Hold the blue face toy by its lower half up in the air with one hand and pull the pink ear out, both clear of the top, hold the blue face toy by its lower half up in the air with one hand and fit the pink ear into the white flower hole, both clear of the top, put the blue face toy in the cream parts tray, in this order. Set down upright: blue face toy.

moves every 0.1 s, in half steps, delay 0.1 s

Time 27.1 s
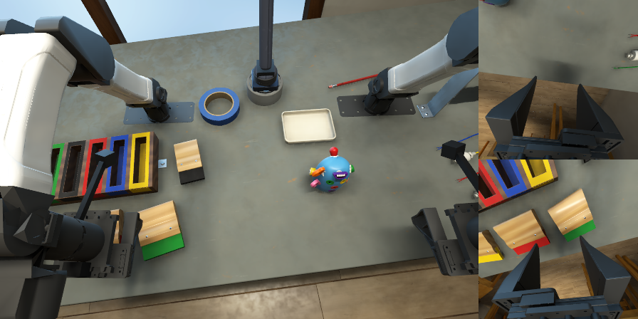C564 R437627279500600502600500500075 L585629279499600502600501500075

hold
L493496506500504500500
L481492513500510498500
L464484528497520497500
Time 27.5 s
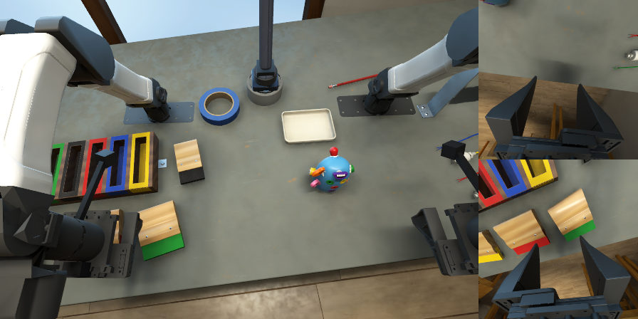C564 R437627279500600502600500500075 L585629279499600503600501499075

L442476541495532497500
L434470549495540497500
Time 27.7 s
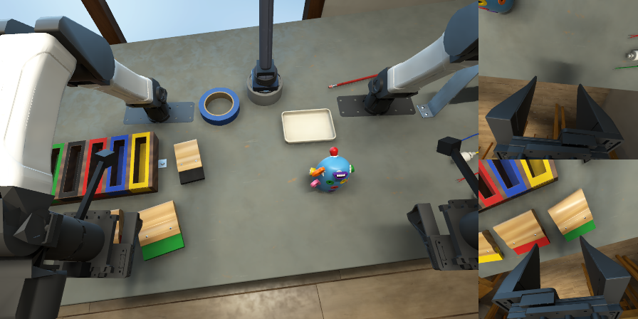C564 R437627279500600502600500500075 L582628282500600502600500494075

L434472549495542497500
L442476548495542497500
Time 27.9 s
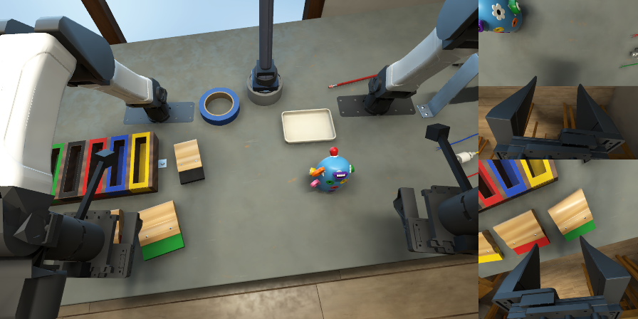C564 R437627279500600502600500500075 L575625286501600500598499482075

L447480544496542499500
L453482543496542499500
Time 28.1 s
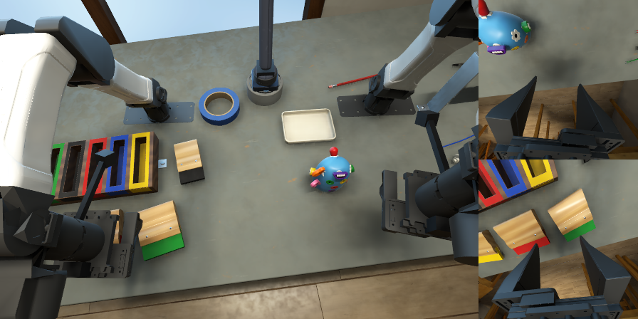C564 R437627279500600502600500500075 L569623290502600499595498468075

L454484540498542499500
L454490540500542498500
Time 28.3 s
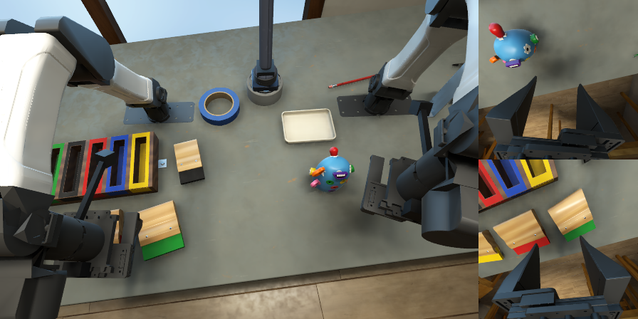C564 R437627279500600502600500500075 L565621294501600497590498456075

L453498536500542498500
L453506534501542498500
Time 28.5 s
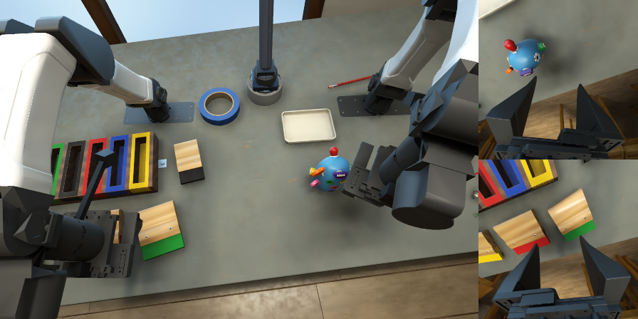C564 R437627279500600502600500500075 L560620298501600497583497444075

L452510532505542495500
L453514528504540493500
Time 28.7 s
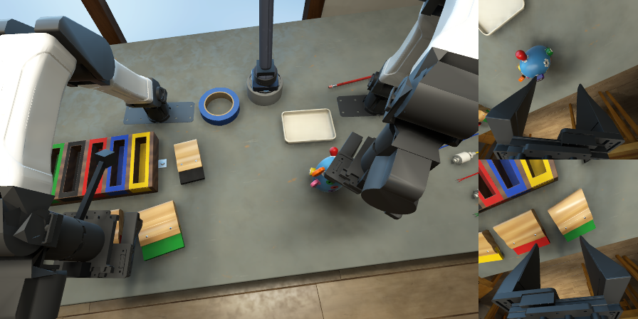C564 R437627279500600502600500500075 L555621301501600497574498433075

L457520527506536492500
L465522523506528492500
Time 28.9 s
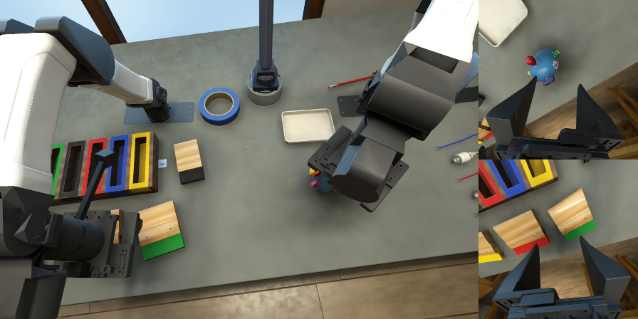C564 R437627279500600502600500500075 L550621304502600498565497424075

L471520517506522492500
L482514511505514495500
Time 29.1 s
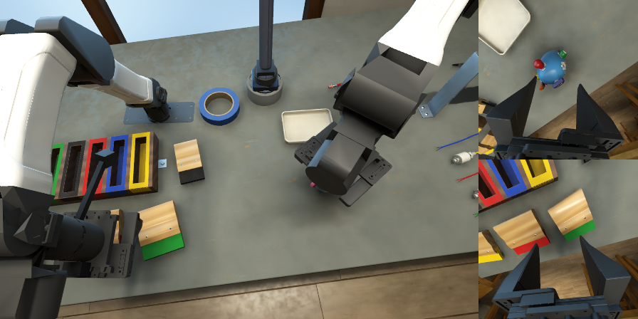C564 R437627279500600502600500500075 L547623306504600500557498418075

L491508504
L496502501500504498500
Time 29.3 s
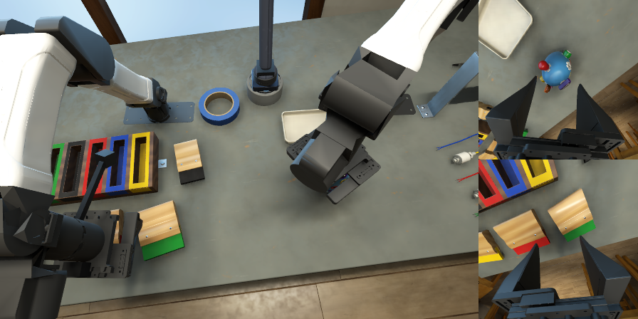C564 R437627279500600502600500500075 L545625308506600502552498415075

hold
hold
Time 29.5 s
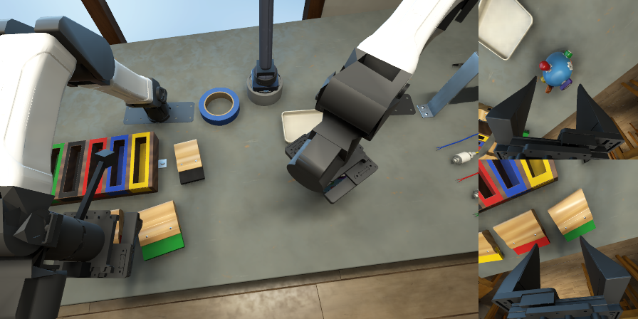C564 R437627279500600502600500500075 L544625308507600502552498414075

L500508500501502498500
L502518501504504493500
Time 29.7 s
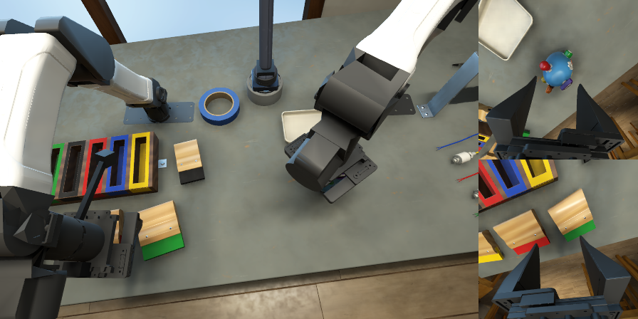C564 R437627279500600502600500500075 L544625308507600502551498414075

L505536503508506490500
L505554503508506490500
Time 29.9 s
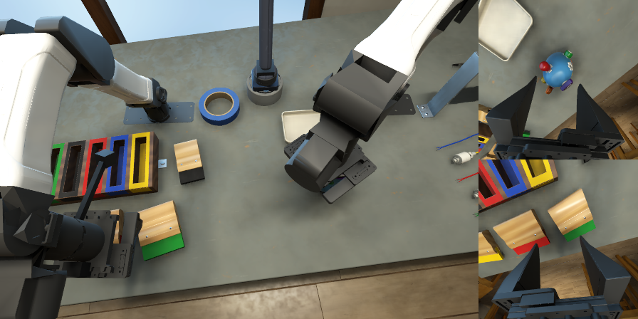C564 R437627279500600502600500500075 L544626308508600502551498414075

L507564502505506495500
L509566502
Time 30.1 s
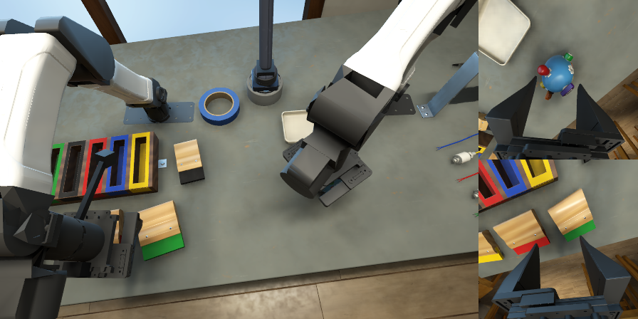C564 R437627279500600502600500500075 L545631308511599505549499413075

L510560500
L508552500
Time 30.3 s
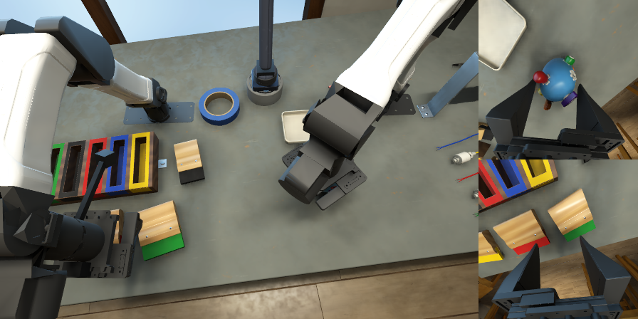C564 R437627279500600502600500500075 L545637308512599505548499412075

L509540502
L507528502
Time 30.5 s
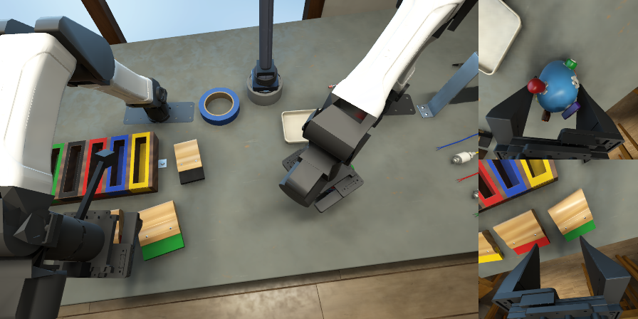C564 R437627279500600502600500500075 L546642308511599505548499412075

L506518500501500498500
hold
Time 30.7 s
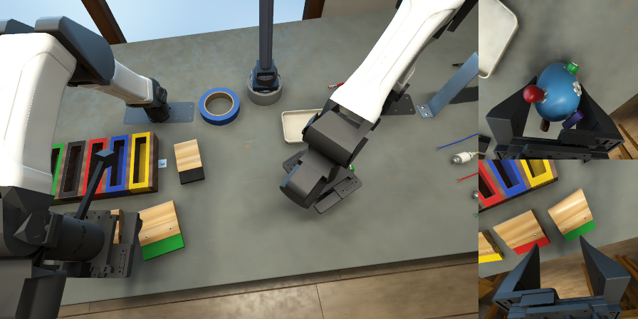C564 R437627279500600502600500500075 L546644309511599505548499412075

hold
L504504501500500498460
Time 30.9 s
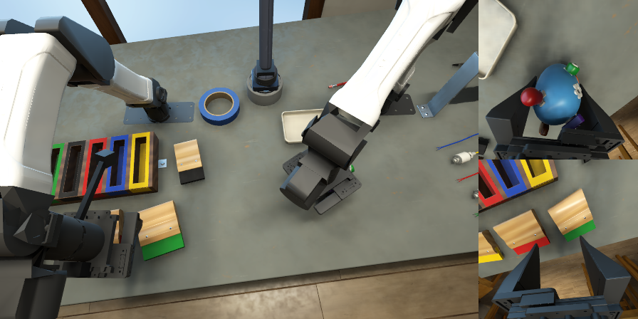C564 R437627279500600502600500500075 L546645309512599506548499412075

L504504499500500498460
L504504499500500498460
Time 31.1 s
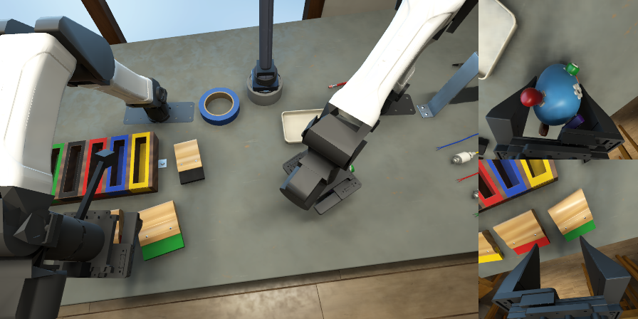C564 R437627279500600502600500500075 L546645309512599506548499412071

L502504500500500500490
L504504499500500500490
L502504500500500498490
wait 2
L504504499500500500500
hold
L502504500
hold
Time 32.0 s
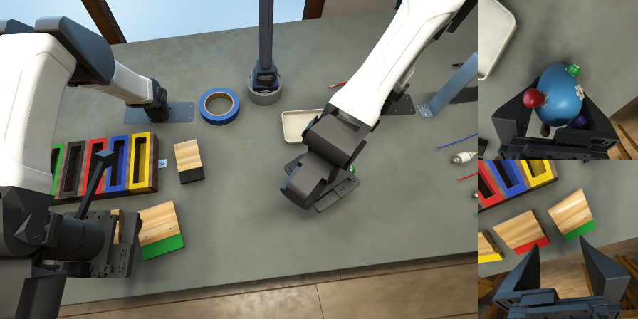C564 R437627279500600502600500500075 L547645309512599506548499412066

hold
R511496503499496496495 L500494502501502504500
R526490506498490490490 L497484503502502508500
R545482516495482481500 L491468506502502516500
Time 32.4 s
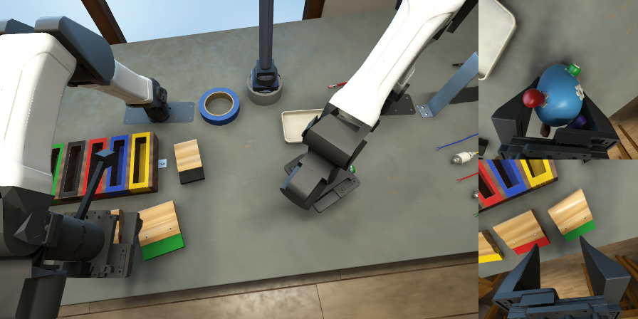C564 R438627279501600502600499501071 L547645309511599506548500412066

R563472519492476475495 L485454506502502524500
R570468524491472471500 L481450505501502529500
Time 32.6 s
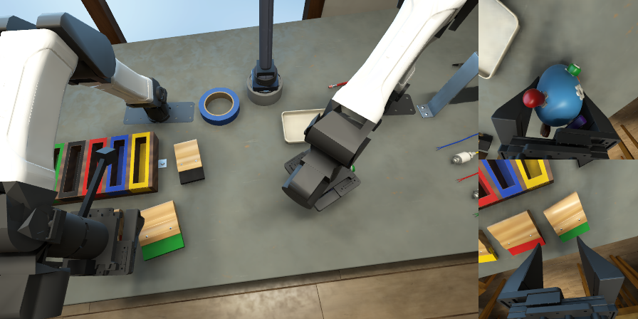C564 R442626279506600501600494506065 L546643310508599507547503412066

R570466524491470471495 L481456505501502529500
R568470524491470471500 L484464508503502528500
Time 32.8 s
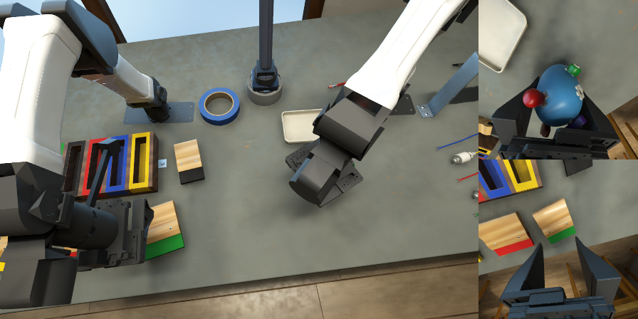C564 R448623282515599499598485515060 L544639310498600508546508412066

R570472526491470471495 L484466510503502528500
R573472529491472471500 L486466512503504528500
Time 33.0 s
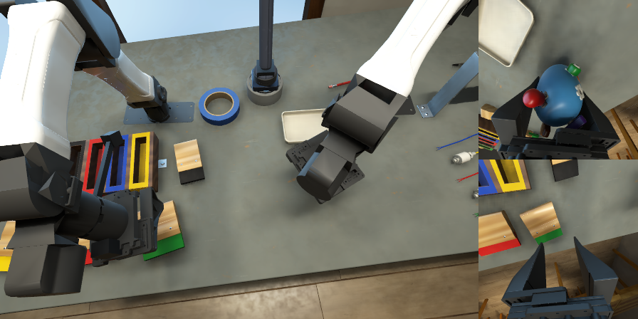C564 R455620284525597498594477525055 L542636311490599509545512411066

R573468529491472471496 L487468514503504528500
R571466528491470471500 L487470514505504528500
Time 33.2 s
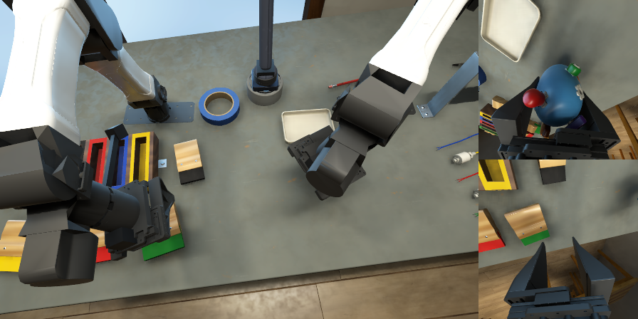C564 R461617286533594499589469534050 L541633311481598509543517411066

R571468528491470471495 L487470514505502528500
R573468527491470471500 L486468512503502528500
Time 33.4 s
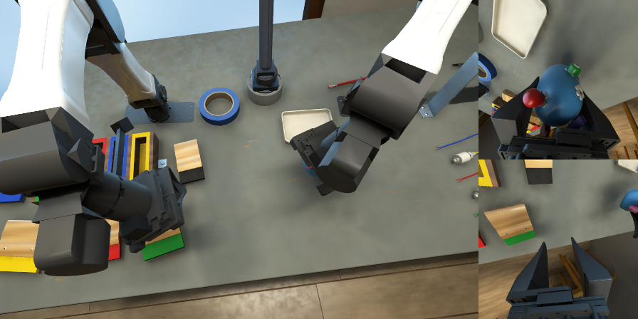C564 R468614289542591500582462543046 L540631312472595511540522411066

R575468529491470471495 L486468512503502528500
R576468531490470469500 L484468510503504528500
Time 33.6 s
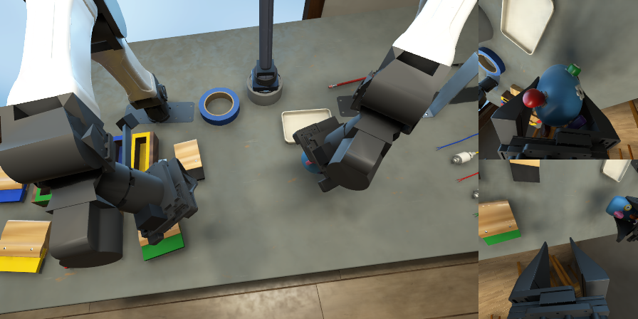C564 R475612291550586501574456551041 L538628313464593512538526411066

R573466529490472469495 L484470508503504528500
R569466530491472471500 L484468508503502530500
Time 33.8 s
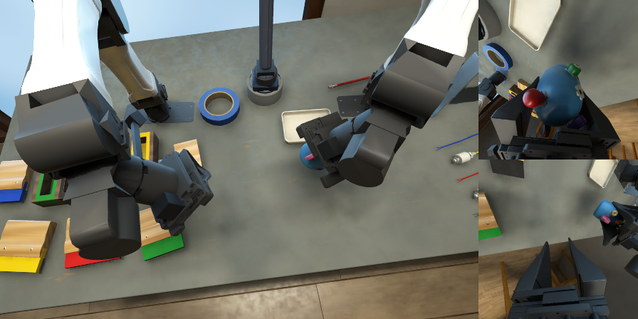C564 R482609294558581504564451559036 L537626314457589514534530411066

R569468528491470471495 L484468510503502530500
R571468528491470471500 L482466509503502530500
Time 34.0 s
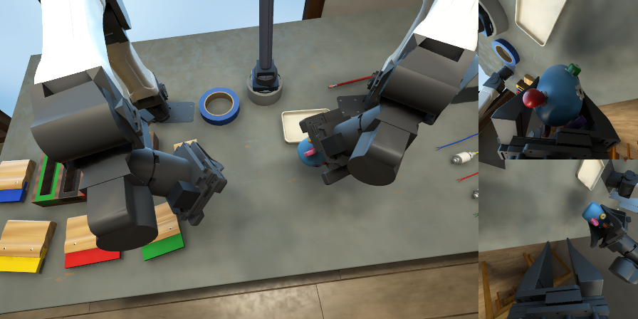C564 R489606296565576508554447566031 L536623315449585515531534411066

R572466525490470469495 L480466509503504530500
R572464523490470469500 L482466509503502530500
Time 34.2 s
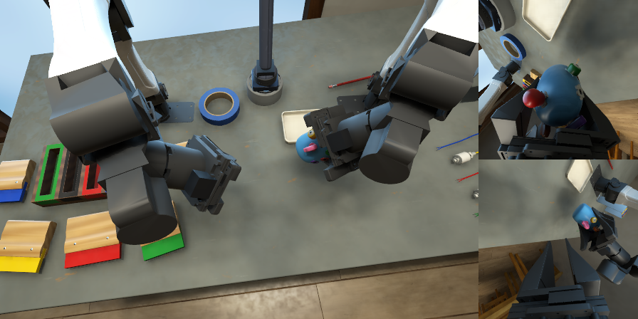C564 R495603299571570512542445572026 L534620316442580517527538411066

R572466523491472471500 L482468509503502530500
R574468523491472471500 L482466511503502530500
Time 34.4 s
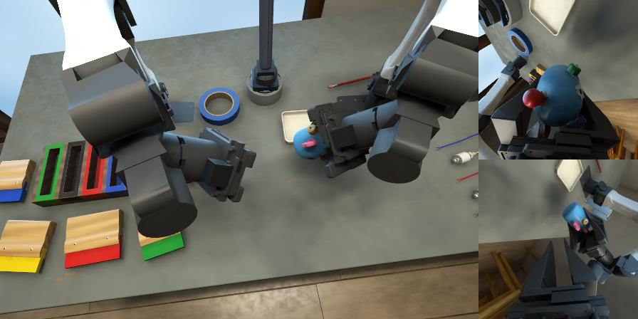C564 R502600301576563517530444577021 L533618316435574518523541412066

R573472527491470471500 L482466511503504530500
R566472527491472471500 L484466510501504529500
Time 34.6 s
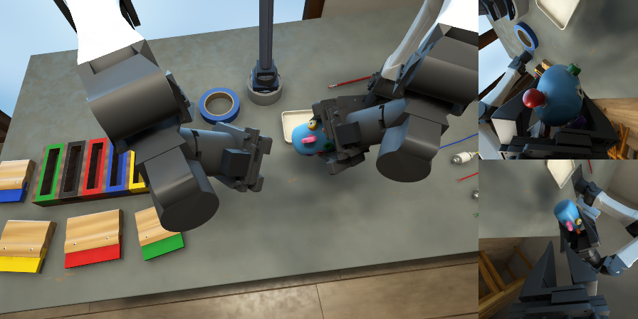C564 R509597303579557522518444581021 L531615317429568519519544412066

R558474525494474475500 L485470508502502526500
R546476519495480481500 L487474507501502522500
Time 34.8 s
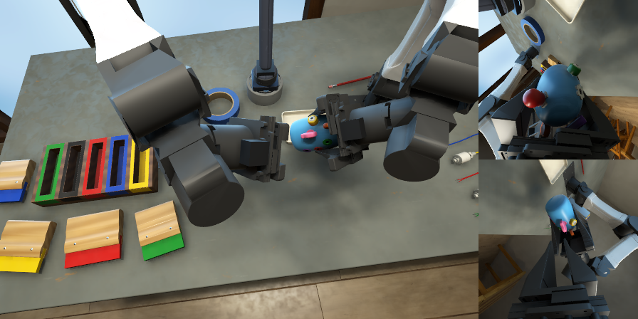C564 R515594306582550528505445584021 L530613318424562521514547413066

R535482516496484484500 L491480506500502518500
R519490512 L493484506
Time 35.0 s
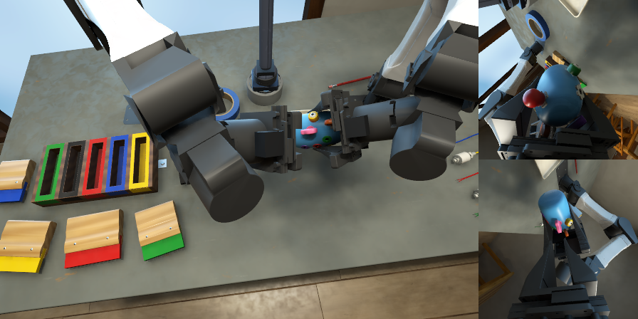C564 R520592308583545533496447584021 L529611318420556522511548413066

hold
hold
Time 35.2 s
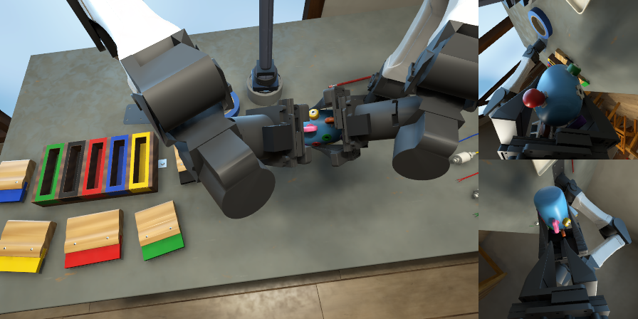C564 R522591309583542535491447585021 L528610319419554522509549413066

hold
R508504500501498496500
R513512503501496496500
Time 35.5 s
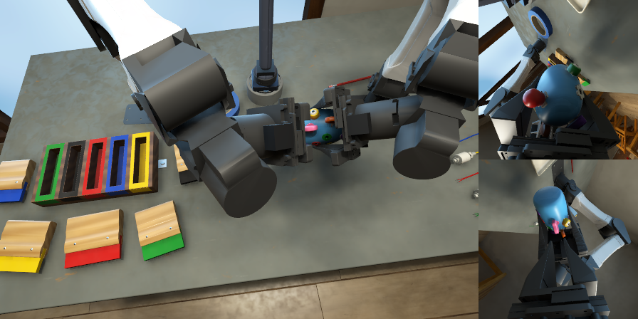C564 R522591309583543535491447585021 L528610319419554522509548413066

R518520508505494495500
R522524513505494495500
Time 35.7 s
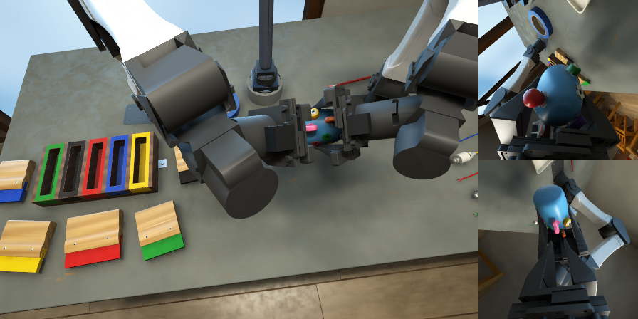C564 R523591309584541536490448585021 L528610319419554522509548413066

R520526516505496495500
R516526516
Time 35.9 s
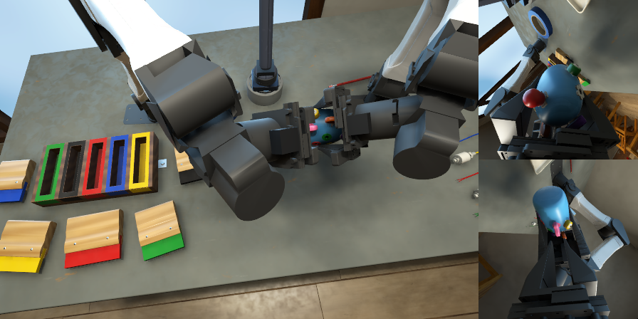C564 R525593310584539538487447584021 L528610319419554522509548413066

R512518516
R509508512
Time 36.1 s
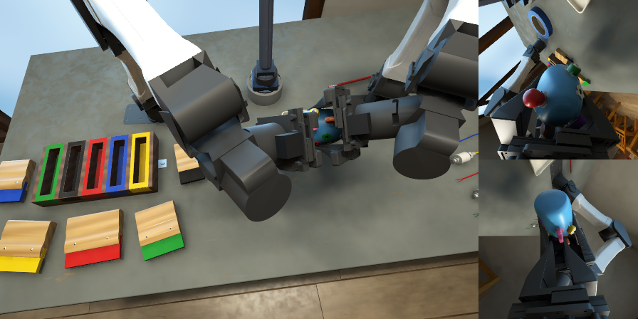C564 R526597311584538539486446583021 L528610319419554522509548413066

R504500509
hold
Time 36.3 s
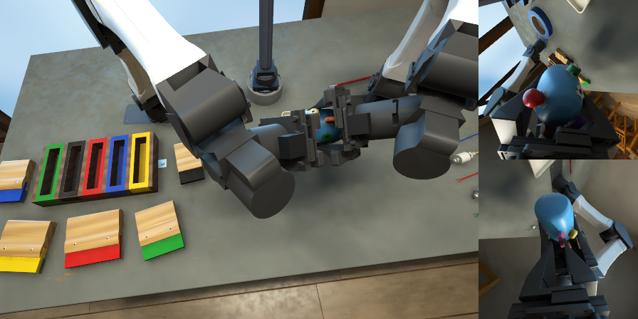C564 R527598312584538539486445583021 L528610319419554522509548413066

hold
hold
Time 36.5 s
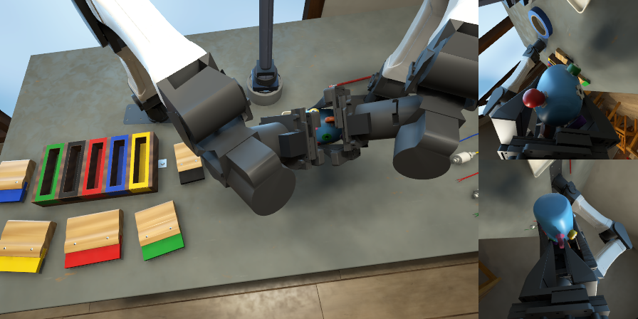C564 R527598313584538539486446583021 L528610319419554522509548413066

R500500502500500500479
hold
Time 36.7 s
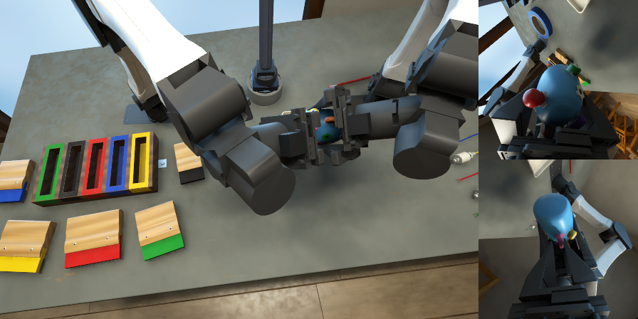C564 R527598312584538539486446583021 L528610319419554522509548413066

hold
R500502500
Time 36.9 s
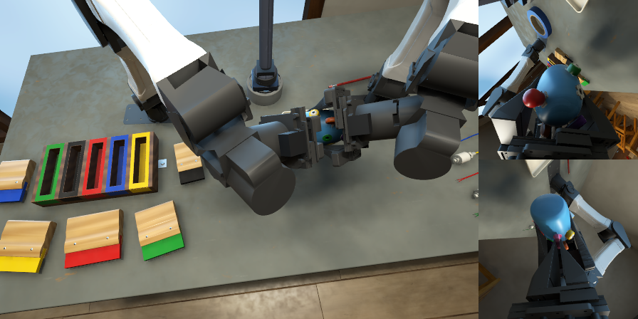C564 R527598313584537540485445582007 L529610319419554521509548413066

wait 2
R499486488491504496500 L511506520511500495500
R499470478485504489500 L525522535521500484500
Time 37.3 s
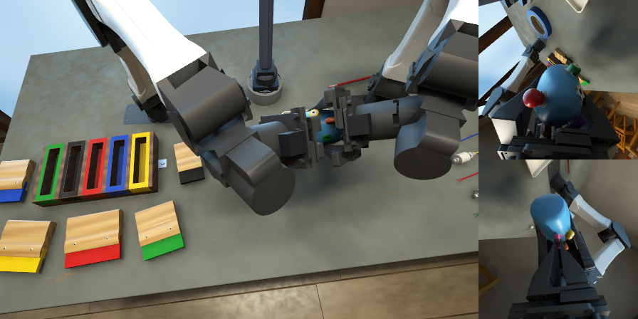C564 R527597313584537540485445582007 L529610319419554521509548413066

R498458474482504484500 L537532550529500474500
R496446466479508483500 L546542561535498467500
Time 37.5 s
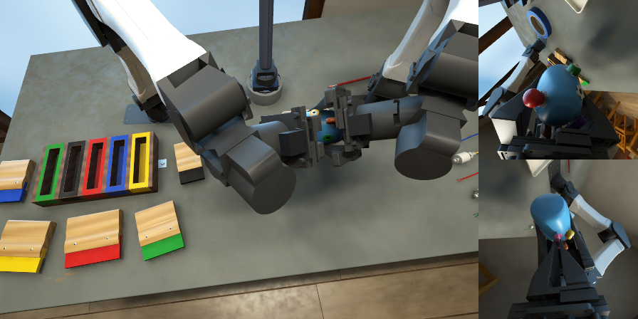C564 R527597312584537539485446583007 L529610319419555522509549413066

R496438458482518486500 L551544564538498464500
R497434453487528491500 L551544566538498464500
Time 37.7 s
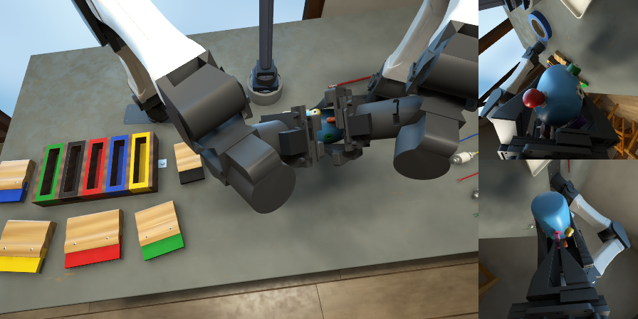C564 R527597312585537538487446583007 L530611321421556524510550414066

R498436457490532494500 L543536557533498469500
R500460477503530503500 L524514529518498483500
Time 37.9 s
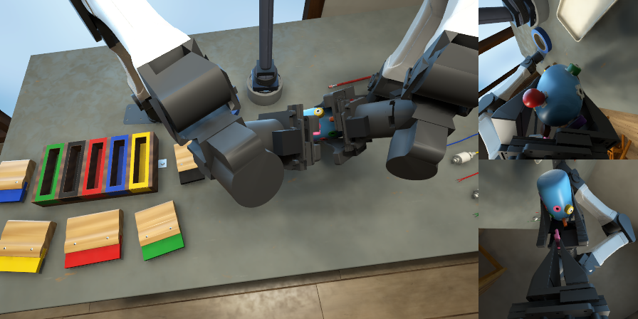C564 R526591307589537528494449586007 L535616327428563531518559421066

R502484483513528509500 L512504514510500491500
R500498484517530512500 L507502513507500494500
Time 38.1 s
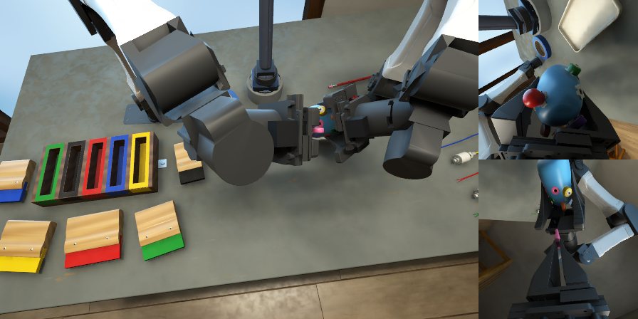C564 R527587306591537520502448585007 L537617329431564533521561424066

R499500486520530514500 L504500509505500497500
R498494490517528512500 L502500508
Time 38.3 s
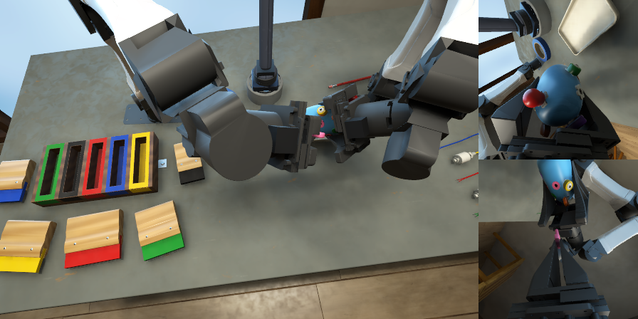C564 R527587304590540514513443581007 L538618329432565534522562424066

R499492494510520508500
L501498506
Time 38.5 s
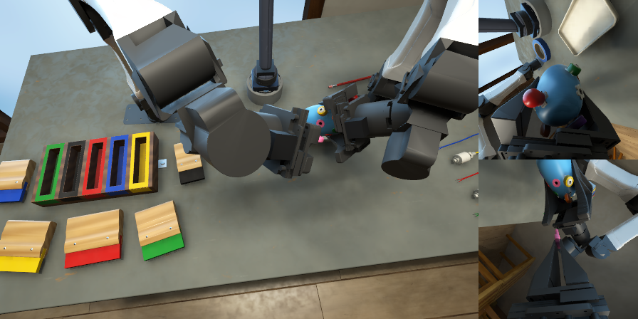C564 R526587303590544509522439576007 L538618330433565534522562425066

L501498504502500500500
hold
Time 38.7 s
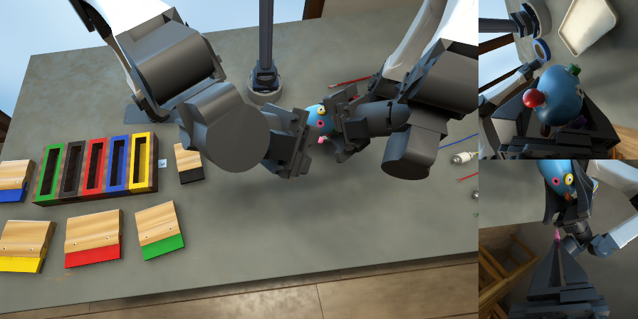C564 R526587303589544507525438574007 L538618330433565534522562425066

L499496504502498500500
R498498507495498503500 L500492500506494499500
R491502513488496509500 L499488494508490498500
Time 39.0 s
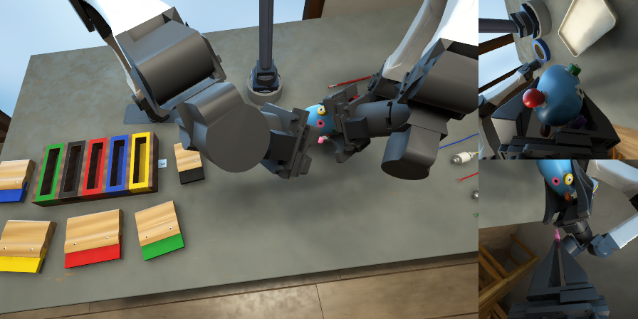C564 R526587303589544507525438574007 L538618330433566534522562425066

R483508521480494517500 L495482487514484497500
R476514527473490523500 L493478479517476496500
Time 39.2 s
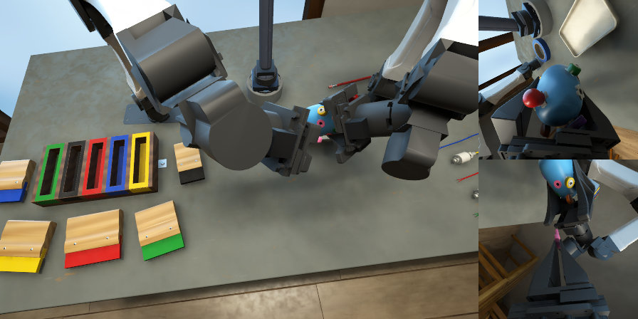C564 R526588304588547507525441576007 L538618330433566534525564427066

R471518532471486526500 L492476475519472495500
R471518532471484526500 L492478475521472495500
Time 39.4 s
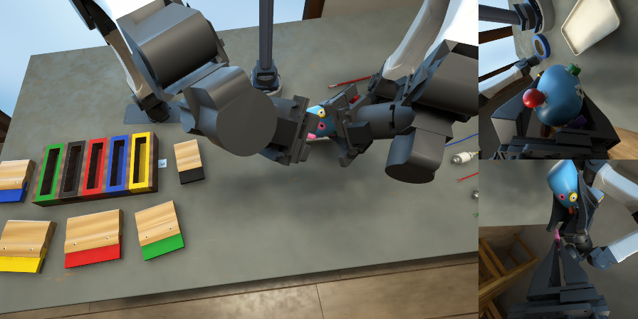C564 R524590306584554506527449581007 L538616328432565532531566432066

R473516532471484526500 L488480476521472495500
R475512531469482526500 L486484477523472492500
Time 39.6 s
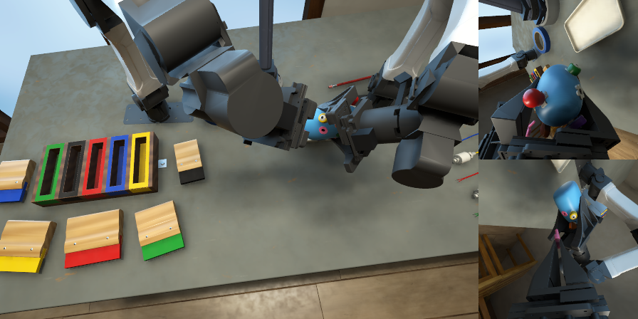C564 R521592310578562505527459587007 L537615325431565530539569439066

R477510531472482528500 L484486477523474492500
R478510528471482526500 L484490475523474492500
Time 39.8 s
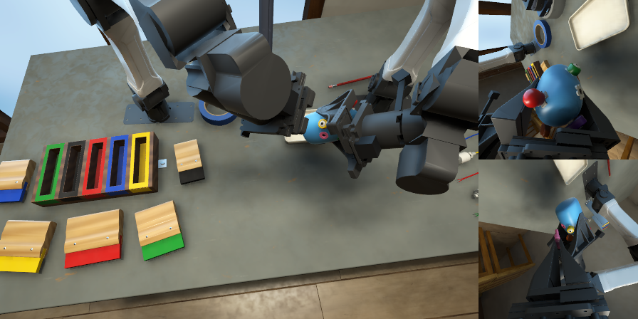C564 R519594313572569503525469592007 L536614323430566528546572448066

R480508528471480526500 L481494472522474490500
R482508525471480526500 L481496472522474490500
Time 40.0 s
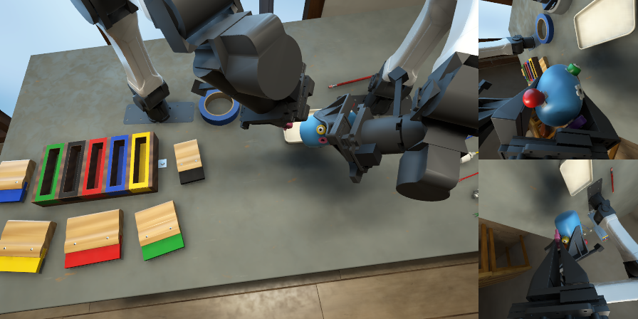C564 R517595315565576501522479595007 L535613321430566527553574457066

R483508523471480526500 L480498470522474490500
R484506520473480523500 L477500473522476490500
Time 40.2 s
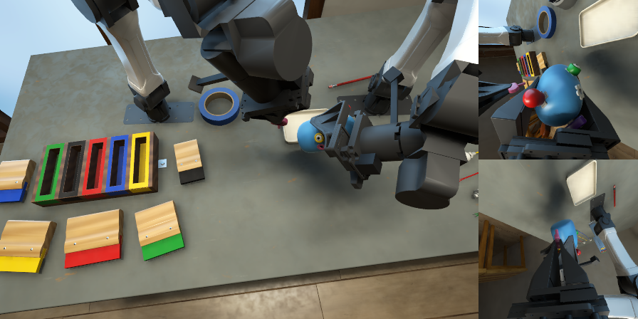C564 R515597318558581499517490598007 L533613318430567526559574467066

R488504517473480523500 L476502471522476488500
R487502516471478524500 L473506474522476488500
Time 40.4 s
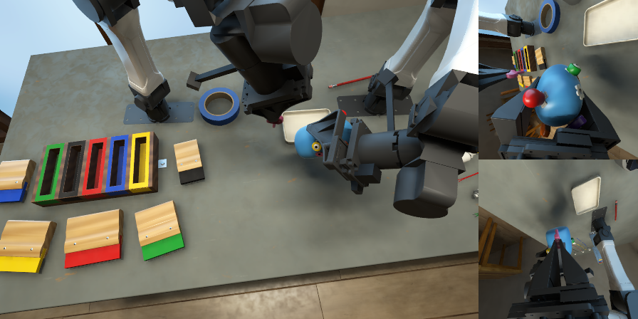C564 R514598320551586495511499599007 L531614316431567526564574477066

R491502515471478524500 L469508477522476488500
R495504512471480524500 L468508477522476488500
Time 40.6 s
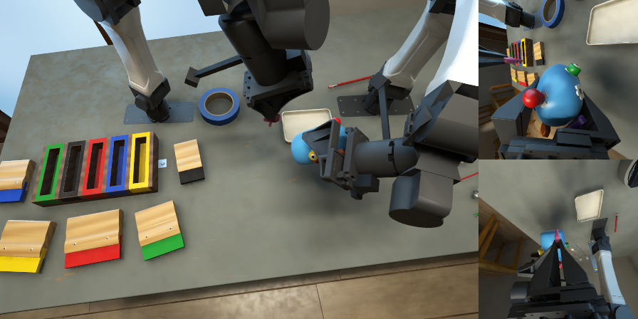C564 R513599321545589490504509600007 L529615313432569525568572488066

R496504509471482524500 L465508476522476488500
R500506506471482524500 L464506478522476490500
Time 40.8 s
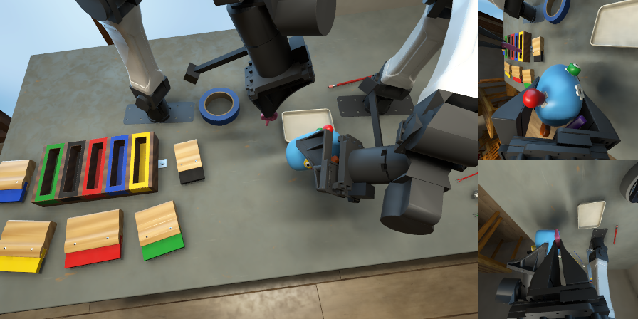C564 R512599323538591485496518598007 L527616311433570525572569498066

R500508502471482524500 L462506481522478490500
R502508501469482524500 L458506482524478490500
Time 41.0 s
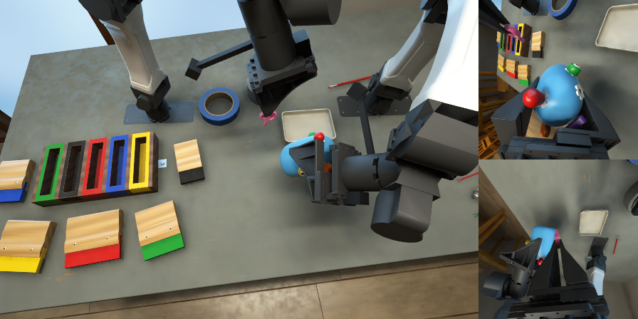C564 R512600323532592478489527596007 L523617309434571524575566509066

R502510500469482526500 L454508483524478490500
R504512499469484526500 L455510484524478490500
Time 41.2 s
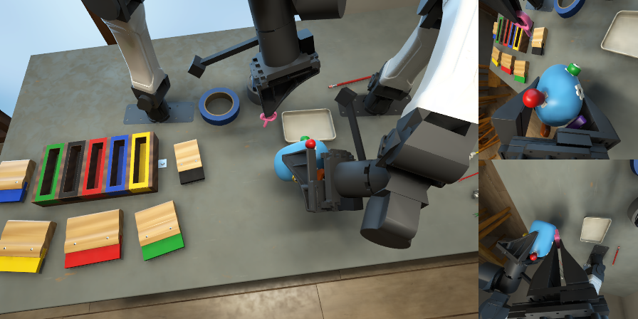C564 R512600323527592471482535592007 L520618307435572525576562519066

R505514495469484526500 L455508486522478490500
R506514492467486527500 L453508487522478490500
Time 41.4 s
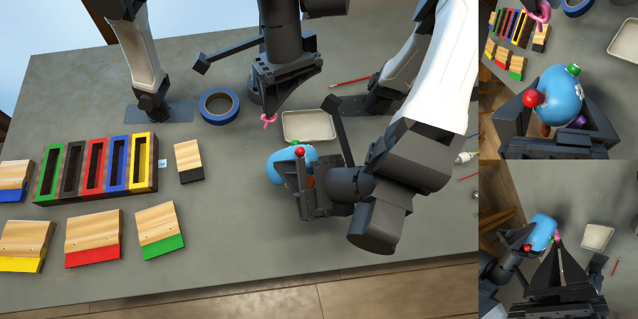C564 R512601323521590463474542587007 L516620306436572526577557529066

R508514490467486527500 L452506489523480492500
R510514489467488527500 L451506494523482492500
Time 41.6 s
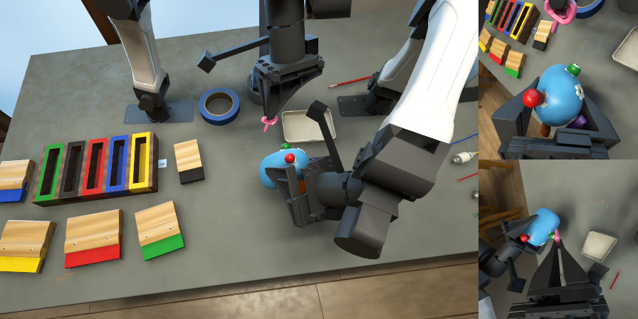C564 R513602323515588455466548581007 L512621305437573527576551539066

R509516487468488529500 L452506498525482492500
R511516487469488526500 L453506501523482492500
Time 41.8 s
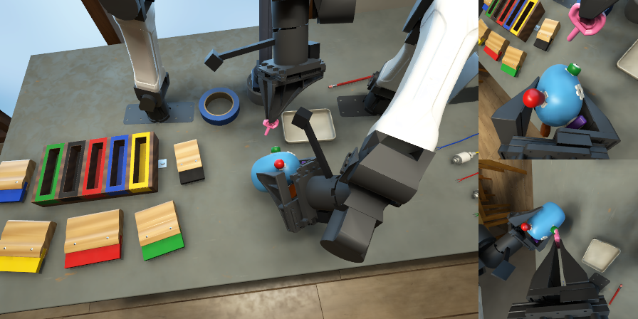C564 R513603322510584447458552574007 L508622304438573528575546547066

R509516485473490523500 L457504502521486495500
R505514486478492518500 L466500502516490498500
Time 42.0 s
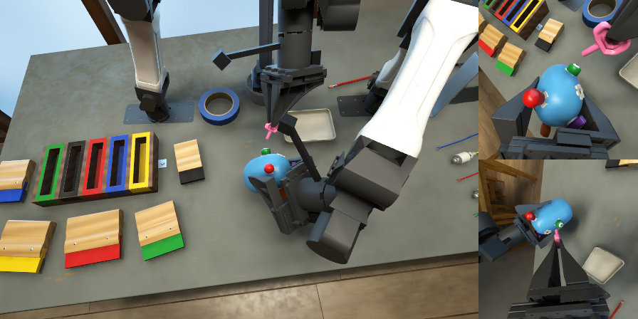C564 R514605320505579439451555567007 L504623304439573530574539555066

R503512487486496512500 L477496500510494500500
R499510488
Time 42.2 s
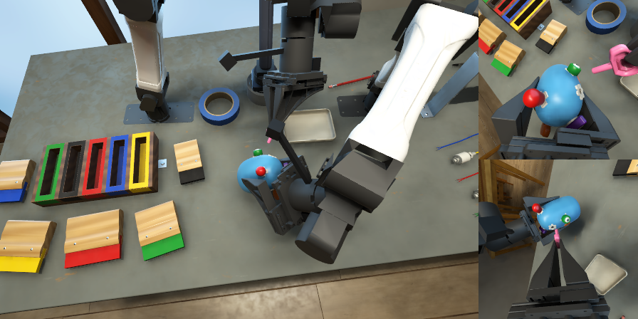C564 R514606319501574433446557562007 L501624304439572532572534560066

hold
hold
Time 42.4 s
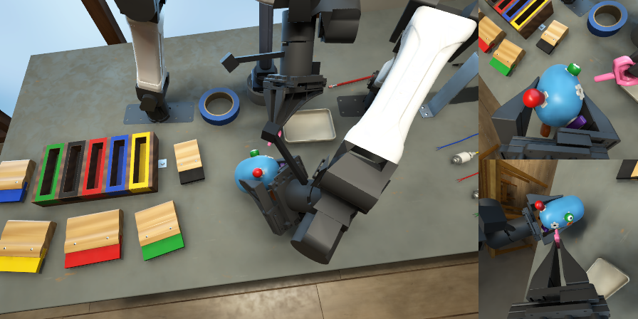C564 R514606318500573432445557561007 L500624304439573533572533561066

hold
R501502496500496498500
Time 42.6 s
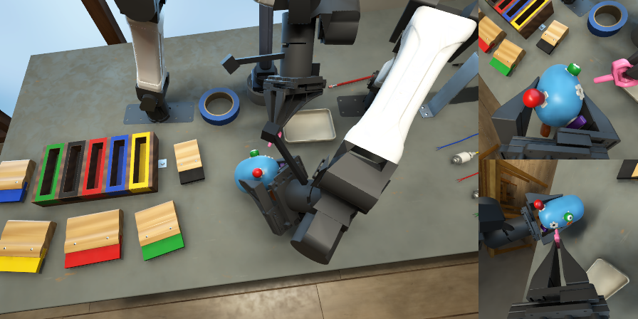C564 R514607318500573432444557560007 L500624304439573533572533561066

R502504493503492495500
R501504489504490493500
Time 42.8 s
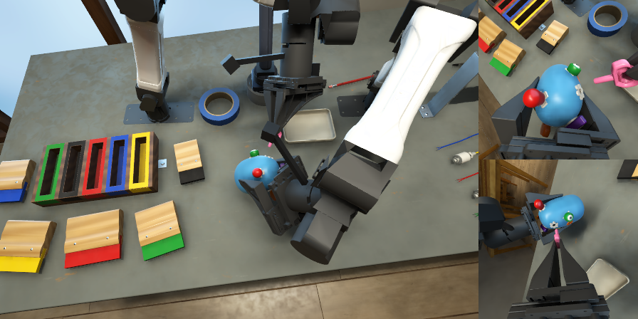C564 R514607318501573432444557560007 L500624304439573533572533561066

R501502487506490490500
R499502488
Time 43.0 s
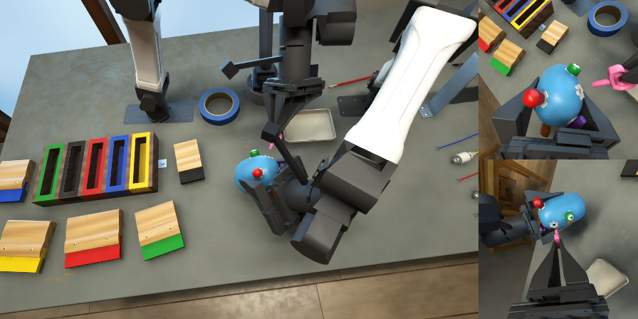C564 R515608317505574433443557559007 L500624304439573533572533561066

R498504490
R497504495502498500500
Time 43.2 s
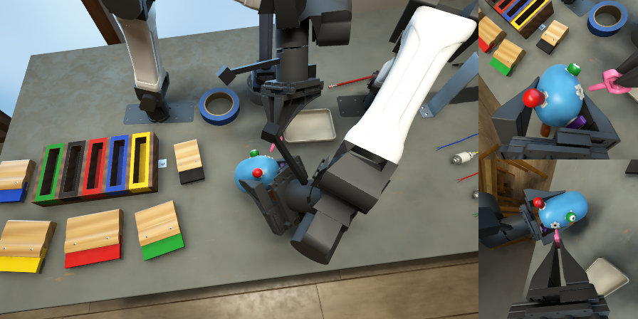C564 R515608316508575434443558558007 L500624304439573533572533561066

hold
R498498499
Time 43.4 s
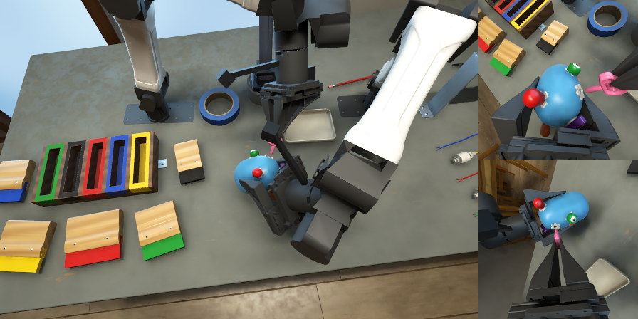C564 R515609315508575434443558558007 L500624304439573533572533561066

hold
hold
R499496496
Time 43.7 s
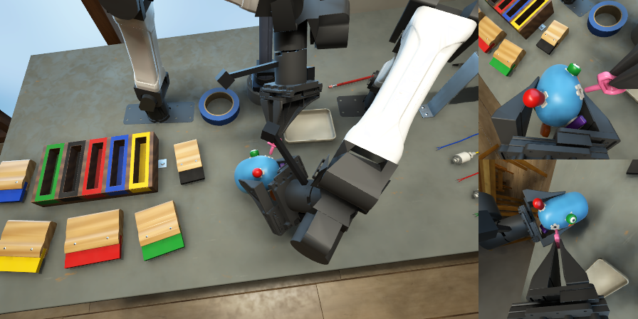C564 R514609315508575434443558558007 L500624304439573533572533561066

R497494495
R496496493
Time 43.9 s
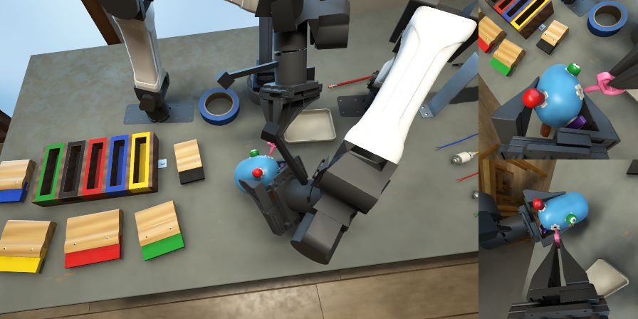C564 R514609315508575434443557558007 L500624304439573533572533561066

R496498493
R496504491
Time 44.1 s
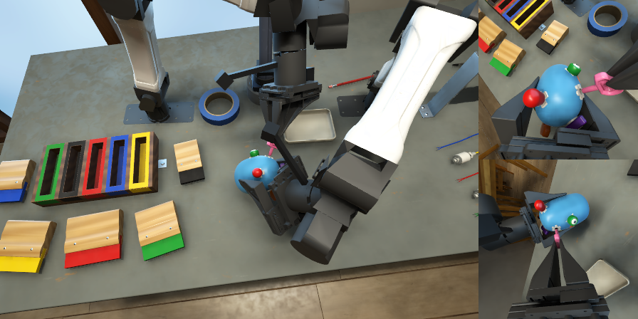C564 R514608314509575434443558558007 L500624304439573533572533561066

R496506491
R498504490
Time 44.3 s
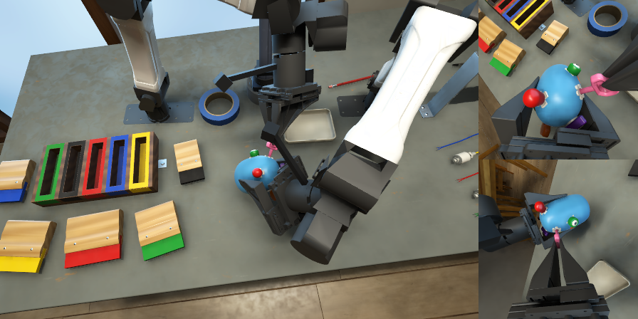C564 R514609313509575435443558558007 L500624304439573533572533561066

R498504490
hold
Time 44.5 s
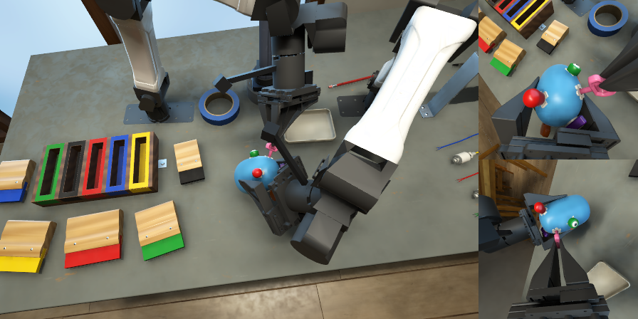C564 R513609313509575435443557558007 L500624304439573532572533561066

R498502492
hold
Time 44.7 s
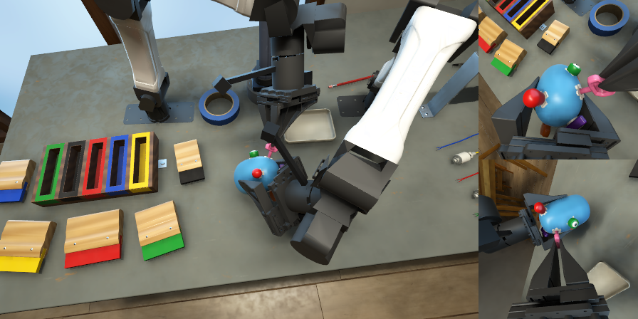C564 R513609313509575435442557558007 L500624304439572532572534561066

hold
R483510480497506505500 L499476529513502503500
R465516466495510514500 L500460551524506504500
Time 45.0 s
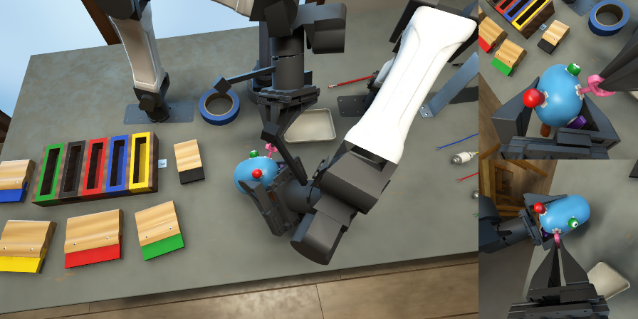C564 R513609312509575435442557558007 L500624304439572532572533561066

R452518458494512518500 L503448571532508506500
R443520454493516520500 L507434587539510507500
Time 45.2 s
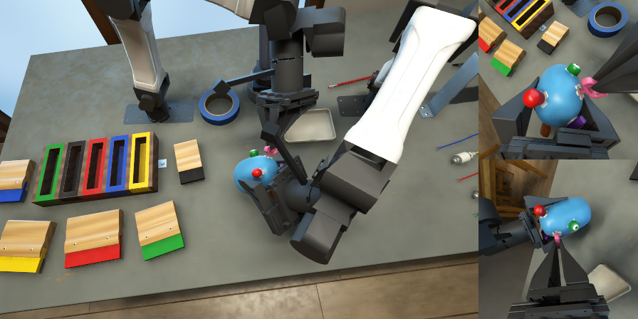C564 R512610311507575434442557558007 L500624305439572533572532561066

R431522447486524518500 L509420603547512507500
R418524444481534513500 L510408613551514508500
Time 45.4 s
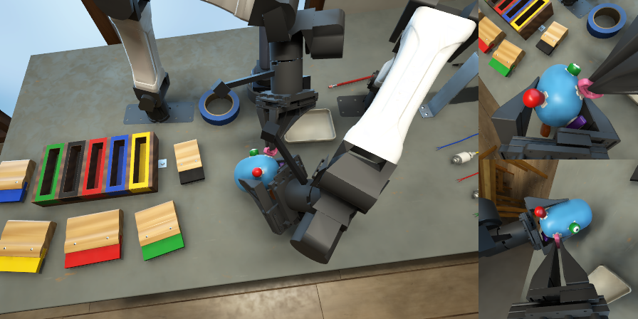C564 R512611311507574434442557558007 L500624306439571535572532562066

R412524444478538510500 L510400621556514509500
R407526443476542512500 L511394627560514508500
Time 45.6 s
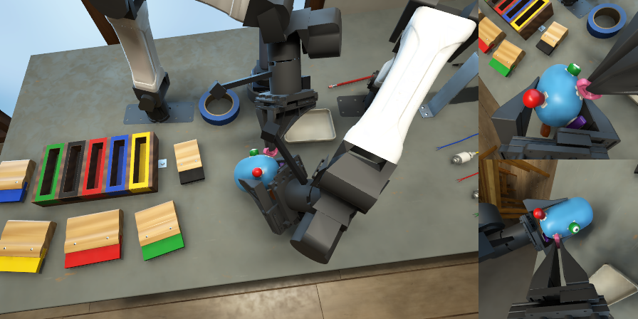C564 R511611310510572432450563559007 L500623306439571535572532561066

R405528443475540515500 L512394629
R406530445476538518500
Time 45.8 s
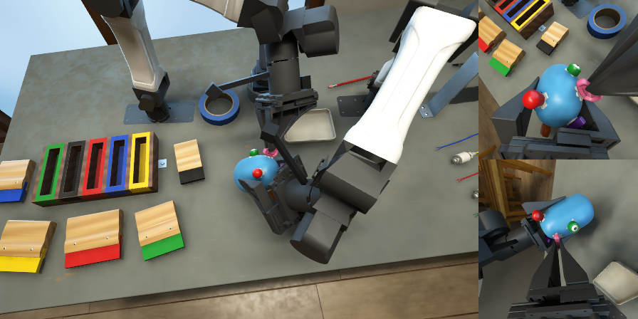C564 R511611310513569429460569560007 L499623306439571535572531562066

R404530448480534528500
hold
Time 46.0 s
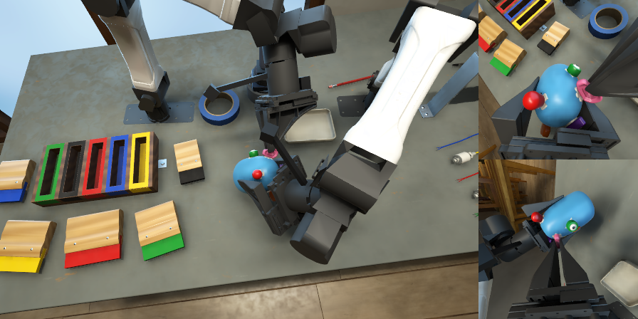C564 R511611310515566426468574559007 L499623305439571534571532562066

hold
R423526455490522535500 L514410614551516508500
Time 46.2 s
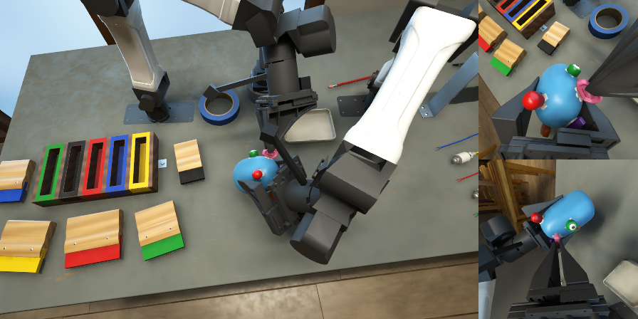C564 R511611310516565426470575559007 L499624305439571534571532562066

R439522462490518527500 L511426594541514506500
R453518468493516520500 L508442574531510507500
R468514477493512514500 L505458552522508505500
R484508485495506505500 L501472531509506504500
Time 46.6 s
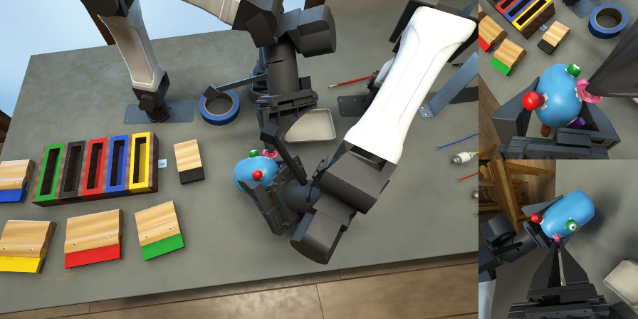C564 R512611310516565425471575559007 L499624305439572534571531563066

R500502494498502499500 L500486508501504504500
R513498501499498494500 L498496490493500504500
R520494507500496490500 L497502478488498503500
R523494509 L495504479
L493504481488500503500
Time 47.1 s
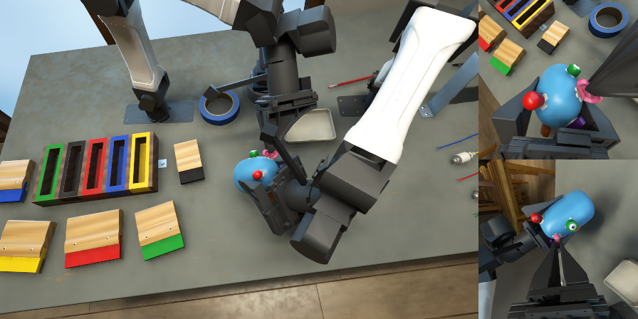C564 R512610311517564425471576559007 L500625304439572532571532563066

L493502481488500503500
hold
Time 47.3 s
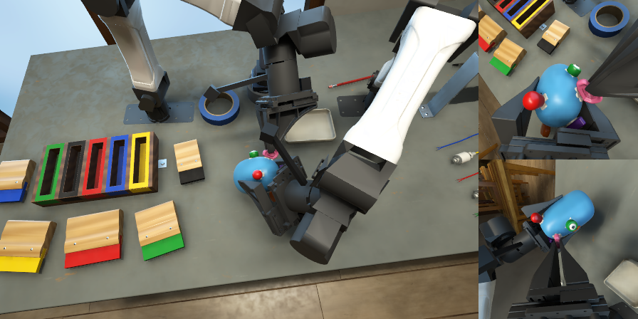C564 R512610311517564425471576559007 L500625303439573532571533562066

R518492506500496490514 L494502483
R511496501498498492500 L492496494495500503500
R501498498499502496500 L495490503501502504500
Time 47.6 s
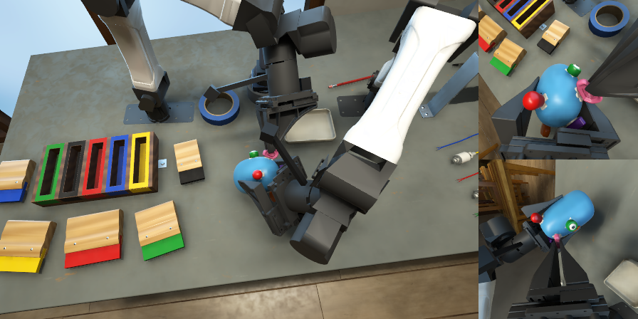C564 R513610310517564425471576558013 L499625304439573531571533562066

R496500499500502502500 L498488507
R498500500
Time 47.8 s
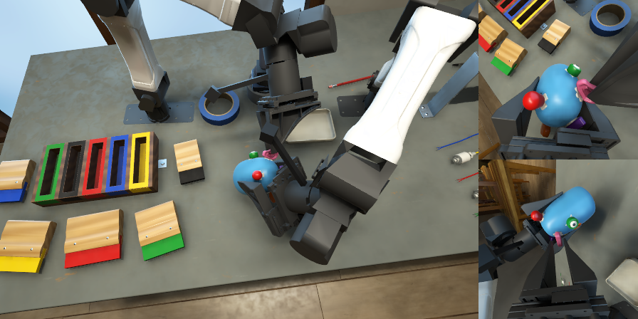C564 R513610310518564425473577558021 L499625304439573532571533562066

hold
hold
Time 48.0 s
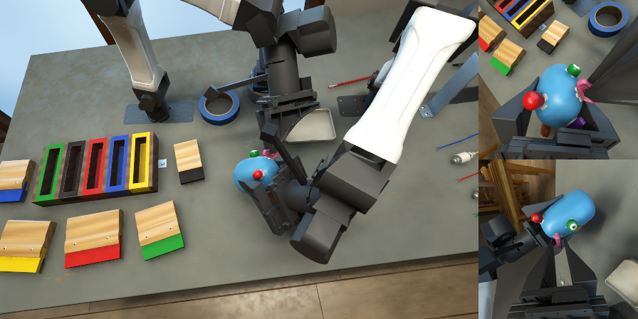C564 R512610310517564425472576559021 L499625304439572532572532562066

R506494509
R508488516 L496490501
R504478524500502498500 L502490500499498502500
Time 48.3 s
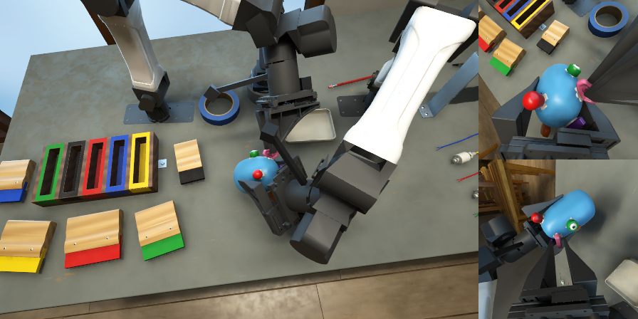C564 R513610311517564425472576559021 L499625304439572532572532562066

R494472524501506496500 L512488497498496500500
R469466508502514493500 L537486493497490495500
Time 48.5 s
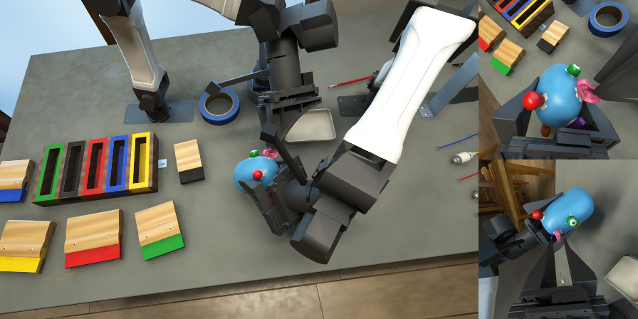C564 R513608313517564425473576559021 L500625304439573532571532562066

R441464486505522488500 L563482486493484489500
R419460475506526484500 L577482487492480484500
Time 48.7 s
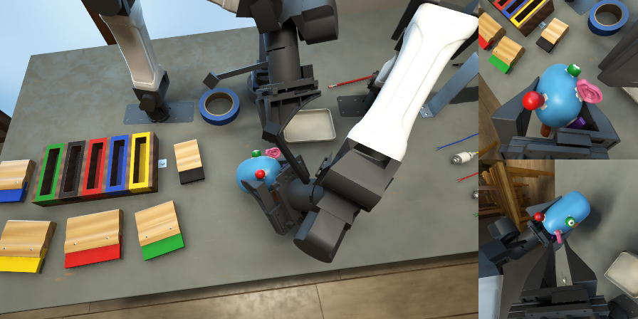C564 R511606314515565425476576561021 L502624303440574530571531564066

R405462468510530481500 L579484493491480482500
R397474468510532483500 L570492507491484480500
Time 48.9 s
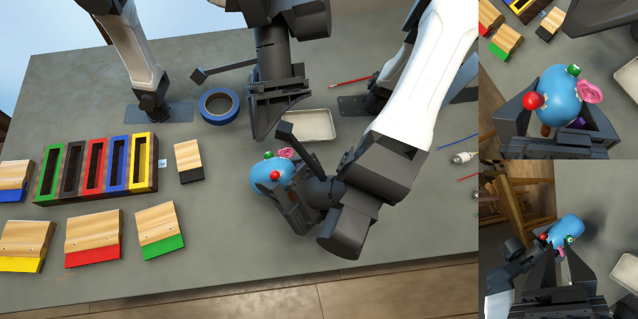C564 R504603312512566425485575564021 L510623302443578524568529567066

R396488470513532484500 L561498522493488479500
R394498473515532486500 L547506540492490477500
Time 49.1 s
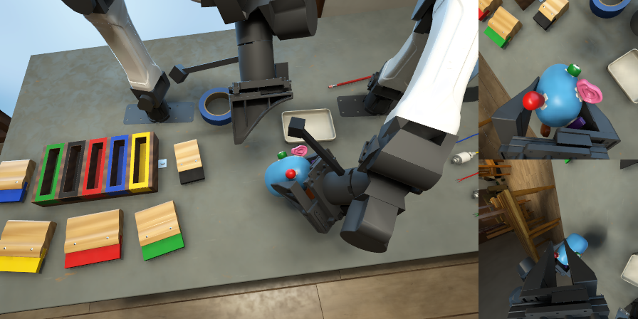C564 R495599308509567426497574567021 L517623302447583518566526570066

R394500473515532486500 L535512557492494477500
R400506469516532488500 L523518575492498477500
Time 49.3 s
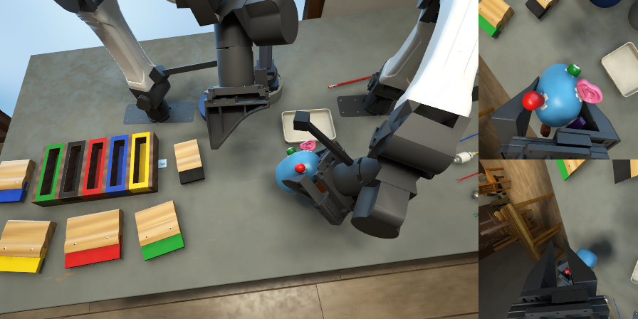C564 R485599306504570429507571570021 L522624305454587515566523571066

R407512466518532489514 L510522590492502477500
R419520463521532493500 L506526599492504477500
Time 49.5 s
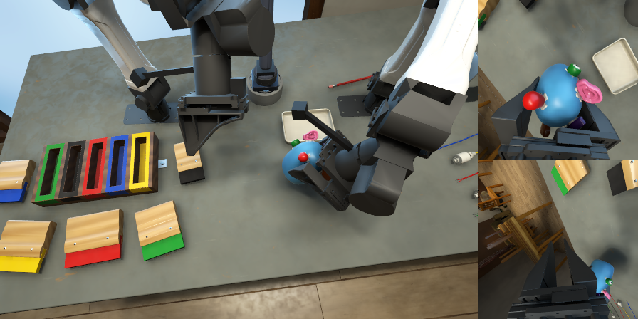C564 R475599302500573431518567572021 L525626312461591512567519572066

R427524463522530497518 L511526602494506477500
R435528461524528498500 L523528601496504476500
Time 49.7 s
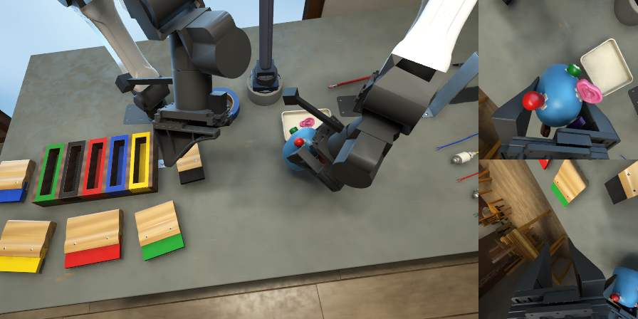C564 R467601299495577437527562573035 L525629321469594511570515570066

R440530457525528500514 L532528597497504478500
R445530460525526500500 L542524586497502478500
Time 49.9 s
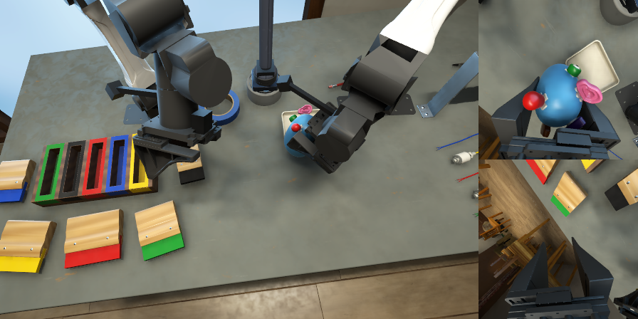C564 R461603295490582443534557575048 L527632331477597510572510569066

R451526467523524500513 L545518571499502480500
R461520475521518501500 L538512552498500484500
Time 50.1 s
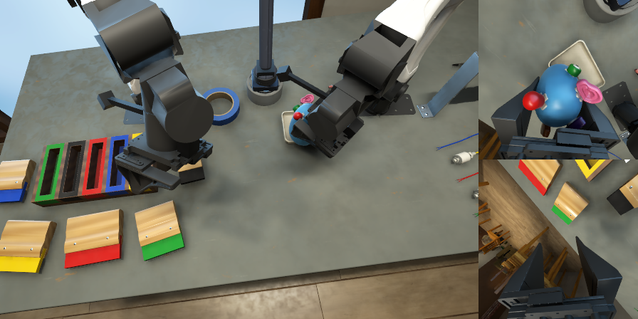C564 R456606291485586451541550576062 L531634339485598509573505568066

R470516481515514502500 L528508536500500490500
R483510490509508502500 L516504521499500494500
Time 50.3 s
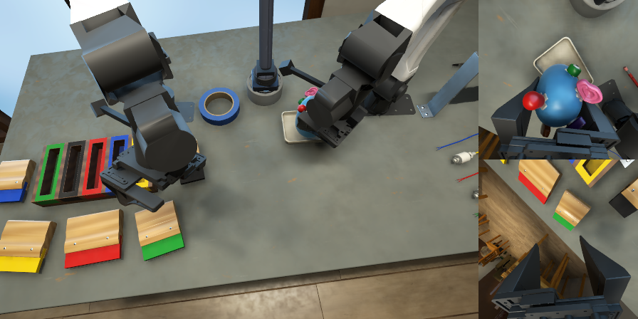C564 R452608288482589458546545576075 L535636345491599509574501568066

L506500509
hold
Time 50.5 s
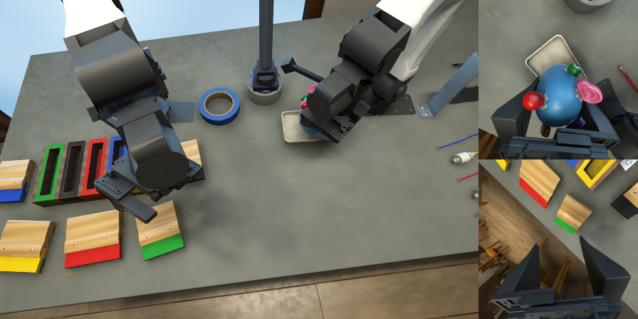C564 R450610287480590461548543576075 L537636347493599509574499568066

hold
L497504503
L493510506
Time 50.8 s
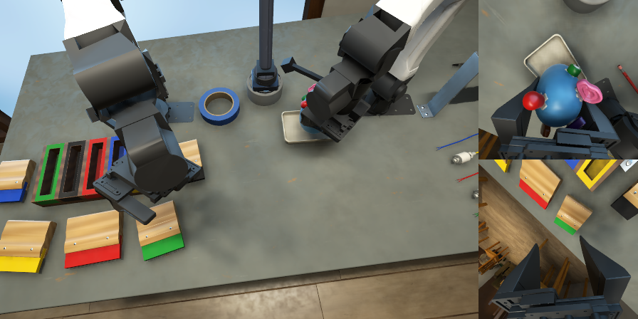C564 R450610287480590461548543576075 L537636347494599509574499567066

L492520508
L492526508
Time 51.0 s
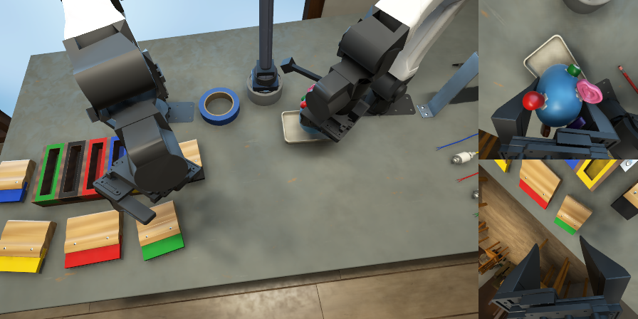C564 R450610287480590461548543576075 L536637347493599508574499567066

L496530507
L497528505
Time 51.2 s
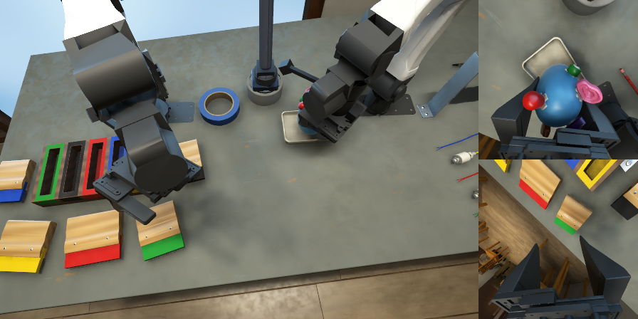C564 R450610287480590461548543576075 L536640348494599509574499568066

L499522502
L496516501
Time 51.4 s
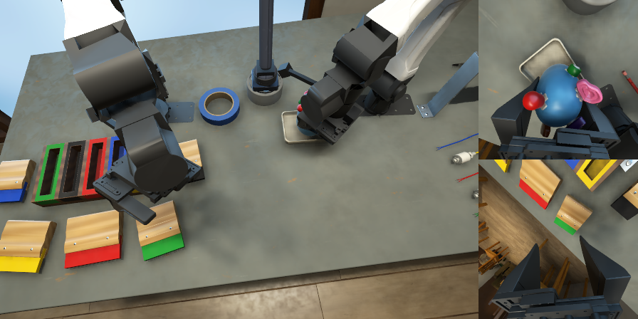C564 R450610287480590461548543576075 L536643349494599509574499568066

L498510499
hold
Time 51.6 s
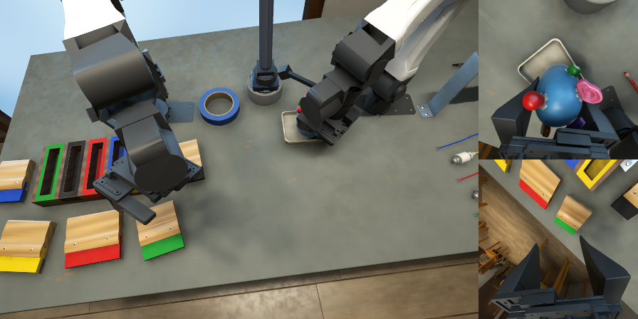C564 R450610287480590461548543576075 L536644349493599509574499568066

hold
L496510501500500502510
hold
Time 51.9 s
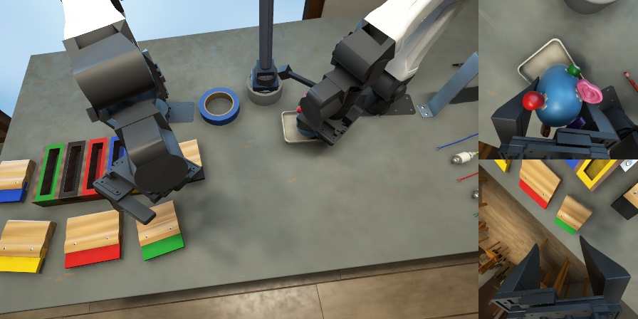C564 R450610287480590461548543576075 L536644349493599509574499568068

hold
hold
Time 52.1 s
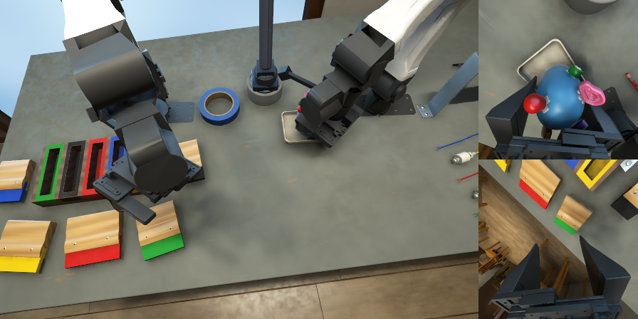C564 R450610287480590461548543576075 L535644349493599509574500568075

L500496500
L500484498
L501466498
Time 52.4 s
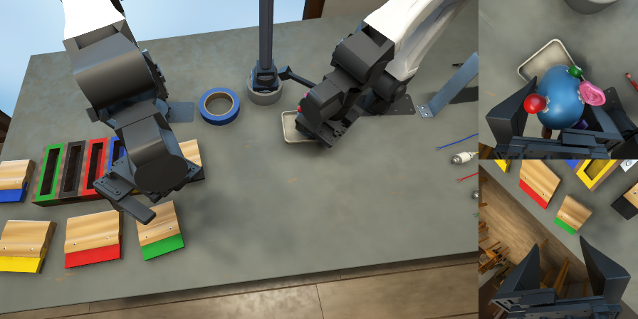C564 R450610287480590461548543576075 L536644349493599509574499568075

L501446496
L502430493
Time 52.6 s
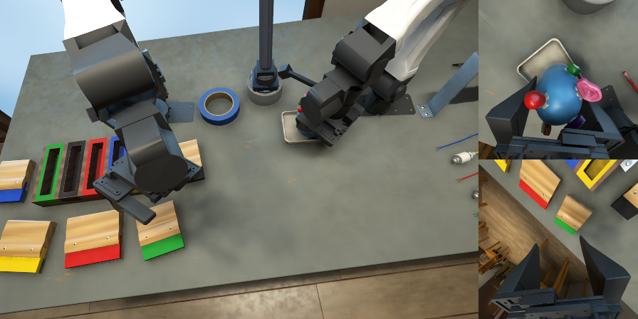C564 R450610287480590461548543576075 L536642349494599509574499568075

L504418491
L501408487499500502500
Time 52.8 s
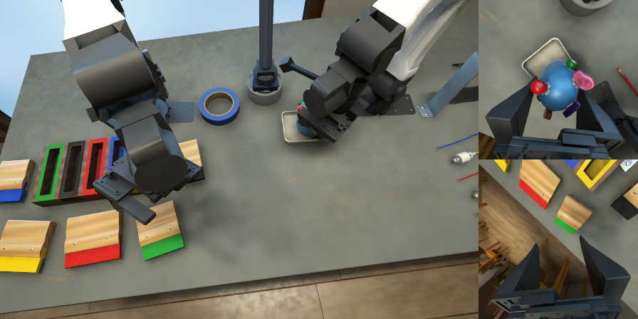C564 R450610287480590461548543576075 L536636348493599509574499568075

L492404485496500507500
L485406481491500513500
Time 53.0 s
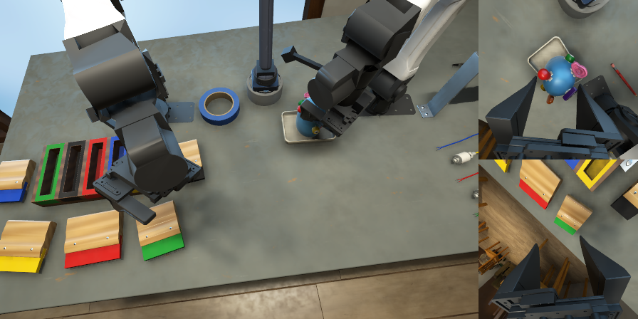C564 R450610287480590461548543576075 L537628347493599508574500568075

L478414479489500515500
L477428481489500515500
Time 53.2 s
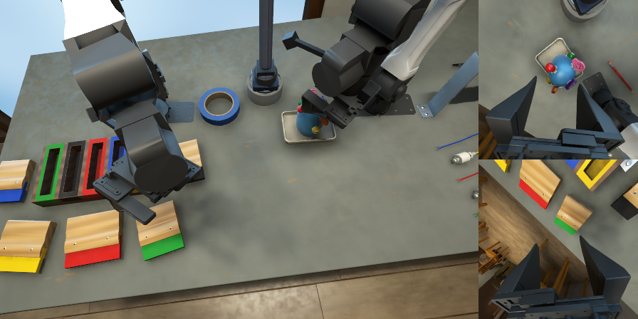C564 R450610287480590461548543576075 L535619345489599506574504568075

L480442484491500513500
L487462489494500510500
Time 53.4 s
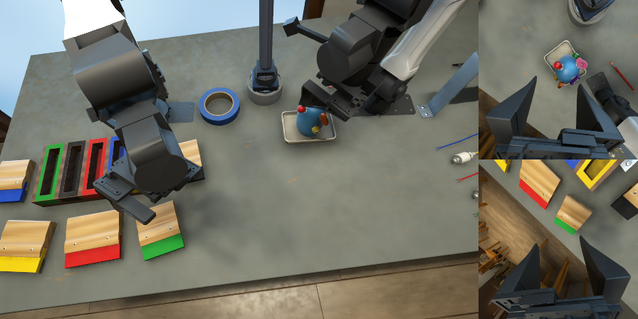C564 R450610287480590461548543576075 L533612343484599502573510567075

hold
hold
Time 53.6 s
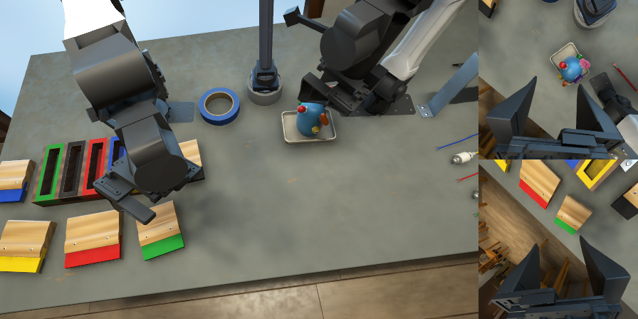C564 R450610287480590461548543576075 L531608342481598499573515567075

hold
hold
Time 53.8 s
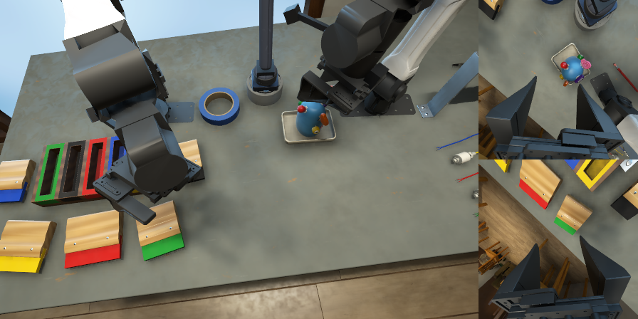C564 R450610287480590461548543576075 L531607342480598499573515567075

hold
hold
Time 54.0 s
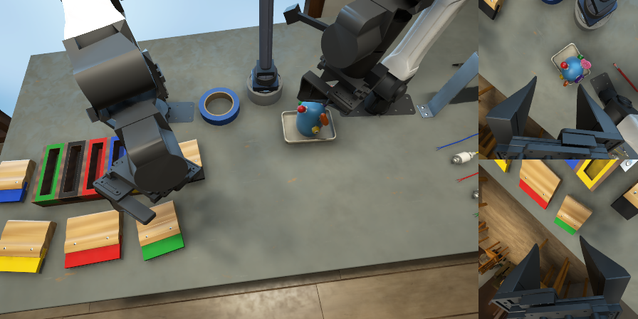C564 R450610287480590461548543576075 L531607342480598499573515567075

hold
hold
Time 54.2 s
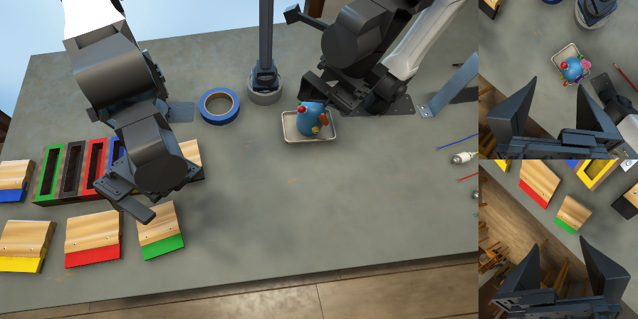C564 R450610287480590461548543576075 L531607342480598499573515567075

hold
hold
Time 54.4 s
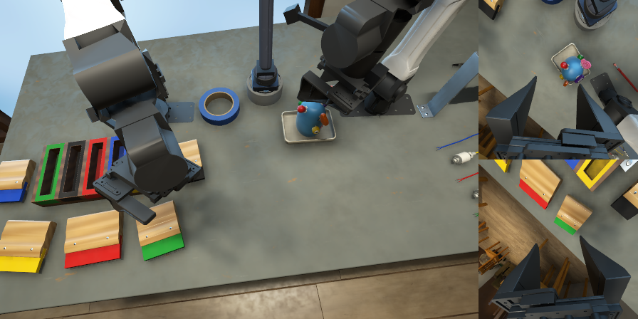C564 R450610287480590461548543576075 L531607342480598499573515567075

done
